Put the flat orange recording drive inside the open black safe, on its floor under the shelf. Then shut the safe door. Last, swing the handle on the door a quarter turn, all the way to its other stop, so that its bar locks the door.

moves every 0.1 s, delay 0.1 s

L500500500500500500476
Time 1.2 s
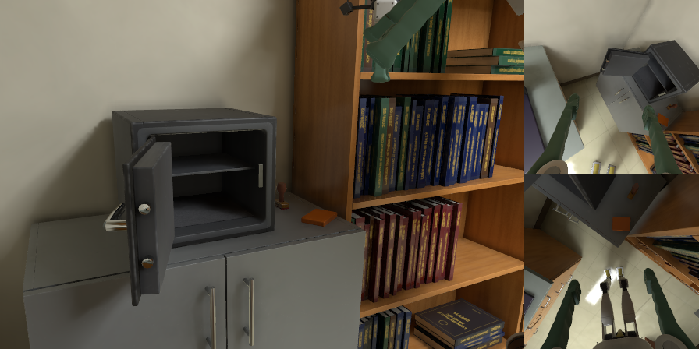C513 R565506502500600500532500595124e628402542 L531495388438573528518478596124e611447302

R500501499 L499505502501502500500
R501502498 L497512505502506501500
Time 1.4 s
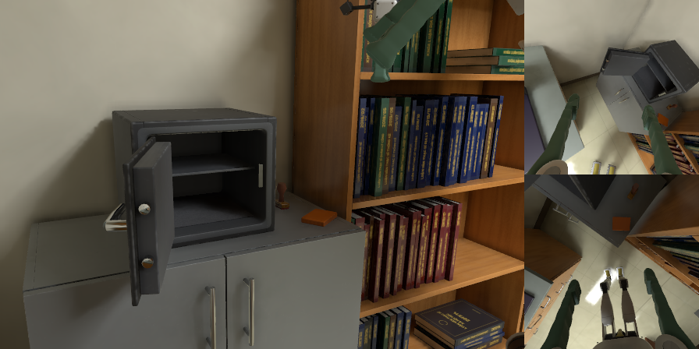C513 R565506502500600500532500595124e628402542 L531495388438573529519478596120e611447302

R501502498501499500500 L495518508503509501500
R500501497 L494522511503511501500
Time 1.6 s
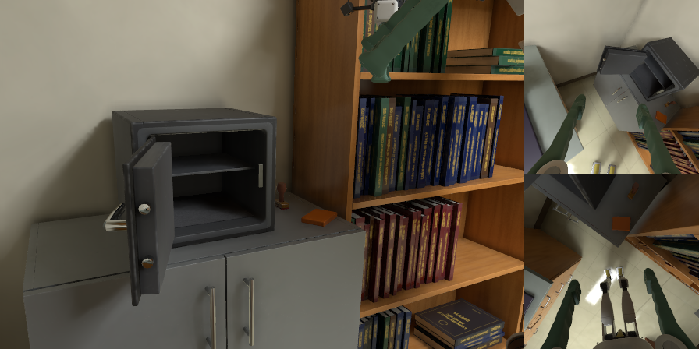C513 R566506501500600500532500595124e628402542 L530498389439572534524477594100e610453300

R500501498501499500500 L494525514503512501500
R501502498501499499500 L495529519504514502500e486568504
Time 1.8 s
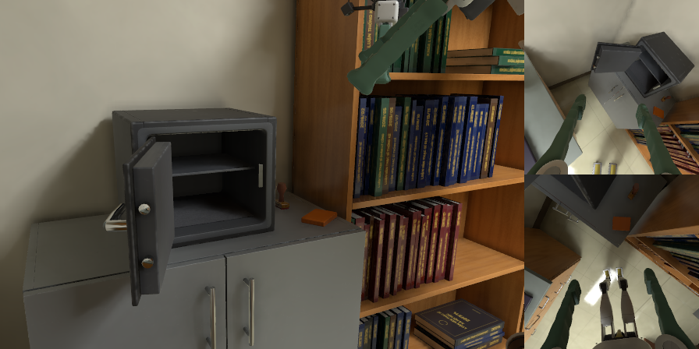C513 R566506501500600501531499595124e628402541 L529503392442571541533475591100e607465299

R501502498 L495531523504517503500e490566507
R501503498 L495533525504518502500e495549507
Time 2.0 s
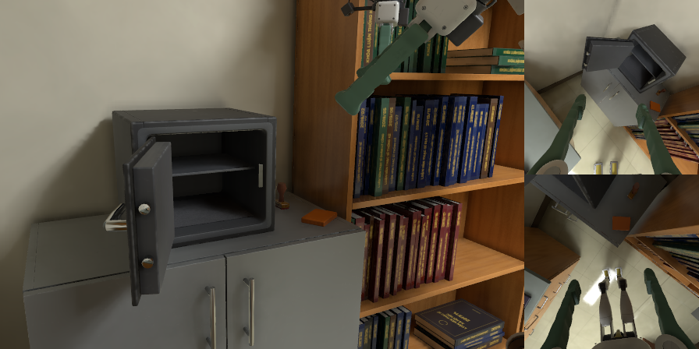C513 R566507500501600502530498595124e627402540 L528510396446568549544472586100e604479300

R501503498501499500500 L496532528504518502500e496532507
R501502498 L497530532504518503500
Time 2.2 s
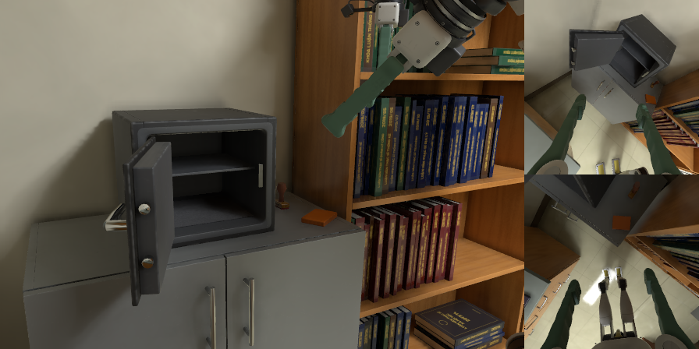C513 R566508500501600502530498595124e627403540 L526517402453566558555471578100e603490302

R501501498501499500500 L498528535504518504500
R501503498501499499500 L499528538503517504500
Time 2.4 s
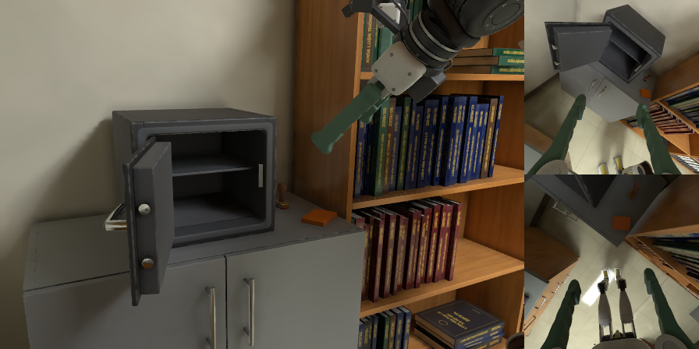C513 R566508499500600503529497596124e627403539 L526524409460564566566470569100e601495303

R501502498 L500527541503518503500
R500502499501500500500 L501525544502518503500
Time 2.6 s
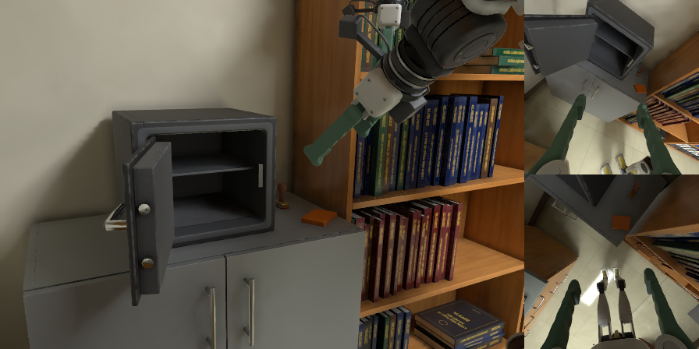C513 R567508499501600504528496596124e626403538 L526530418468561572575471559100e598501307

L502524546502518504500
L504522549501517504500
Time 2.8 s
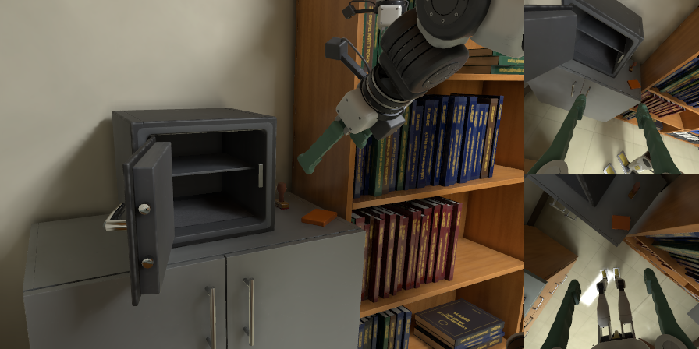C513 R566509499501600505528495596124e626403537 L526535427477559577584472547100e592509314

L505521550500517504500
L506518551500516505500
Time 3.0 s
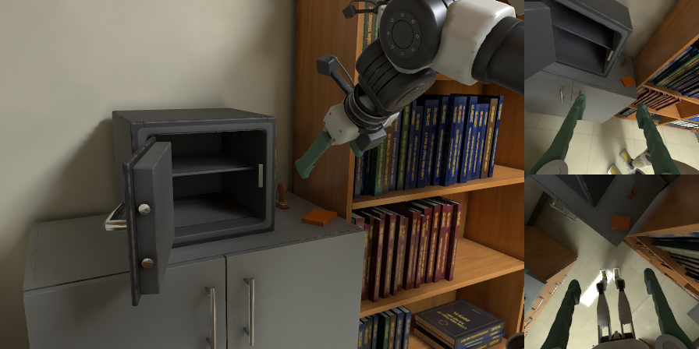C513 R567509499501600505528495596124e626403537 L527540438485558580590474535100e585516322

R500500500 L506517551500515505500
L507515551500515505500
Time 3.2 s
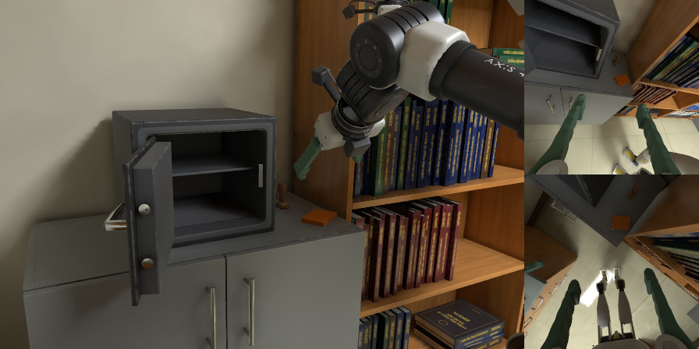C513 R566509499501600505528495596124e626403537 L528544450493558581595477523100e579520331

L507513552500514504500
L508512552499513504500e475501544
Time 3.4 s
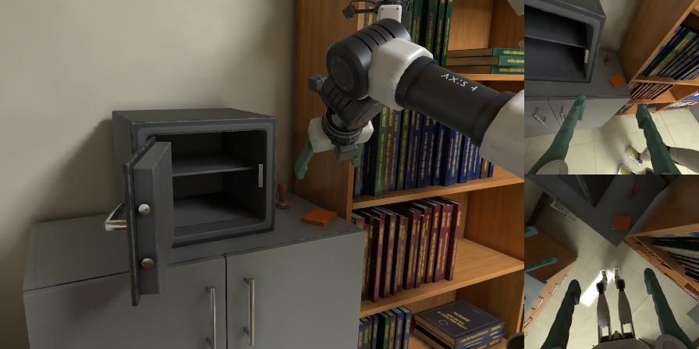C513 R567509499501600505528495596124e626403537 L529547461501557582597481512100e573523341

L508512552499513505500e476496544
L508511552499513505500
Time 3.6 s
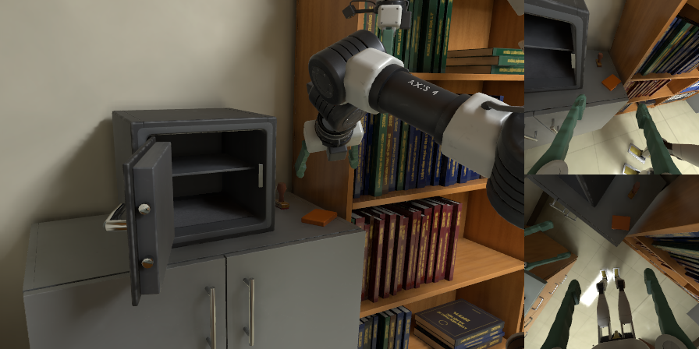C513 R567509499501600505528495596124e626403537 L531550473508558581599484502100e568524351

L508511551499513505500
L508511551499513505500
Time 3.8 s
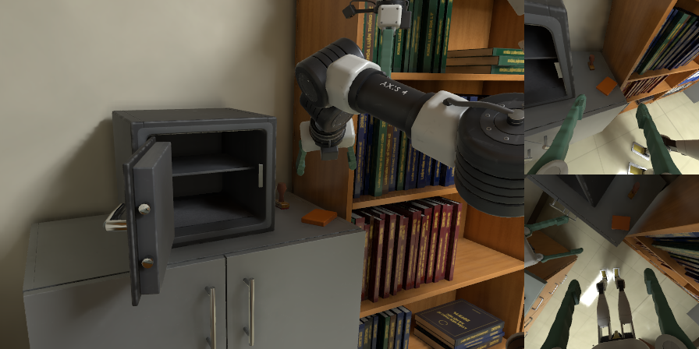C513 R567509499501600505528495596124e626403537 L533553484514559580599487492100e563523361

L508511552499513505500
L508511552499512505500
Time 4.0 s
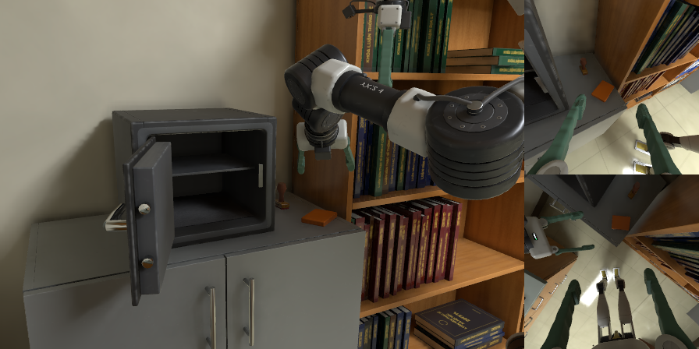C513 R567509499501600505528495596124e626403537 L534555495520560577598491482100e559522373

L508511552499512505500
L508511550499512505500
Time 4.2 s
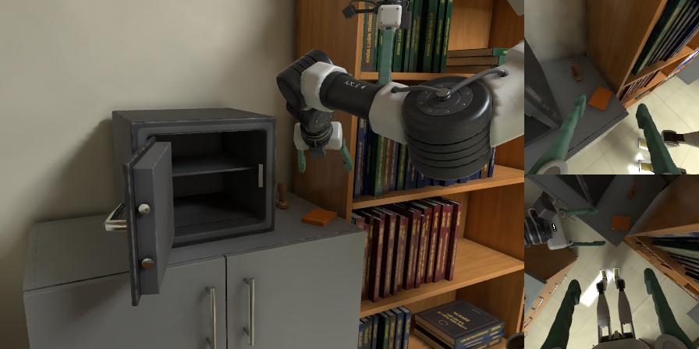C513 R567509499501600505528495596124e626403537 L536558507526561575596494472100e556519385

L507510547499512505500e496471556
L505508536499509504500
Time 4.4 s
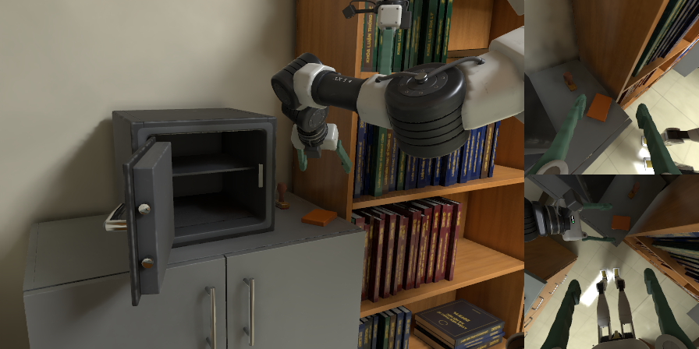C513 R567509499501600505528495596124e626403537 L538560518531562572593497463100e554514399

L502505523499505503500
L501503511500502502500
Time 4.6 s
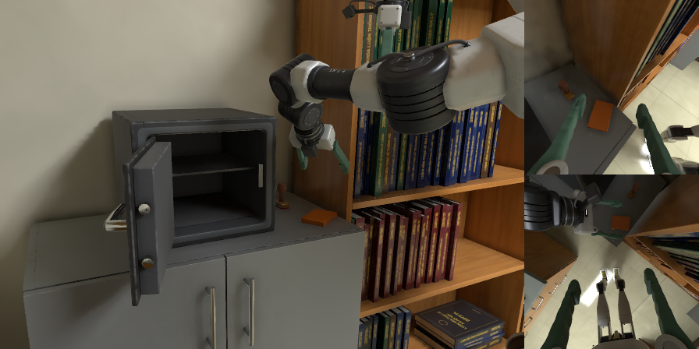C513 R567509499501600505528495596124e626403537 L539562525534564569590499457100e554508410

hold
hold
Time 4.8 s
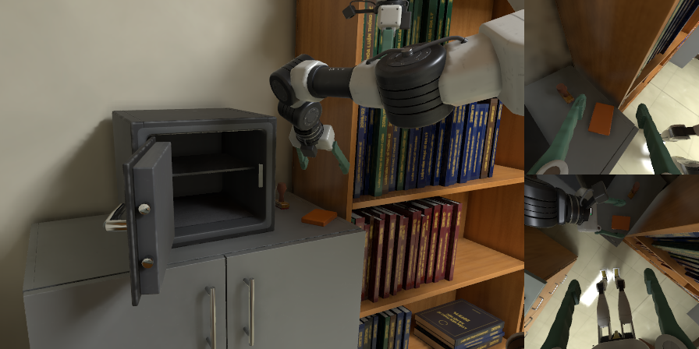C513 R567509499501600505528495596124e626403537 L539562527534564569590500456100e554506414

L500500500
hold
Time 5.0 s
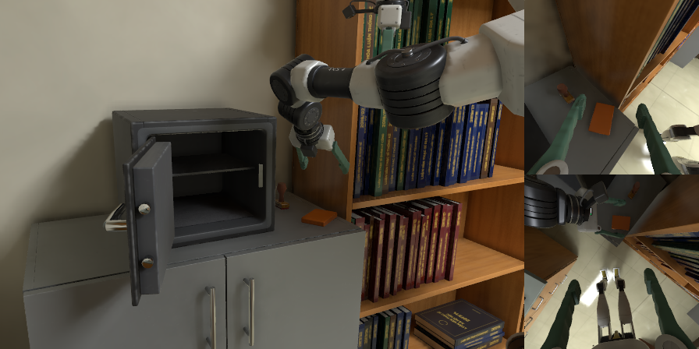C513 R567509499501600505528495596124e626403537 L539562527534564569590500456100e554506414

hold
R500502500 L500503500
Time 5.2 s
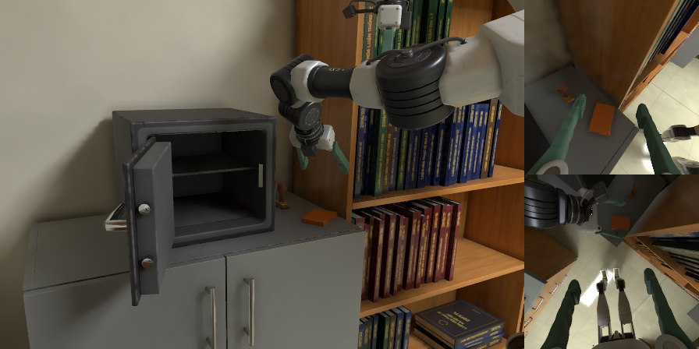C513 R567509499501600505528495596124e626403537 L539562527534564569590500456100e554506414

R500509500500500499500e498508501 L501510499e496505497
R500519500e494519504 L501519499499500499500e493511494
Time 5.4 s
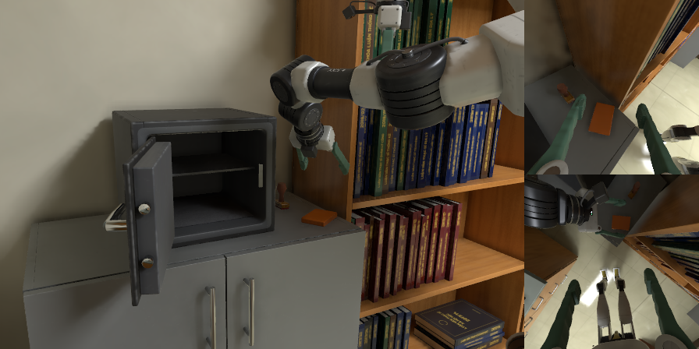C513 R567509499501600505528495596124e626403537 L539563527534564569590500456100e554506414

R500531500499500498500e490528507 L500525499e492517494
R499538500498500497500e487531506 L500526501e493518494
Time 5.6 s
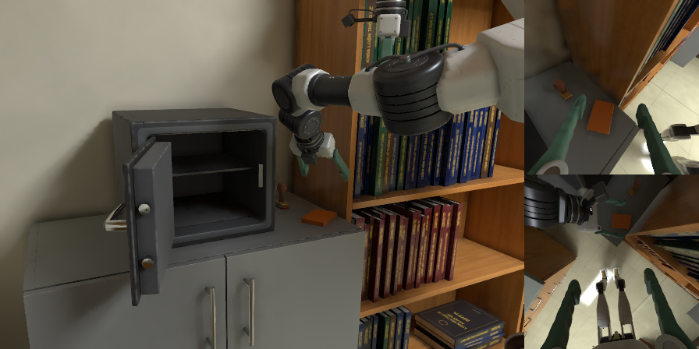C513 R567515499502600504528495596124e625407538 L539568527534564568590499456100e553509413

R499536500499500497500e487530504 L500523501e494518494
R500529500499500498500e490527503 L499520500e494517495
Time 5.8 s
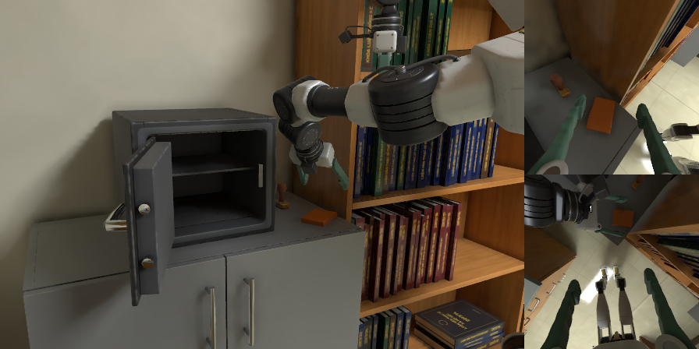C513 R566524499505600503528496596124e622414539 L539575527534565568590499456100e552513411

R500526500499500498500e493525503 L500517500e494516495
R500527500e493525503 L500518500e494517495
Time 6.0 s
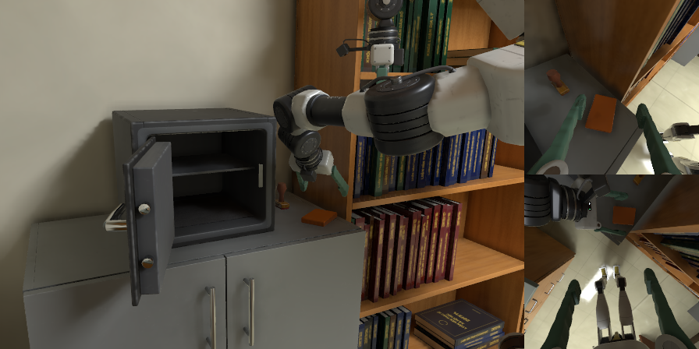C513 R566530499506600502528496596124e619420540 L539579527534564568590499456100e550517410

R500523500500500499500e495523502 L499515500e494515494
R500514500500500499500e498515501 L498508500501500501500e494508494
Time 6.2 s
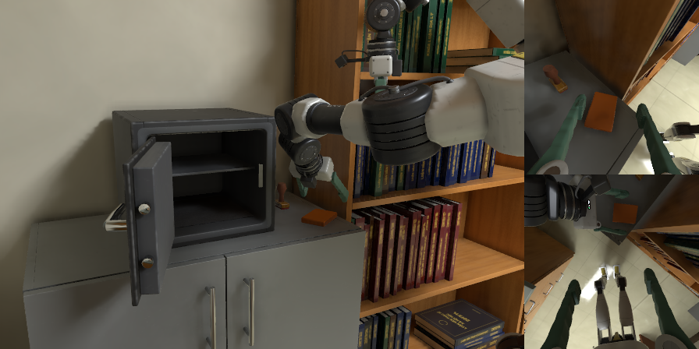C513 R567536499508600502528496596124e618425540 L539583527534564568590499456100e549520409

R500504500 Le496500497
hold
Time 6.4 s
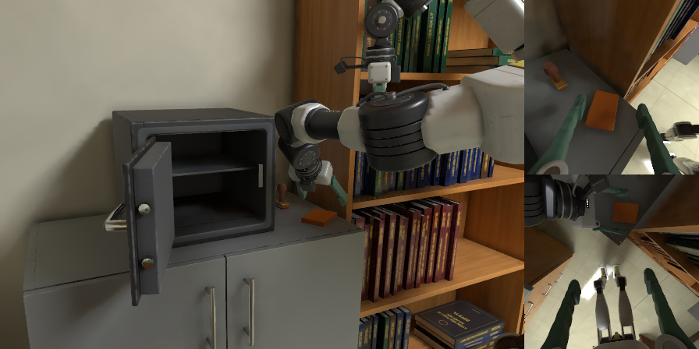C513 R566538499508600502528496596124e617429541 L539584527534564569590500456100e548522408

hold
hold
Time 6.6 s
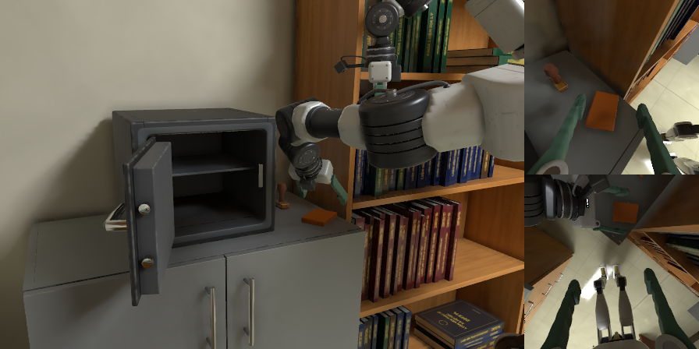C513 R567537499508600502528496596124e618429541 L539583527534564569590500456100e547522408

hold
L499507502
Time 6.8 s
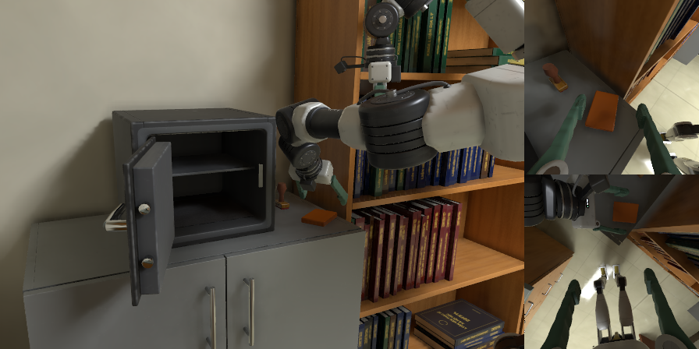C513 R566538499508600502528496596124e617429541 L539583527534564569590500456100e547522408

L498514504500501500500
L497520506
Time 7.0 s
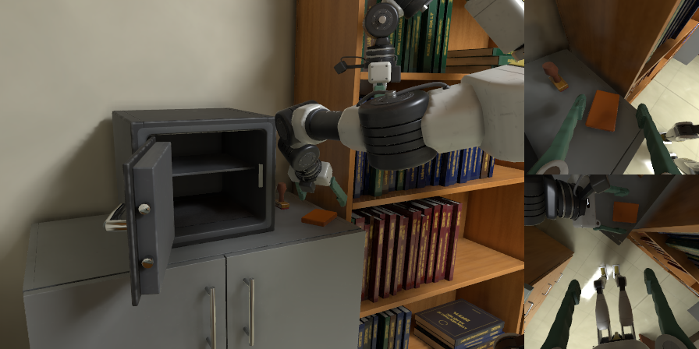C513 R566538499508600502528496596124e617429541 L539585527534564569590500456100e548522408

L495523507499501500500
L495524506499501500500
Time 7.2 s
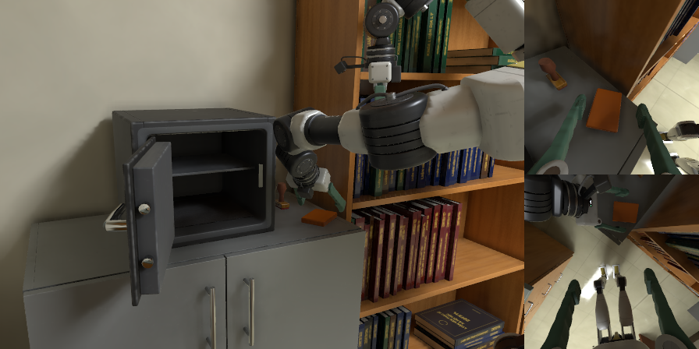C513 R567538499508600502528496596124e617429541 L538590529535564568589500455100e549523412

L497522505500501500500
L499518502
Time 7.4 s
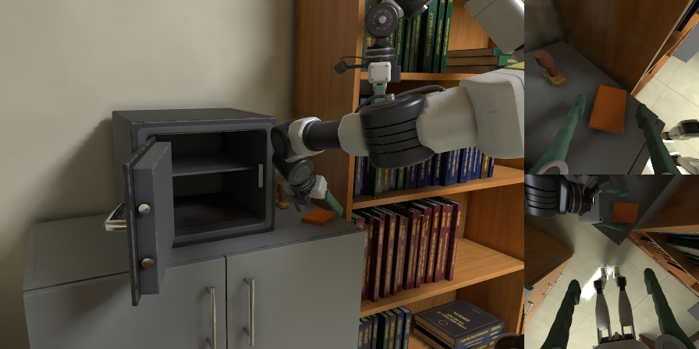C513 R566538499508600502528496596124e617429541 L537595530536564568589499454100e550524417

L500512501
L499506500
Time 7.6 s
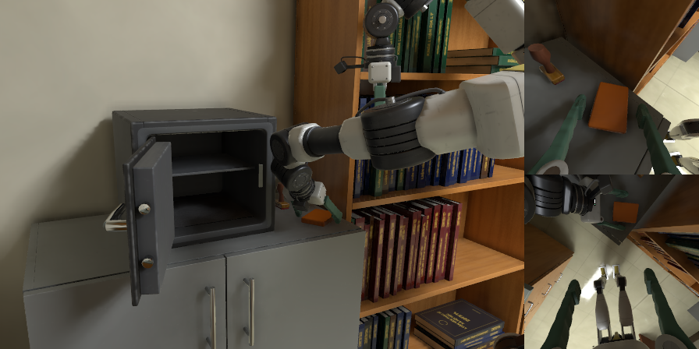C513 R566538499508600502528496596124e617429541 L537598530536564568589499453100e551525419

hold
hold
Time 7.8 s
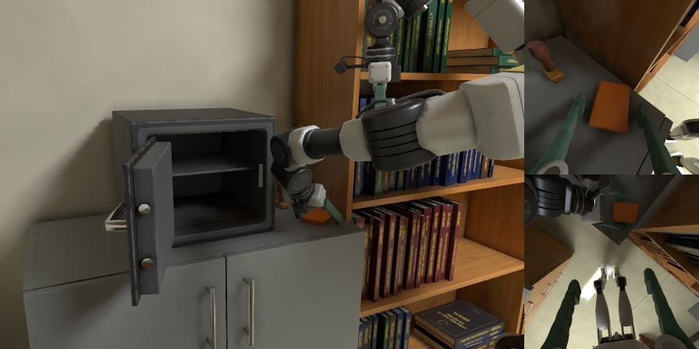C513 R567538499508600502528496596124e617429541 L536599530536564568589500454100e552526419

L500501500500500500460
L500501500500501500460
L500501500500501500490
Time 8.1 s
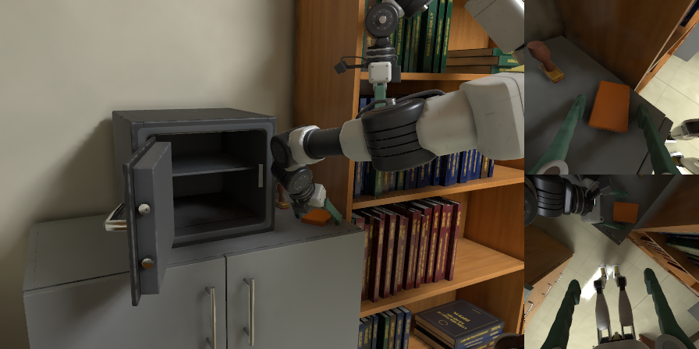C513 R567538499508600502528496596124e617429541 L536599530536564568589500454100e552526419

L500501500499500500460
L501501500499500500460
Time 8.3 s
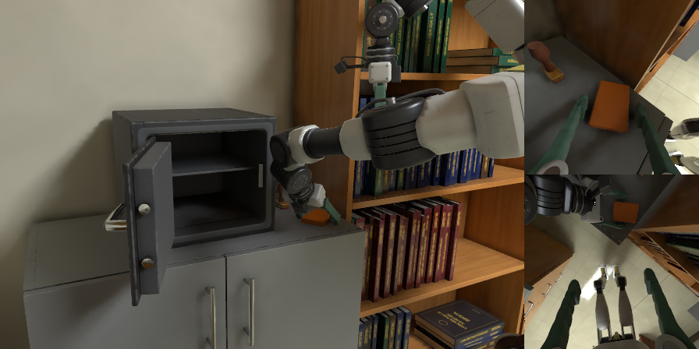C513 R567538499508600502528496596124e617429541 L536599530536564568588500453090e552525420

L501502500500500500460
L502502500500500500460
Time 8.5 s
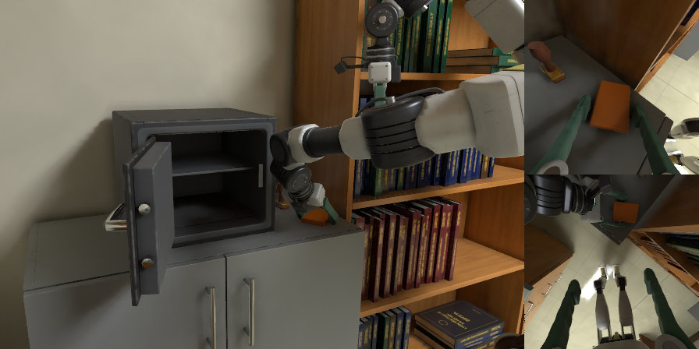C513 R566538499508600502528496596124e617429541 L536599530536565567588500453076e552525420

L501502501500500500460
L501501501500500500490
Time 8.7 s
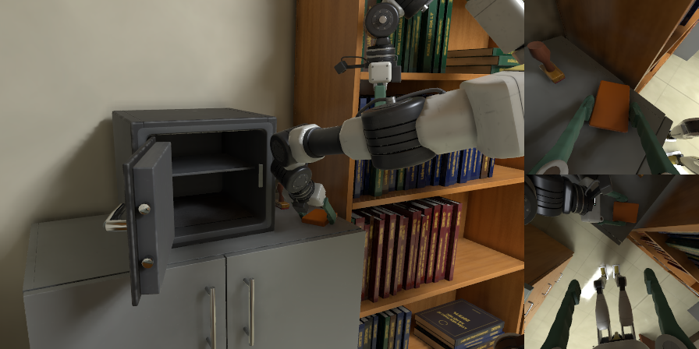C513 R567538498508600502528496596124e617429541 L536599530536565567588500453069e552525420

L501496501500500500490
L501489500500500500490
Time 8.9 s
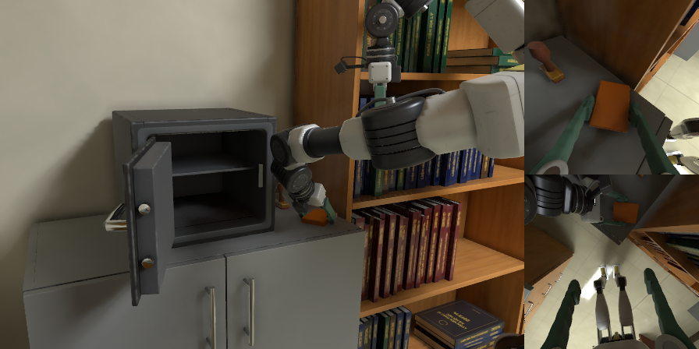C513 R567538499508600502528496596124e617429541 L536599530536565567588500453069e552525420

L501480497
L503476494
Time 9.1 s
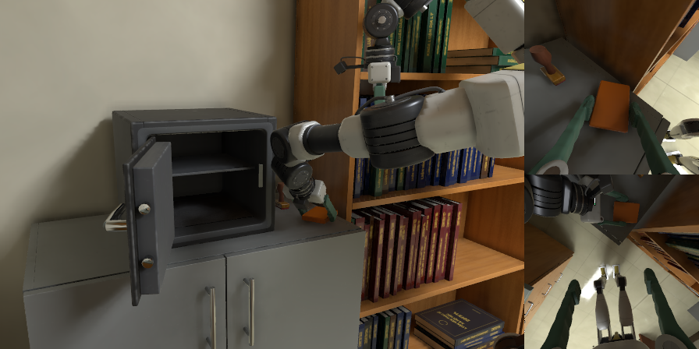C513 R566538499508600502528496596124e617429541 L537596530535565567589500453069e551524419

L504478493
L503483493
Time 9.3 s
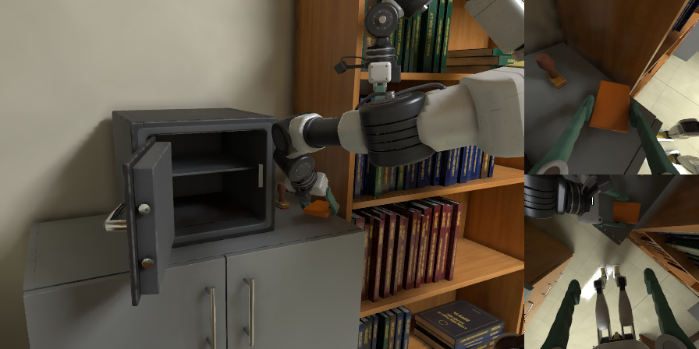C513 R567538499508600502528496596124e617429541 L537591529535565567589500454069e549523415

L502491496
hold
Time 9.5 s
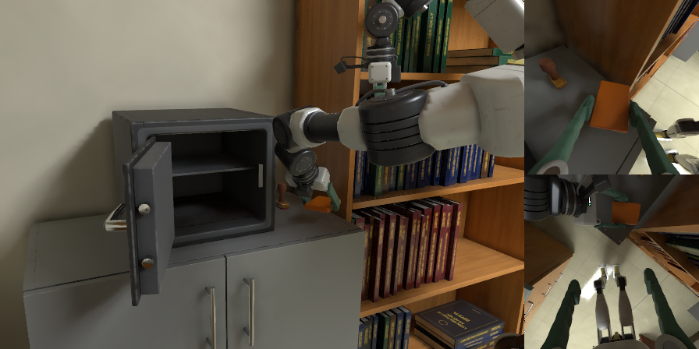C513 R566538499508600502528496596124e617429541 L538588527535565567589500454069e548522412

hold
hold
L498499494500497499500
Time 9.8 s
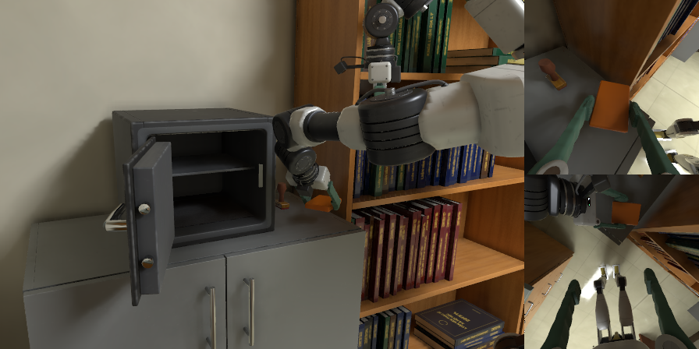C513 R566538499508600502528496596124e617429541 L538587527536565567588500453069e548521412

L495498486500493500500
L492498475500488500500
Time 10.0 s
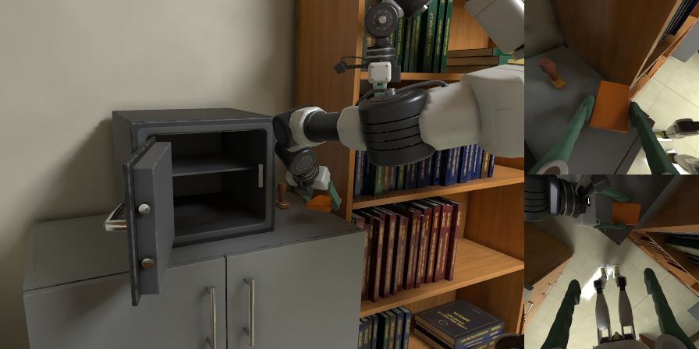C513 R566538499508600502528496596124e617429541 L538587526535565568589499455069e548522410

L490497469500484500500
L488497465501482499500
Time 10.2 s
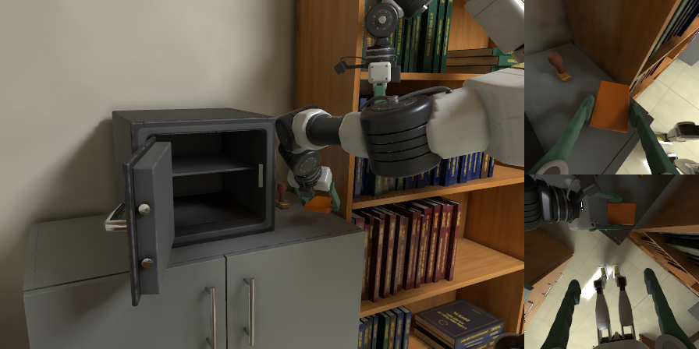C513 R566538499508600502528496596124e617429541 L536587522528565570593500463069e547525401

L487496465501482500500
L485497466500482500500
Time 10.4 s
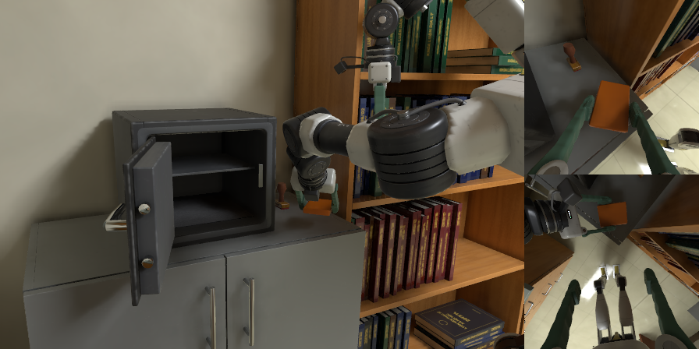C513 R566538499508600502528496596124e617429541 L534586514518565574597500476069e548529388

L483498467500482500500
L480500468500482500500
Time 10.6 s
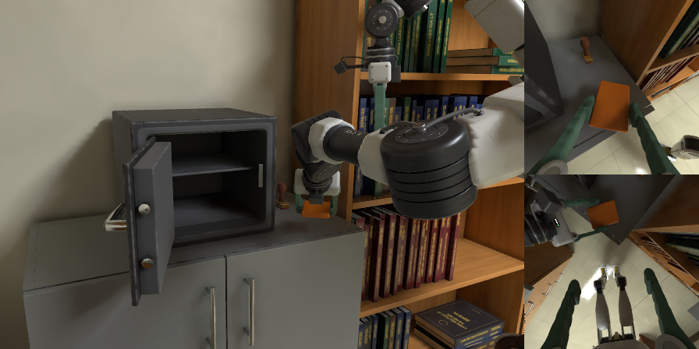C513 R566538499508600502528496596124e617429541 L530586506508565575600500490069e549531378

L477500469500482500500
L474501471501482500500
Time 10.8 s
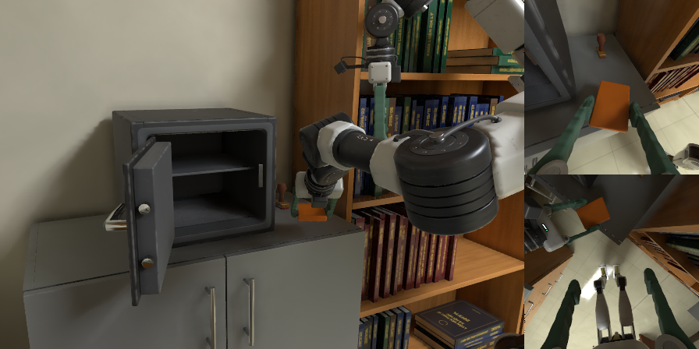C513 R566538499508600502528496596124e617429541 L526585499497565576600500504069e552533369

L470501473501481500500
L466502476501481500500
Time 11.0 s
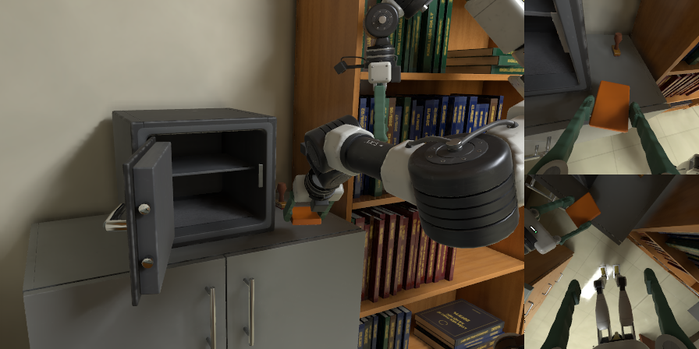C513 R566538499508600502528496596124e617429541 L520586493487565575598500518069e554534363

L460503479501481500500
L455504486501482501500
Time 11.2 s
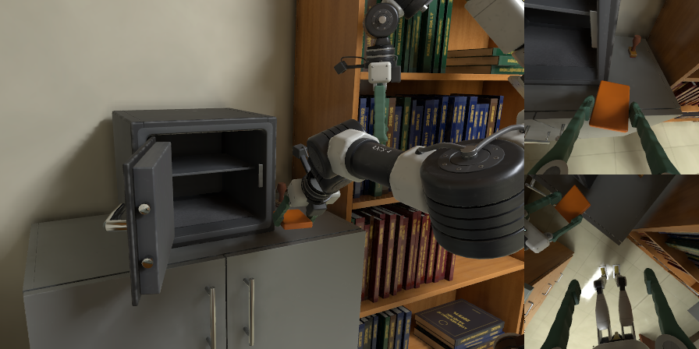C513 R567538499508600502528496596124e617429541 L513586487476564573595499532069e555534359

L450504495500482501500
L449503508500484500500
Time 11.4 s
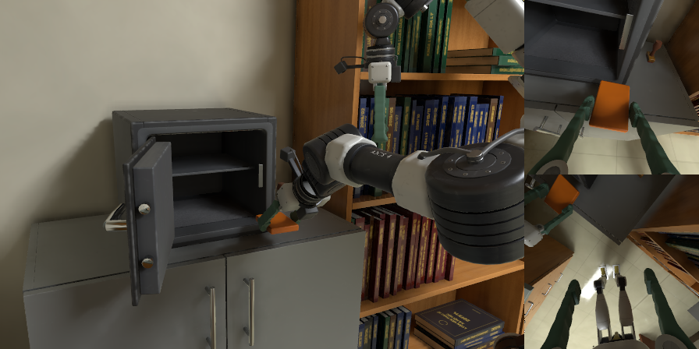C513 R567538499508600502528496596124e617429541 L503587483466564569590499544069e556535359

L449503517500486500500
L452502526500489501500
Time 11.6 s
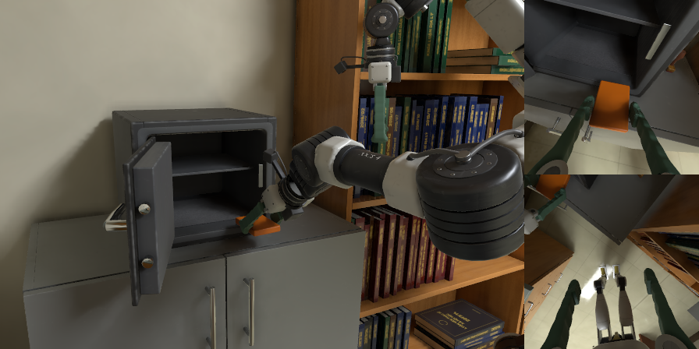C513 R566538499508600502528496596124e617429541 L492588484458564565584499555069e554536365

L455501531499491501500
L459501533499493500500
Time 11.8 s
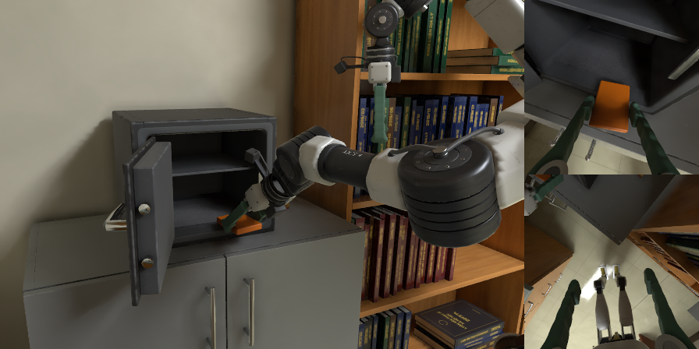C513 R566538499508600502528496596124e617429541 L481589489453564561579498562069e552536374

L463501533499495500500
L469501530
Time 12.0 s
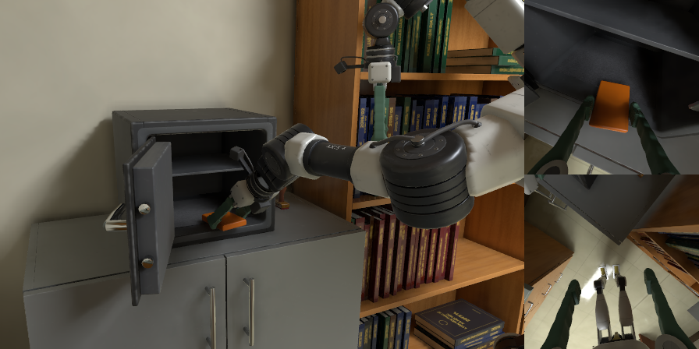C513 R566538499508600502528496596124e617429541 L472589496450565558575499566069e550534386

L474500526500499501500
L477501524
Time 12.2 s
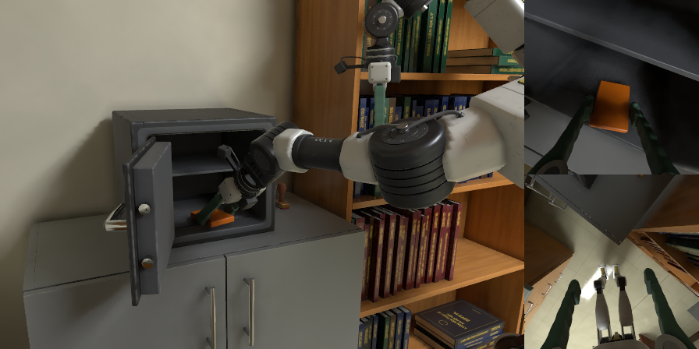C513 R566538499508600502528496596124e617429541 L465590503449565557574499567069e549531398

L481503521
L486506516499500501521
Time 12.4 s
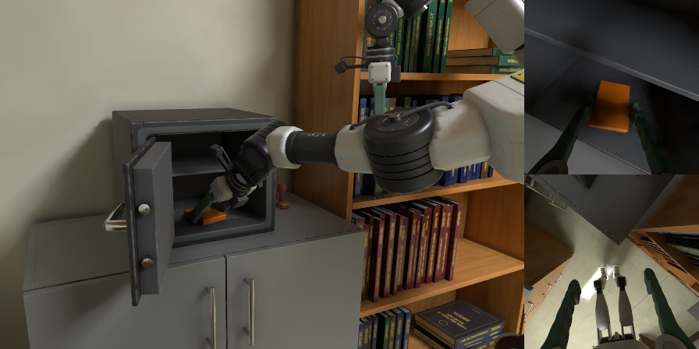C513 R566538499508600502528496596124e617429541 L459590508449565557574498568069e550528408

L492505509
L498503504
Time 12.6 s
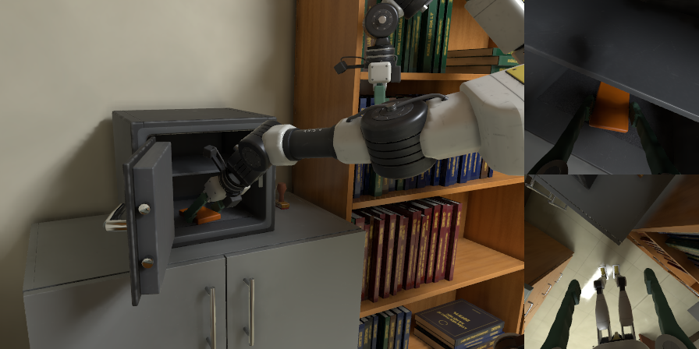C513 R566538499508600502528496596124e617429541 L456591511449565557574499567069e551526418

hold
hold
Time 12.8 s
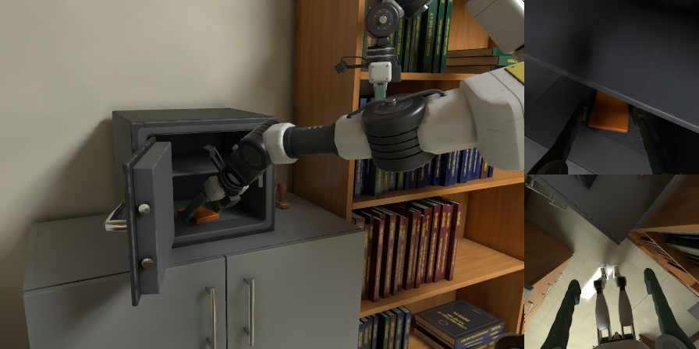C513 R567538499508600502528496596124e617429541 L456591512449565556574500568089e552525420

hold
hold
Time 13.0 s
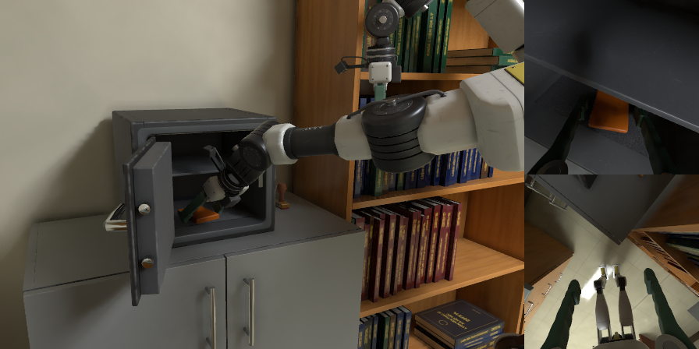C513 R567538499508600502528496596124e617429541 L456592512448565556573500568090e552525420

L506501494
L513499487
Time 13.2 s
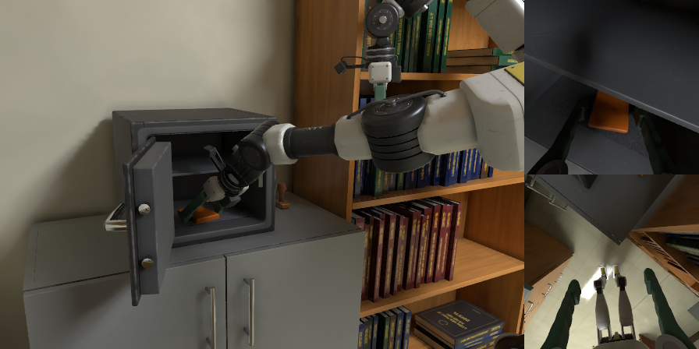C513 R567538499508600502528496596124e617429541 L456592512448565556573500568090e552525420

L517496477
L520493472
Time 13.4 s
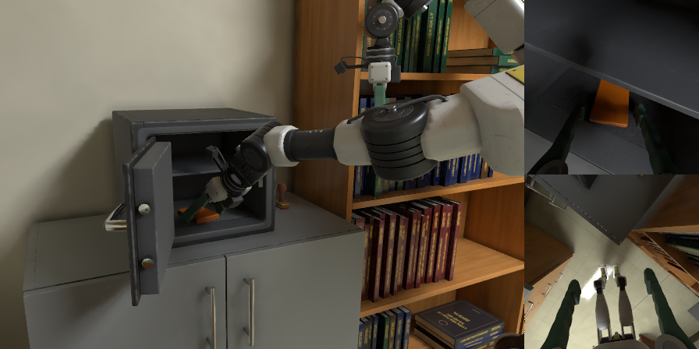C513 R566538499508600502528496596124e617429541 L458591509448565556573500568090e550528412

L520489468500502500460
L516482462500505499460
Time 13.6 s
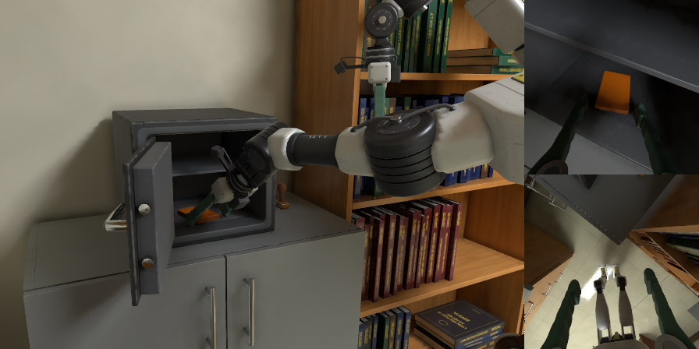C513 R566538499508600502528496596124e617429541 L462590503448565556573500568090e549531400

L510477457499506498460
L507474455499506498460
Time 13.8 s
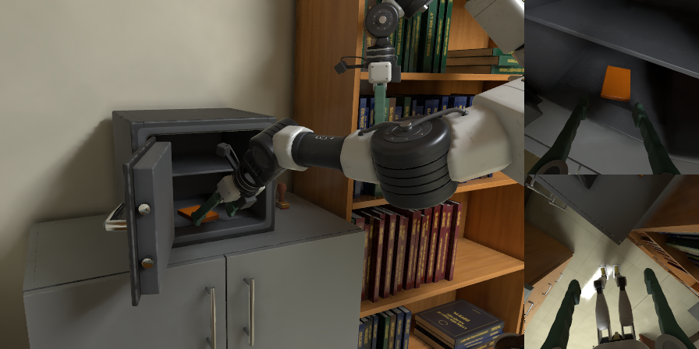C513 R567538499508600502528496596124e617429541 L466586495450565557575500566079e548531389

L505471456500504497460
L502468457500502496460
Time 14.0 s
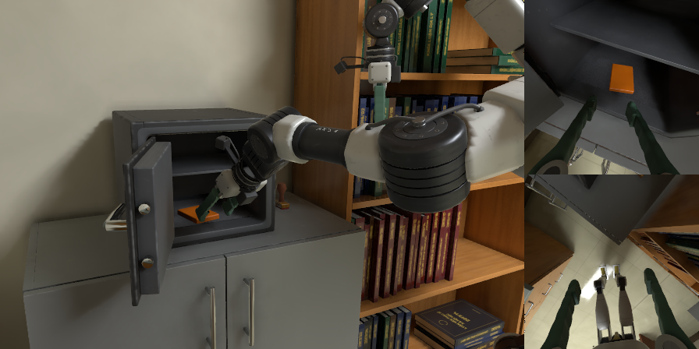C513 R566538499508600502528496596124e617429541 L468581485452566558577500563051e548528379

L500465459501499496463
L497463462502496496500
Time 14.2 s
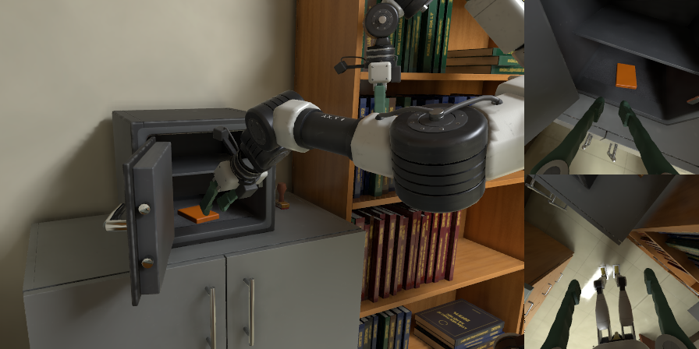C513 R567538499508600502528496596124e617429541 L468574476455567559578498562022e548525370

L495461464503493495500
L492459466504490494500
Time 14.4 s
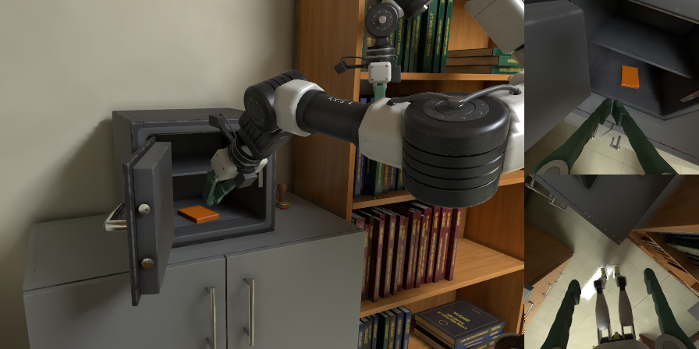C513 R566538499508600502528496596124e617429541 L468566467454567558576495565000e549521364

L490457468505488493500
L489456471506487493500
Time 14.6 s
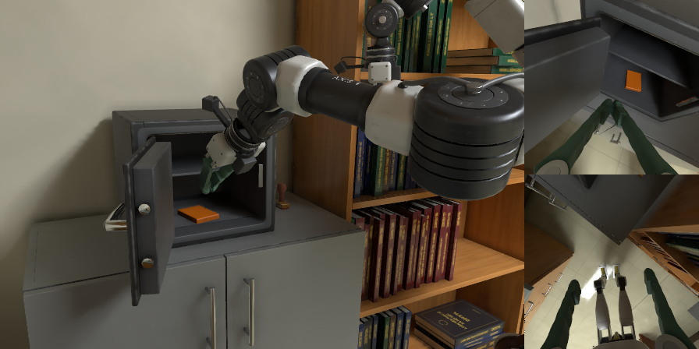C513 R566538499508600502528496596124e617429541 L466558460453567557571490570000e550517359

L488457471506486493500
L488457471505485494500
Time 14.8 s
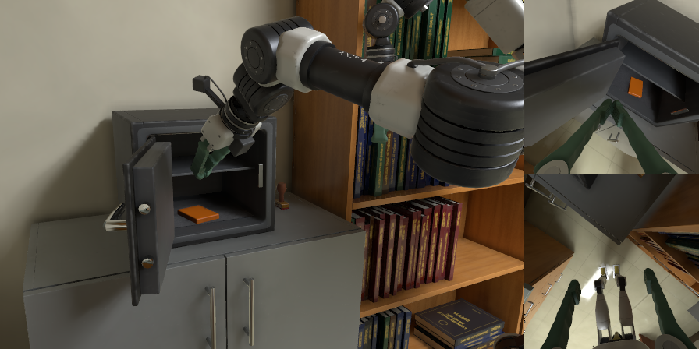C513 R566538499508600502528496596124e617429541 L464548453450567555563483576000e550513357

L486458470505485494500
L482461470505486494500
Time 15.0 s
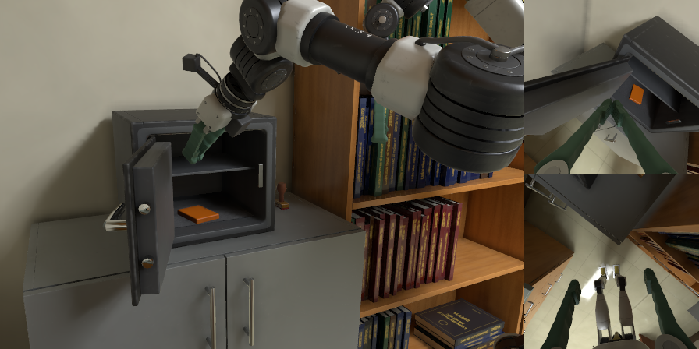C513 R566538499508600502528496596124e617429541 L461539447447567552553477582000e550508355

L475468470504487494500
L465479472504490495500
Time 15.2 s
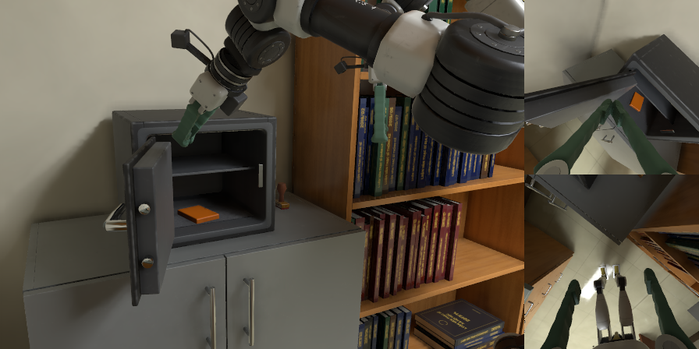C513 R567538499508600502528496596124e617429541 L458530440445567550543472586000e549504355

L460491475503493496500
L462502480501495498500
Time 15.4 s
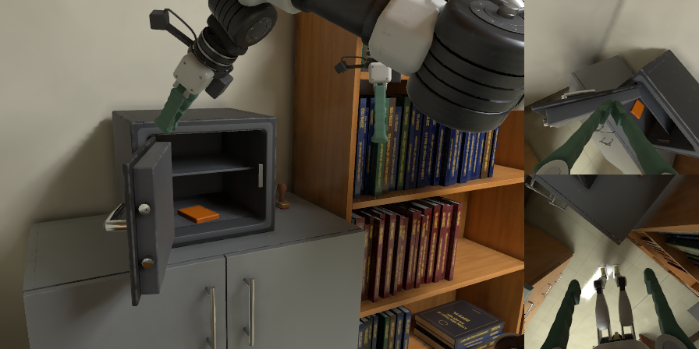C513 R567538499508600502528496596124e617429541 L451525434444568548535467588000e548499357

L466506485500497500500
L468513488500498500500
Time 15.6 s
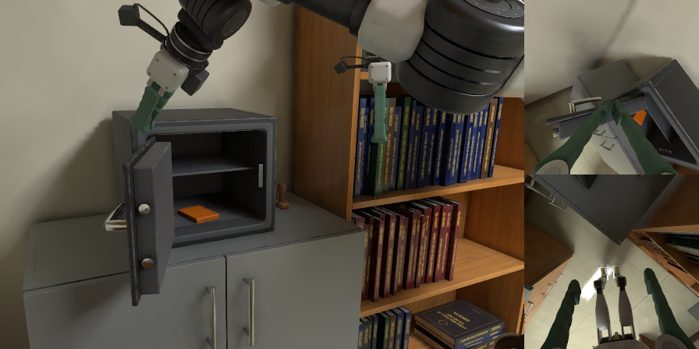C513 R566538499508600502528496596124e617429541 L442525429444569547531465588000e546495362

L470524489500498500500
L475534492500498500500
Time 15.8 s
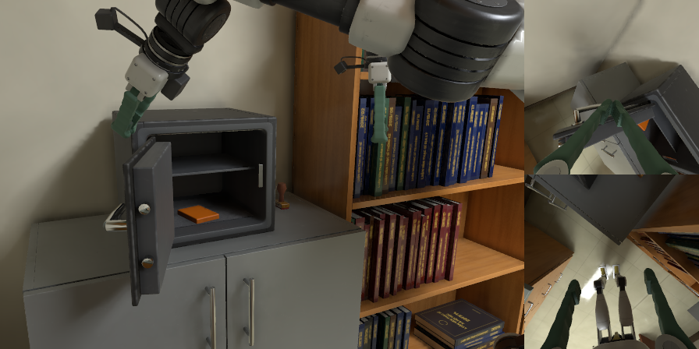C513 R567538499508600502528496596124e617429541 L436527426444569547530464589000e545492367

L484539495
L494534498
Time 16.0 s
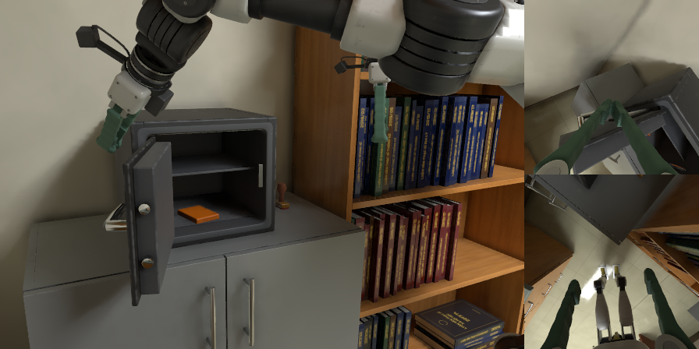C513 R567538499508600502528496596124e617429541 L430534424444569546528463589000e544492373

L503522499
L510510500
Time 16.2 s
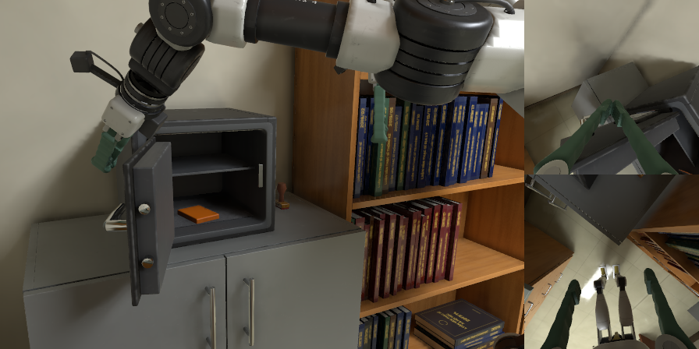C513 R566538499508600502528496596124e617429541 L429542424444569546528464589000e544496374

L513504501
L517502502
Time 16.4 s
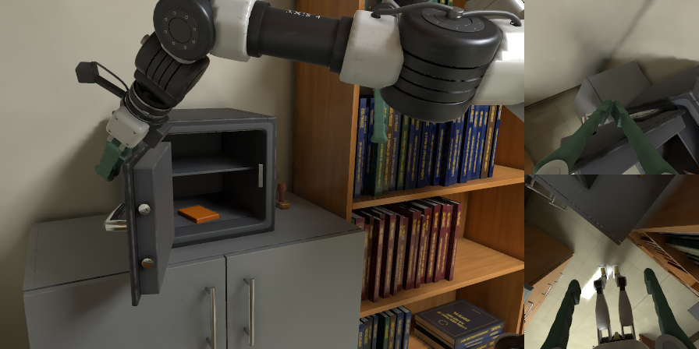C513 R566538499508600502528496596124e617429541 L431544424443569545528464589000e545500369

L526502502
L534502504501502502500
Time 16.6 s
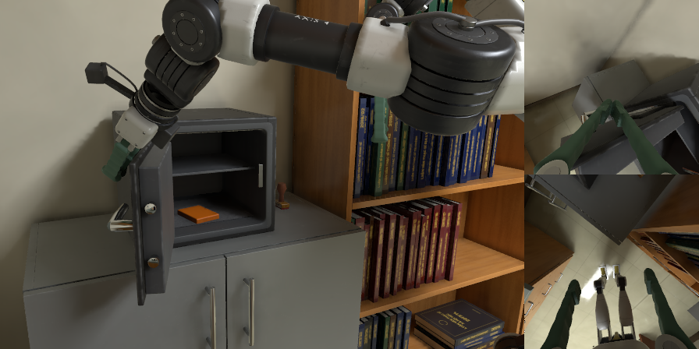C513 R566538499508600502528496596124e617429541 L434544424443569545528464589000e546503364

L539502508503505504500e518535465
L542502511504508506500e520542470
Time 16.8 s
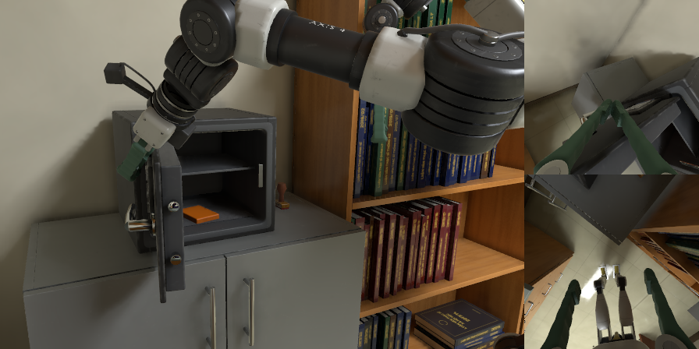C513 R566538499508600502528496596124e617429541 L441544425442568546528464589000e549507356

L544501517505509508500e522538470
L545500524506510509500e523530471
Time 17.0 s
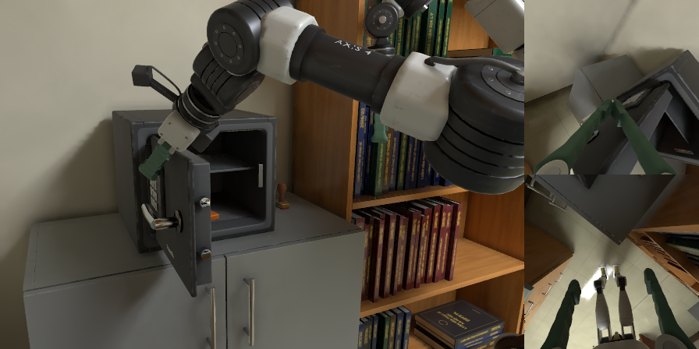C513 R567538499508600502528496596124e617429541 L450544427442564551534463586000e553516350

L545500532506511509500e520525478
L543500537506511509500
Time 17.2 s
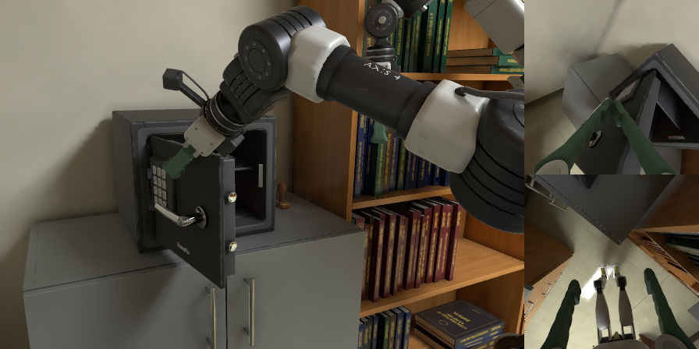C513 R566538499508600502528496596124e617429541 L459544432441558557542462582000e558523344

L538501542506511509500
L533500546506511509500
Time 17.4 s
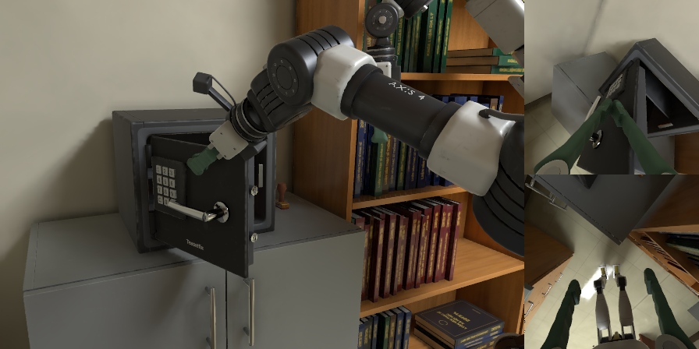C513 R567538499508600502528496596124e617429541 L468544440442552563550462577000e562527340

L527500550507512510500
L523499553507512510500
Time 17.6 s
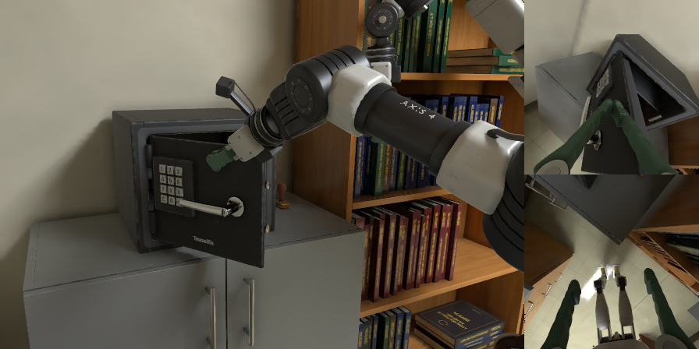C513 R566538499508600502528496596124e617429541 L475543449444545569559463572000e563532340

L516499554507511510500
L511499556507512511500
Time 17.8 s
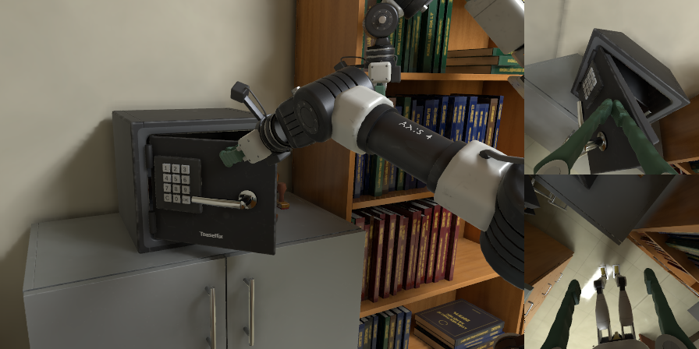C513 R566538499508600502528496596124e617429541 L480543460447537576567464565000e564537344

L504499554506511510500
L499499550505508508500
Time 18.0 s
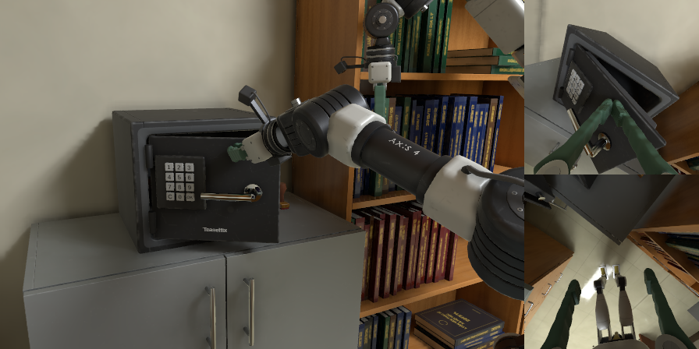C513 R567538499508600502528496596124e617429541 L482543472451529582575467557000e563541350

L496499542504505505500
L495499534
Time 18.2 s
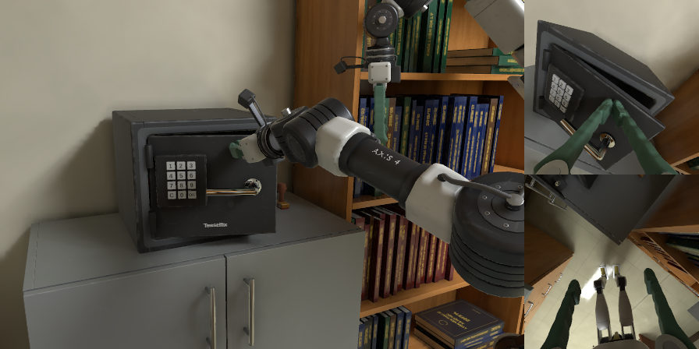C513 R566538499508600502528496596124e617429541 L481543482455524586581469551000e561544357

L495499522501500501500
L497500513
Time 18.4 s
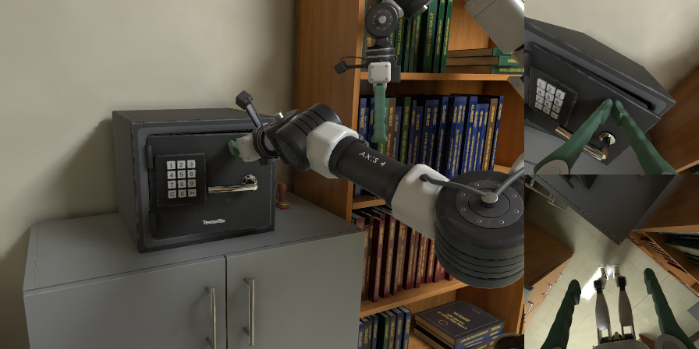C513 R566538499508600502528496596124e617429541 L480543490456521587582470548000e559544363

L498501506
L498500504
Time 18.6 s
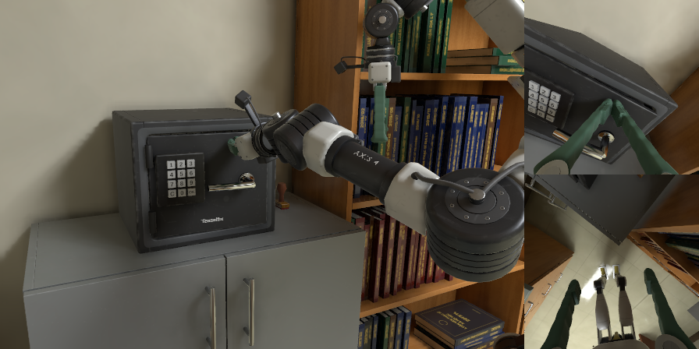C513 R567538499508600502528496596124e617429541 L480542493456521588582470548000e558545366

L498500503
L498500503
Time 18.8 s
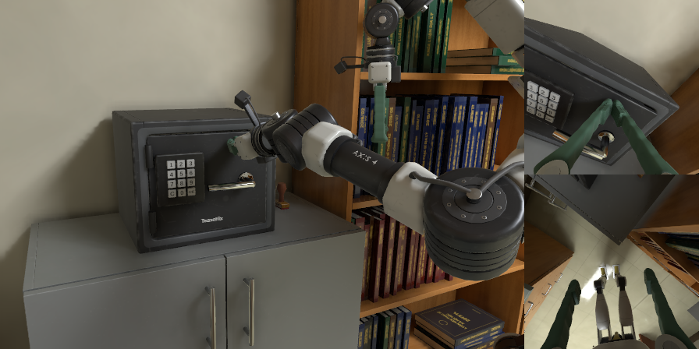C513 R566538499508600502528496596124e617429541 L479543493456521587582470548000e558544367

L499500503
L499500503
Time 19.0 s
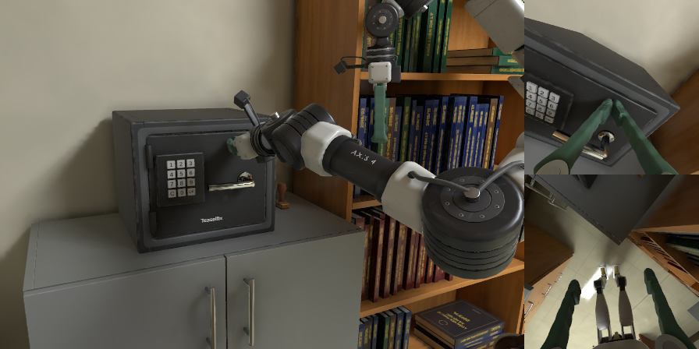C513 R567538499508600502528496596124e617429541 L479543494456521587582470548000e558544367

L498500503
L498500503
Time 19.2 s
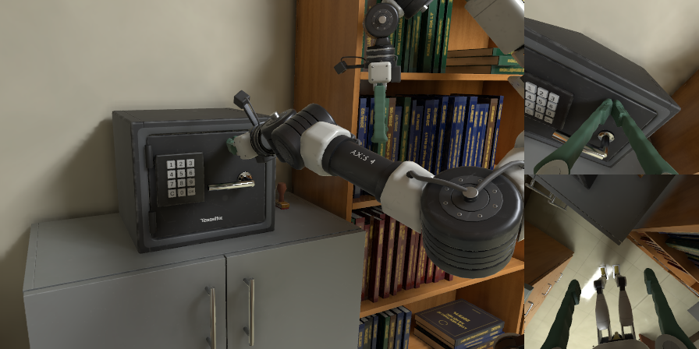C513 R566538499508600502528496596124e617429541 L479543494456521587582470548000e558544368

L499500502
hold
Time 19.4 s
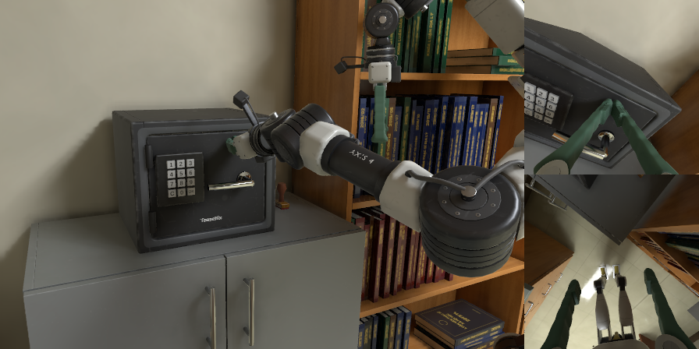C513 R567538499508600502528496596124e617429541 L479543495456521587582470548000e557544368

hold
L499506494501500501500
L498512486503500501500
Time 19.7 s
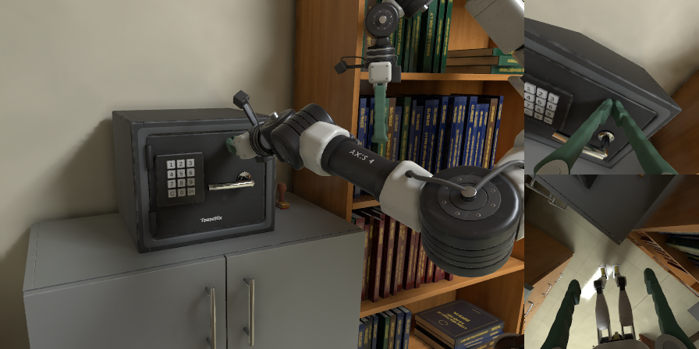C513 R567538498508600502528496596124e617429541 L479543495456521587582470548000e557544368

L493521483504500501500
L487527485504500502500
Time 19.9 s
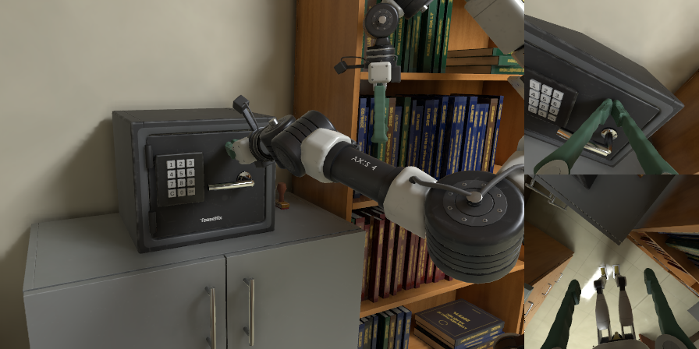C513 R566538499508600502528496596124e617429541 L478545492456519588582470548000e559546366

L483530488503500502500
L483529492503500501500
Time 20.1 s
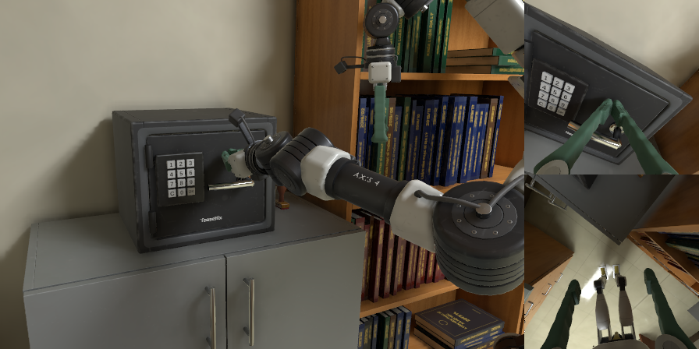C513 R567538499508600502528496596124e617429541 L476551489456516588583469547000e561549365

L487529497502500501500
L492527501
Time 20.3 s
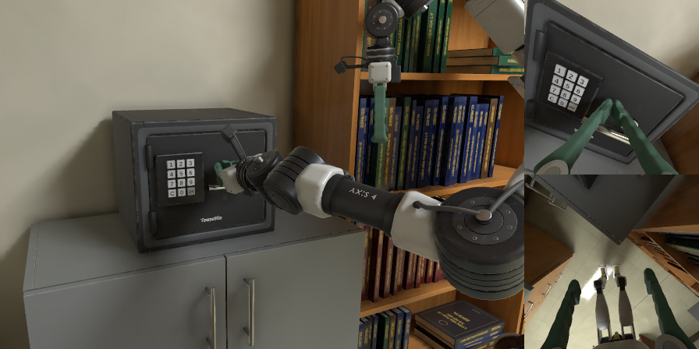C513 R566538499508600502528496596124e617429541 L472557487456513589583469546000e562550366

L495531502
L496540503
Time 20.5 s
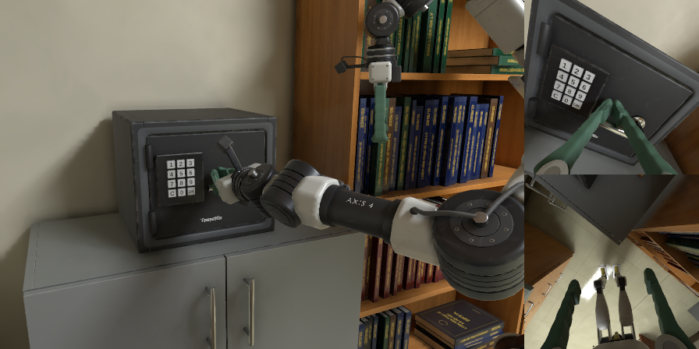C513 R567538498508600502528496596124e617429541 L470560487456511589584470545000e562551368

L500541505
L505540506
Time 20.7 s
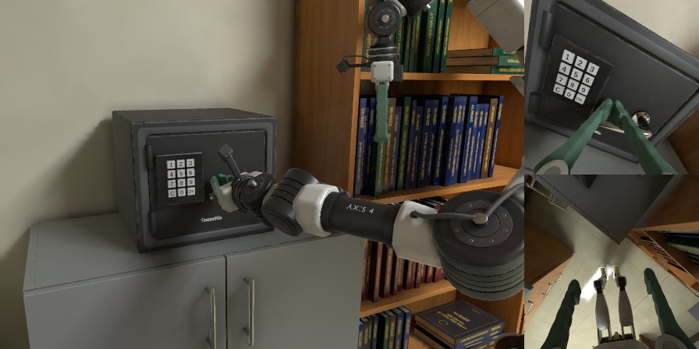C513 R567537498508600502528496596124e617429541 L470565487456511589584470546000e563553370

L512541508
L516540510
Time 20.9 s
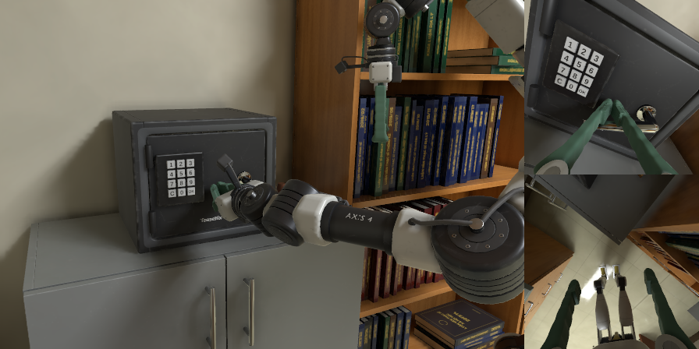C513 R567538498508600502528496596124e617429541 L470570488456510589584469545000e564555371

L521539512
L524537514
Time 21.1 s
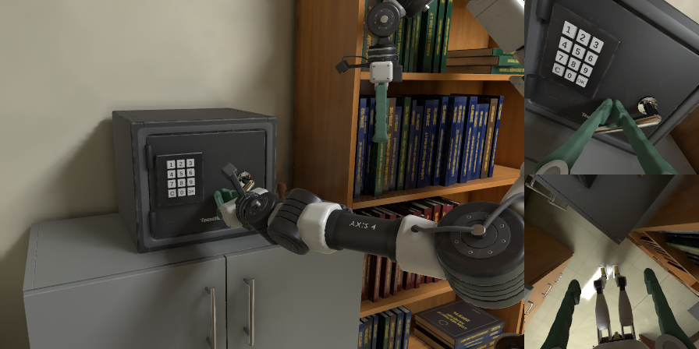C513 R567538498508600502528496596124e617429541 L473574489455510589583469546000e565557371

L528532515
L530525517
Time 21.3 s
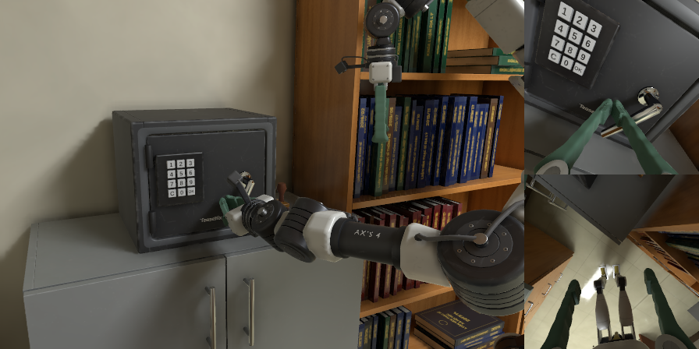C513 R567538498508600502528496596124e617429541 L475578490455511589583469546000e567559371

L528518517
L523513515
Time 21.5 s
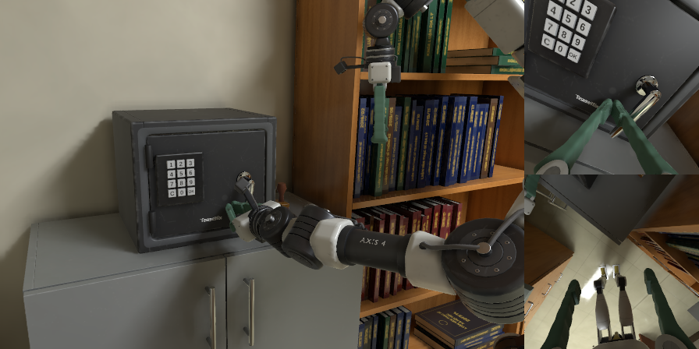C513 R566538498508600502528496596124e617429541 L479582492455512588583469547000e570562371

L519510513
L517510511
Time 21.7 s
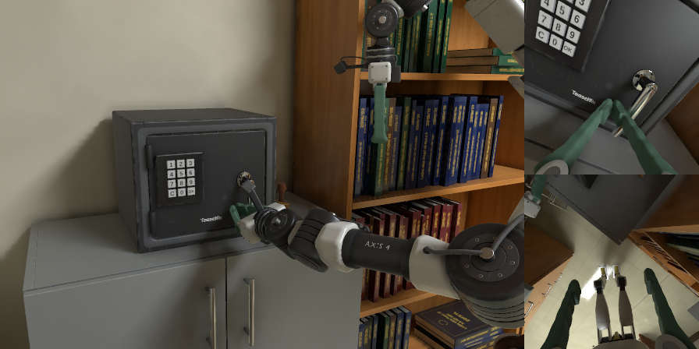C513 R566538498508600502528496596124e617429541 L481583493454512588583469547000e571563371

L510507507
L502504500
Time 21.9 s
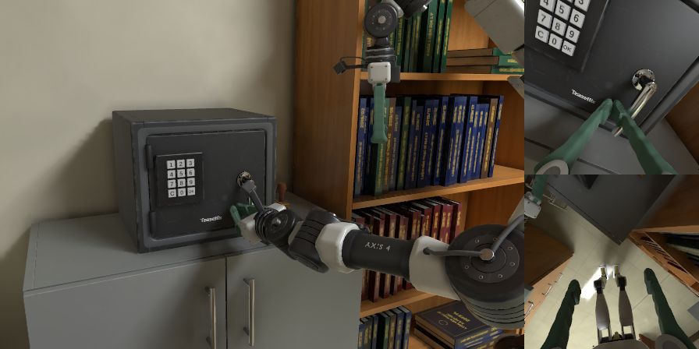C513 R566538498508600502528496596124e617429541 L481583493454512588583469547000e571563371

L499500486
L499496471
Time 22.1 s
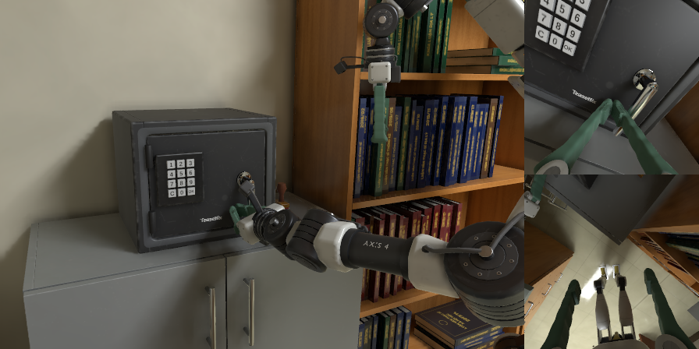C513 R566538499508600502528496596124e617429541 L480583492456512589583469546000e570562371

L505490457498500500500
L513488452494501500540
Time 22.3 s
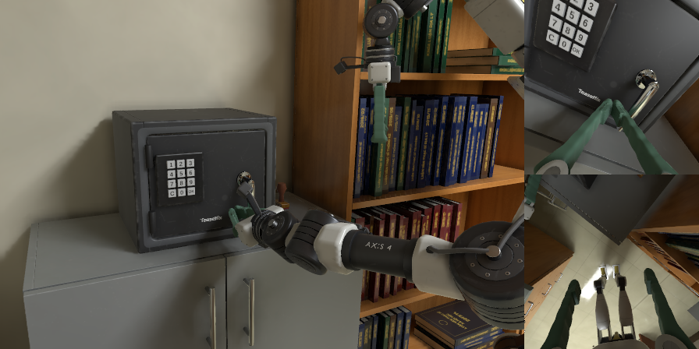C513 R566538499508600502528496596124e618429541 L480583487456513589583469546000e571561366

L516484452489501500540e508479450
L516481456485502500540
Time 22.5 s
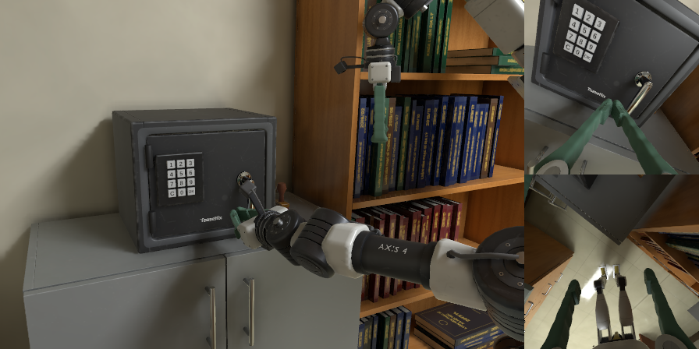C513 R566538499508600502528496596124e617429541 L483580476456516588584471547000e573558355

L513480461483503501540
L511483465485503500540
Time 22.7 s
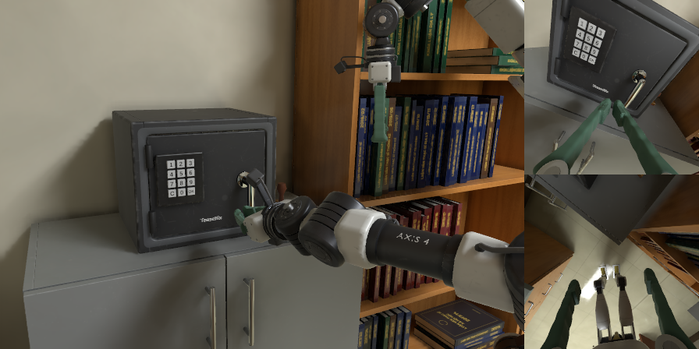C513 R566538499508600502528496596124e617429541 L487576466457526586584476549011e574552345

L508489475489502499540
L504493486493501500540
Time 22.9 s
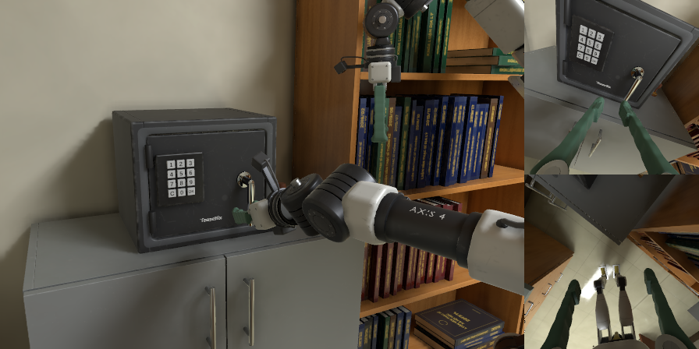C513 R567538499508600502528496596124e617429541 L489572458458535584585482550038e573545338

L502497494496501500540
L500499498499501500540
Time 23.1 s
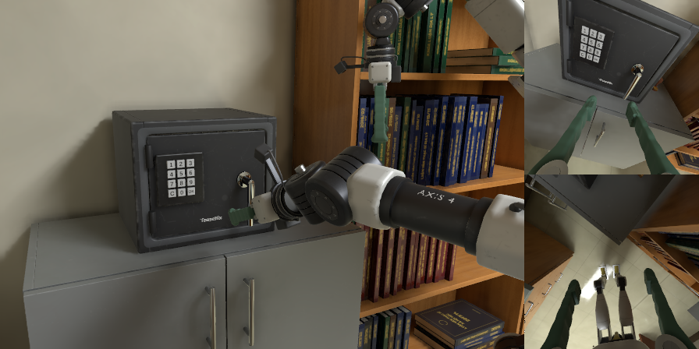C513 R567538499508600502528496596124e617429541 L490571455459540582585485550067e573542335

L500500500500500500540
L500500500500500500528
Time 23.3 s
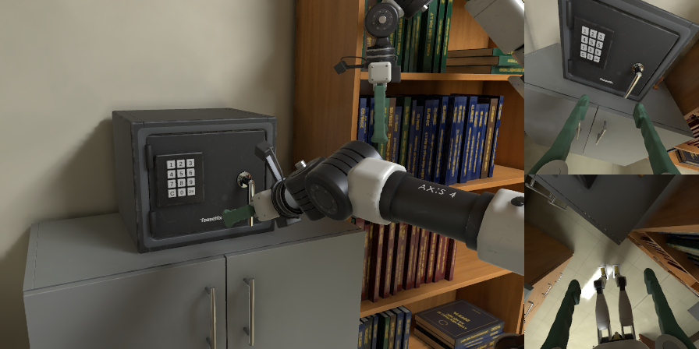C513 R566538499508600502528496596124e617429541 L490570454459541582585486550096e573541335

hold
hold
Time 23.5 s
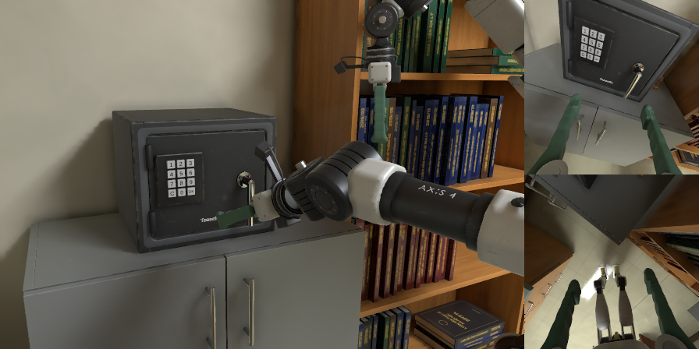C513 R566538499508600502528496596124e617429541 L490570454459541582585486550123e573541335

hold
hold
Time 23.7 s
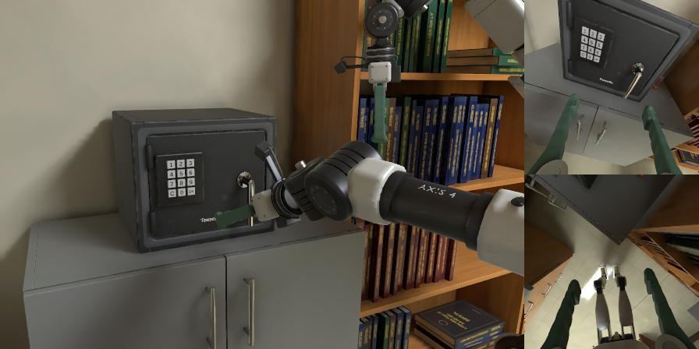C513 R567538499508600502528496596124e617429541 L490570454459541582585486550124e573541335

hold
hold
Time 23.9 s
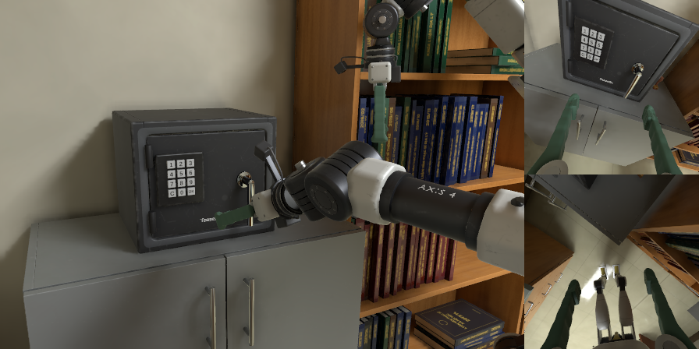C513 R566538499508600502528496596124e617429541 L490570454459541582585486550124e573541335

hold
hold
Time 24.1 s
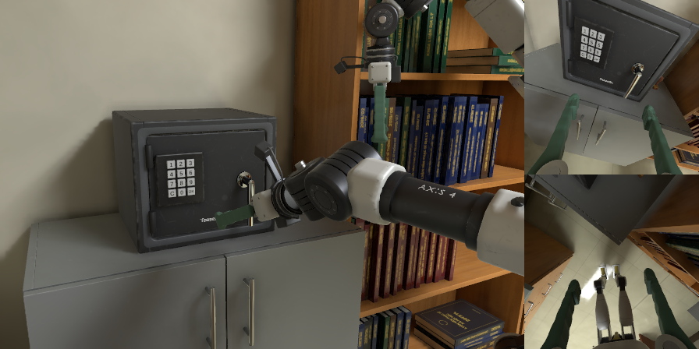C513 R566538499508600502528496596124e617429541 L490570454459541582585486550124e573541335

hold
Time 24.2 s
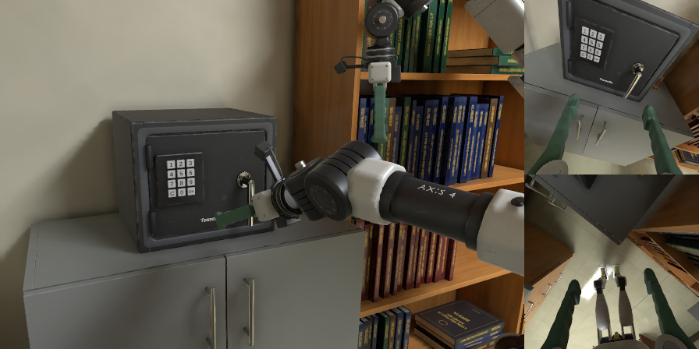C513 R566538499508600502528496596124e617429541 L490570454459541582585486550124e573541335

hold
hold
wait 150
done
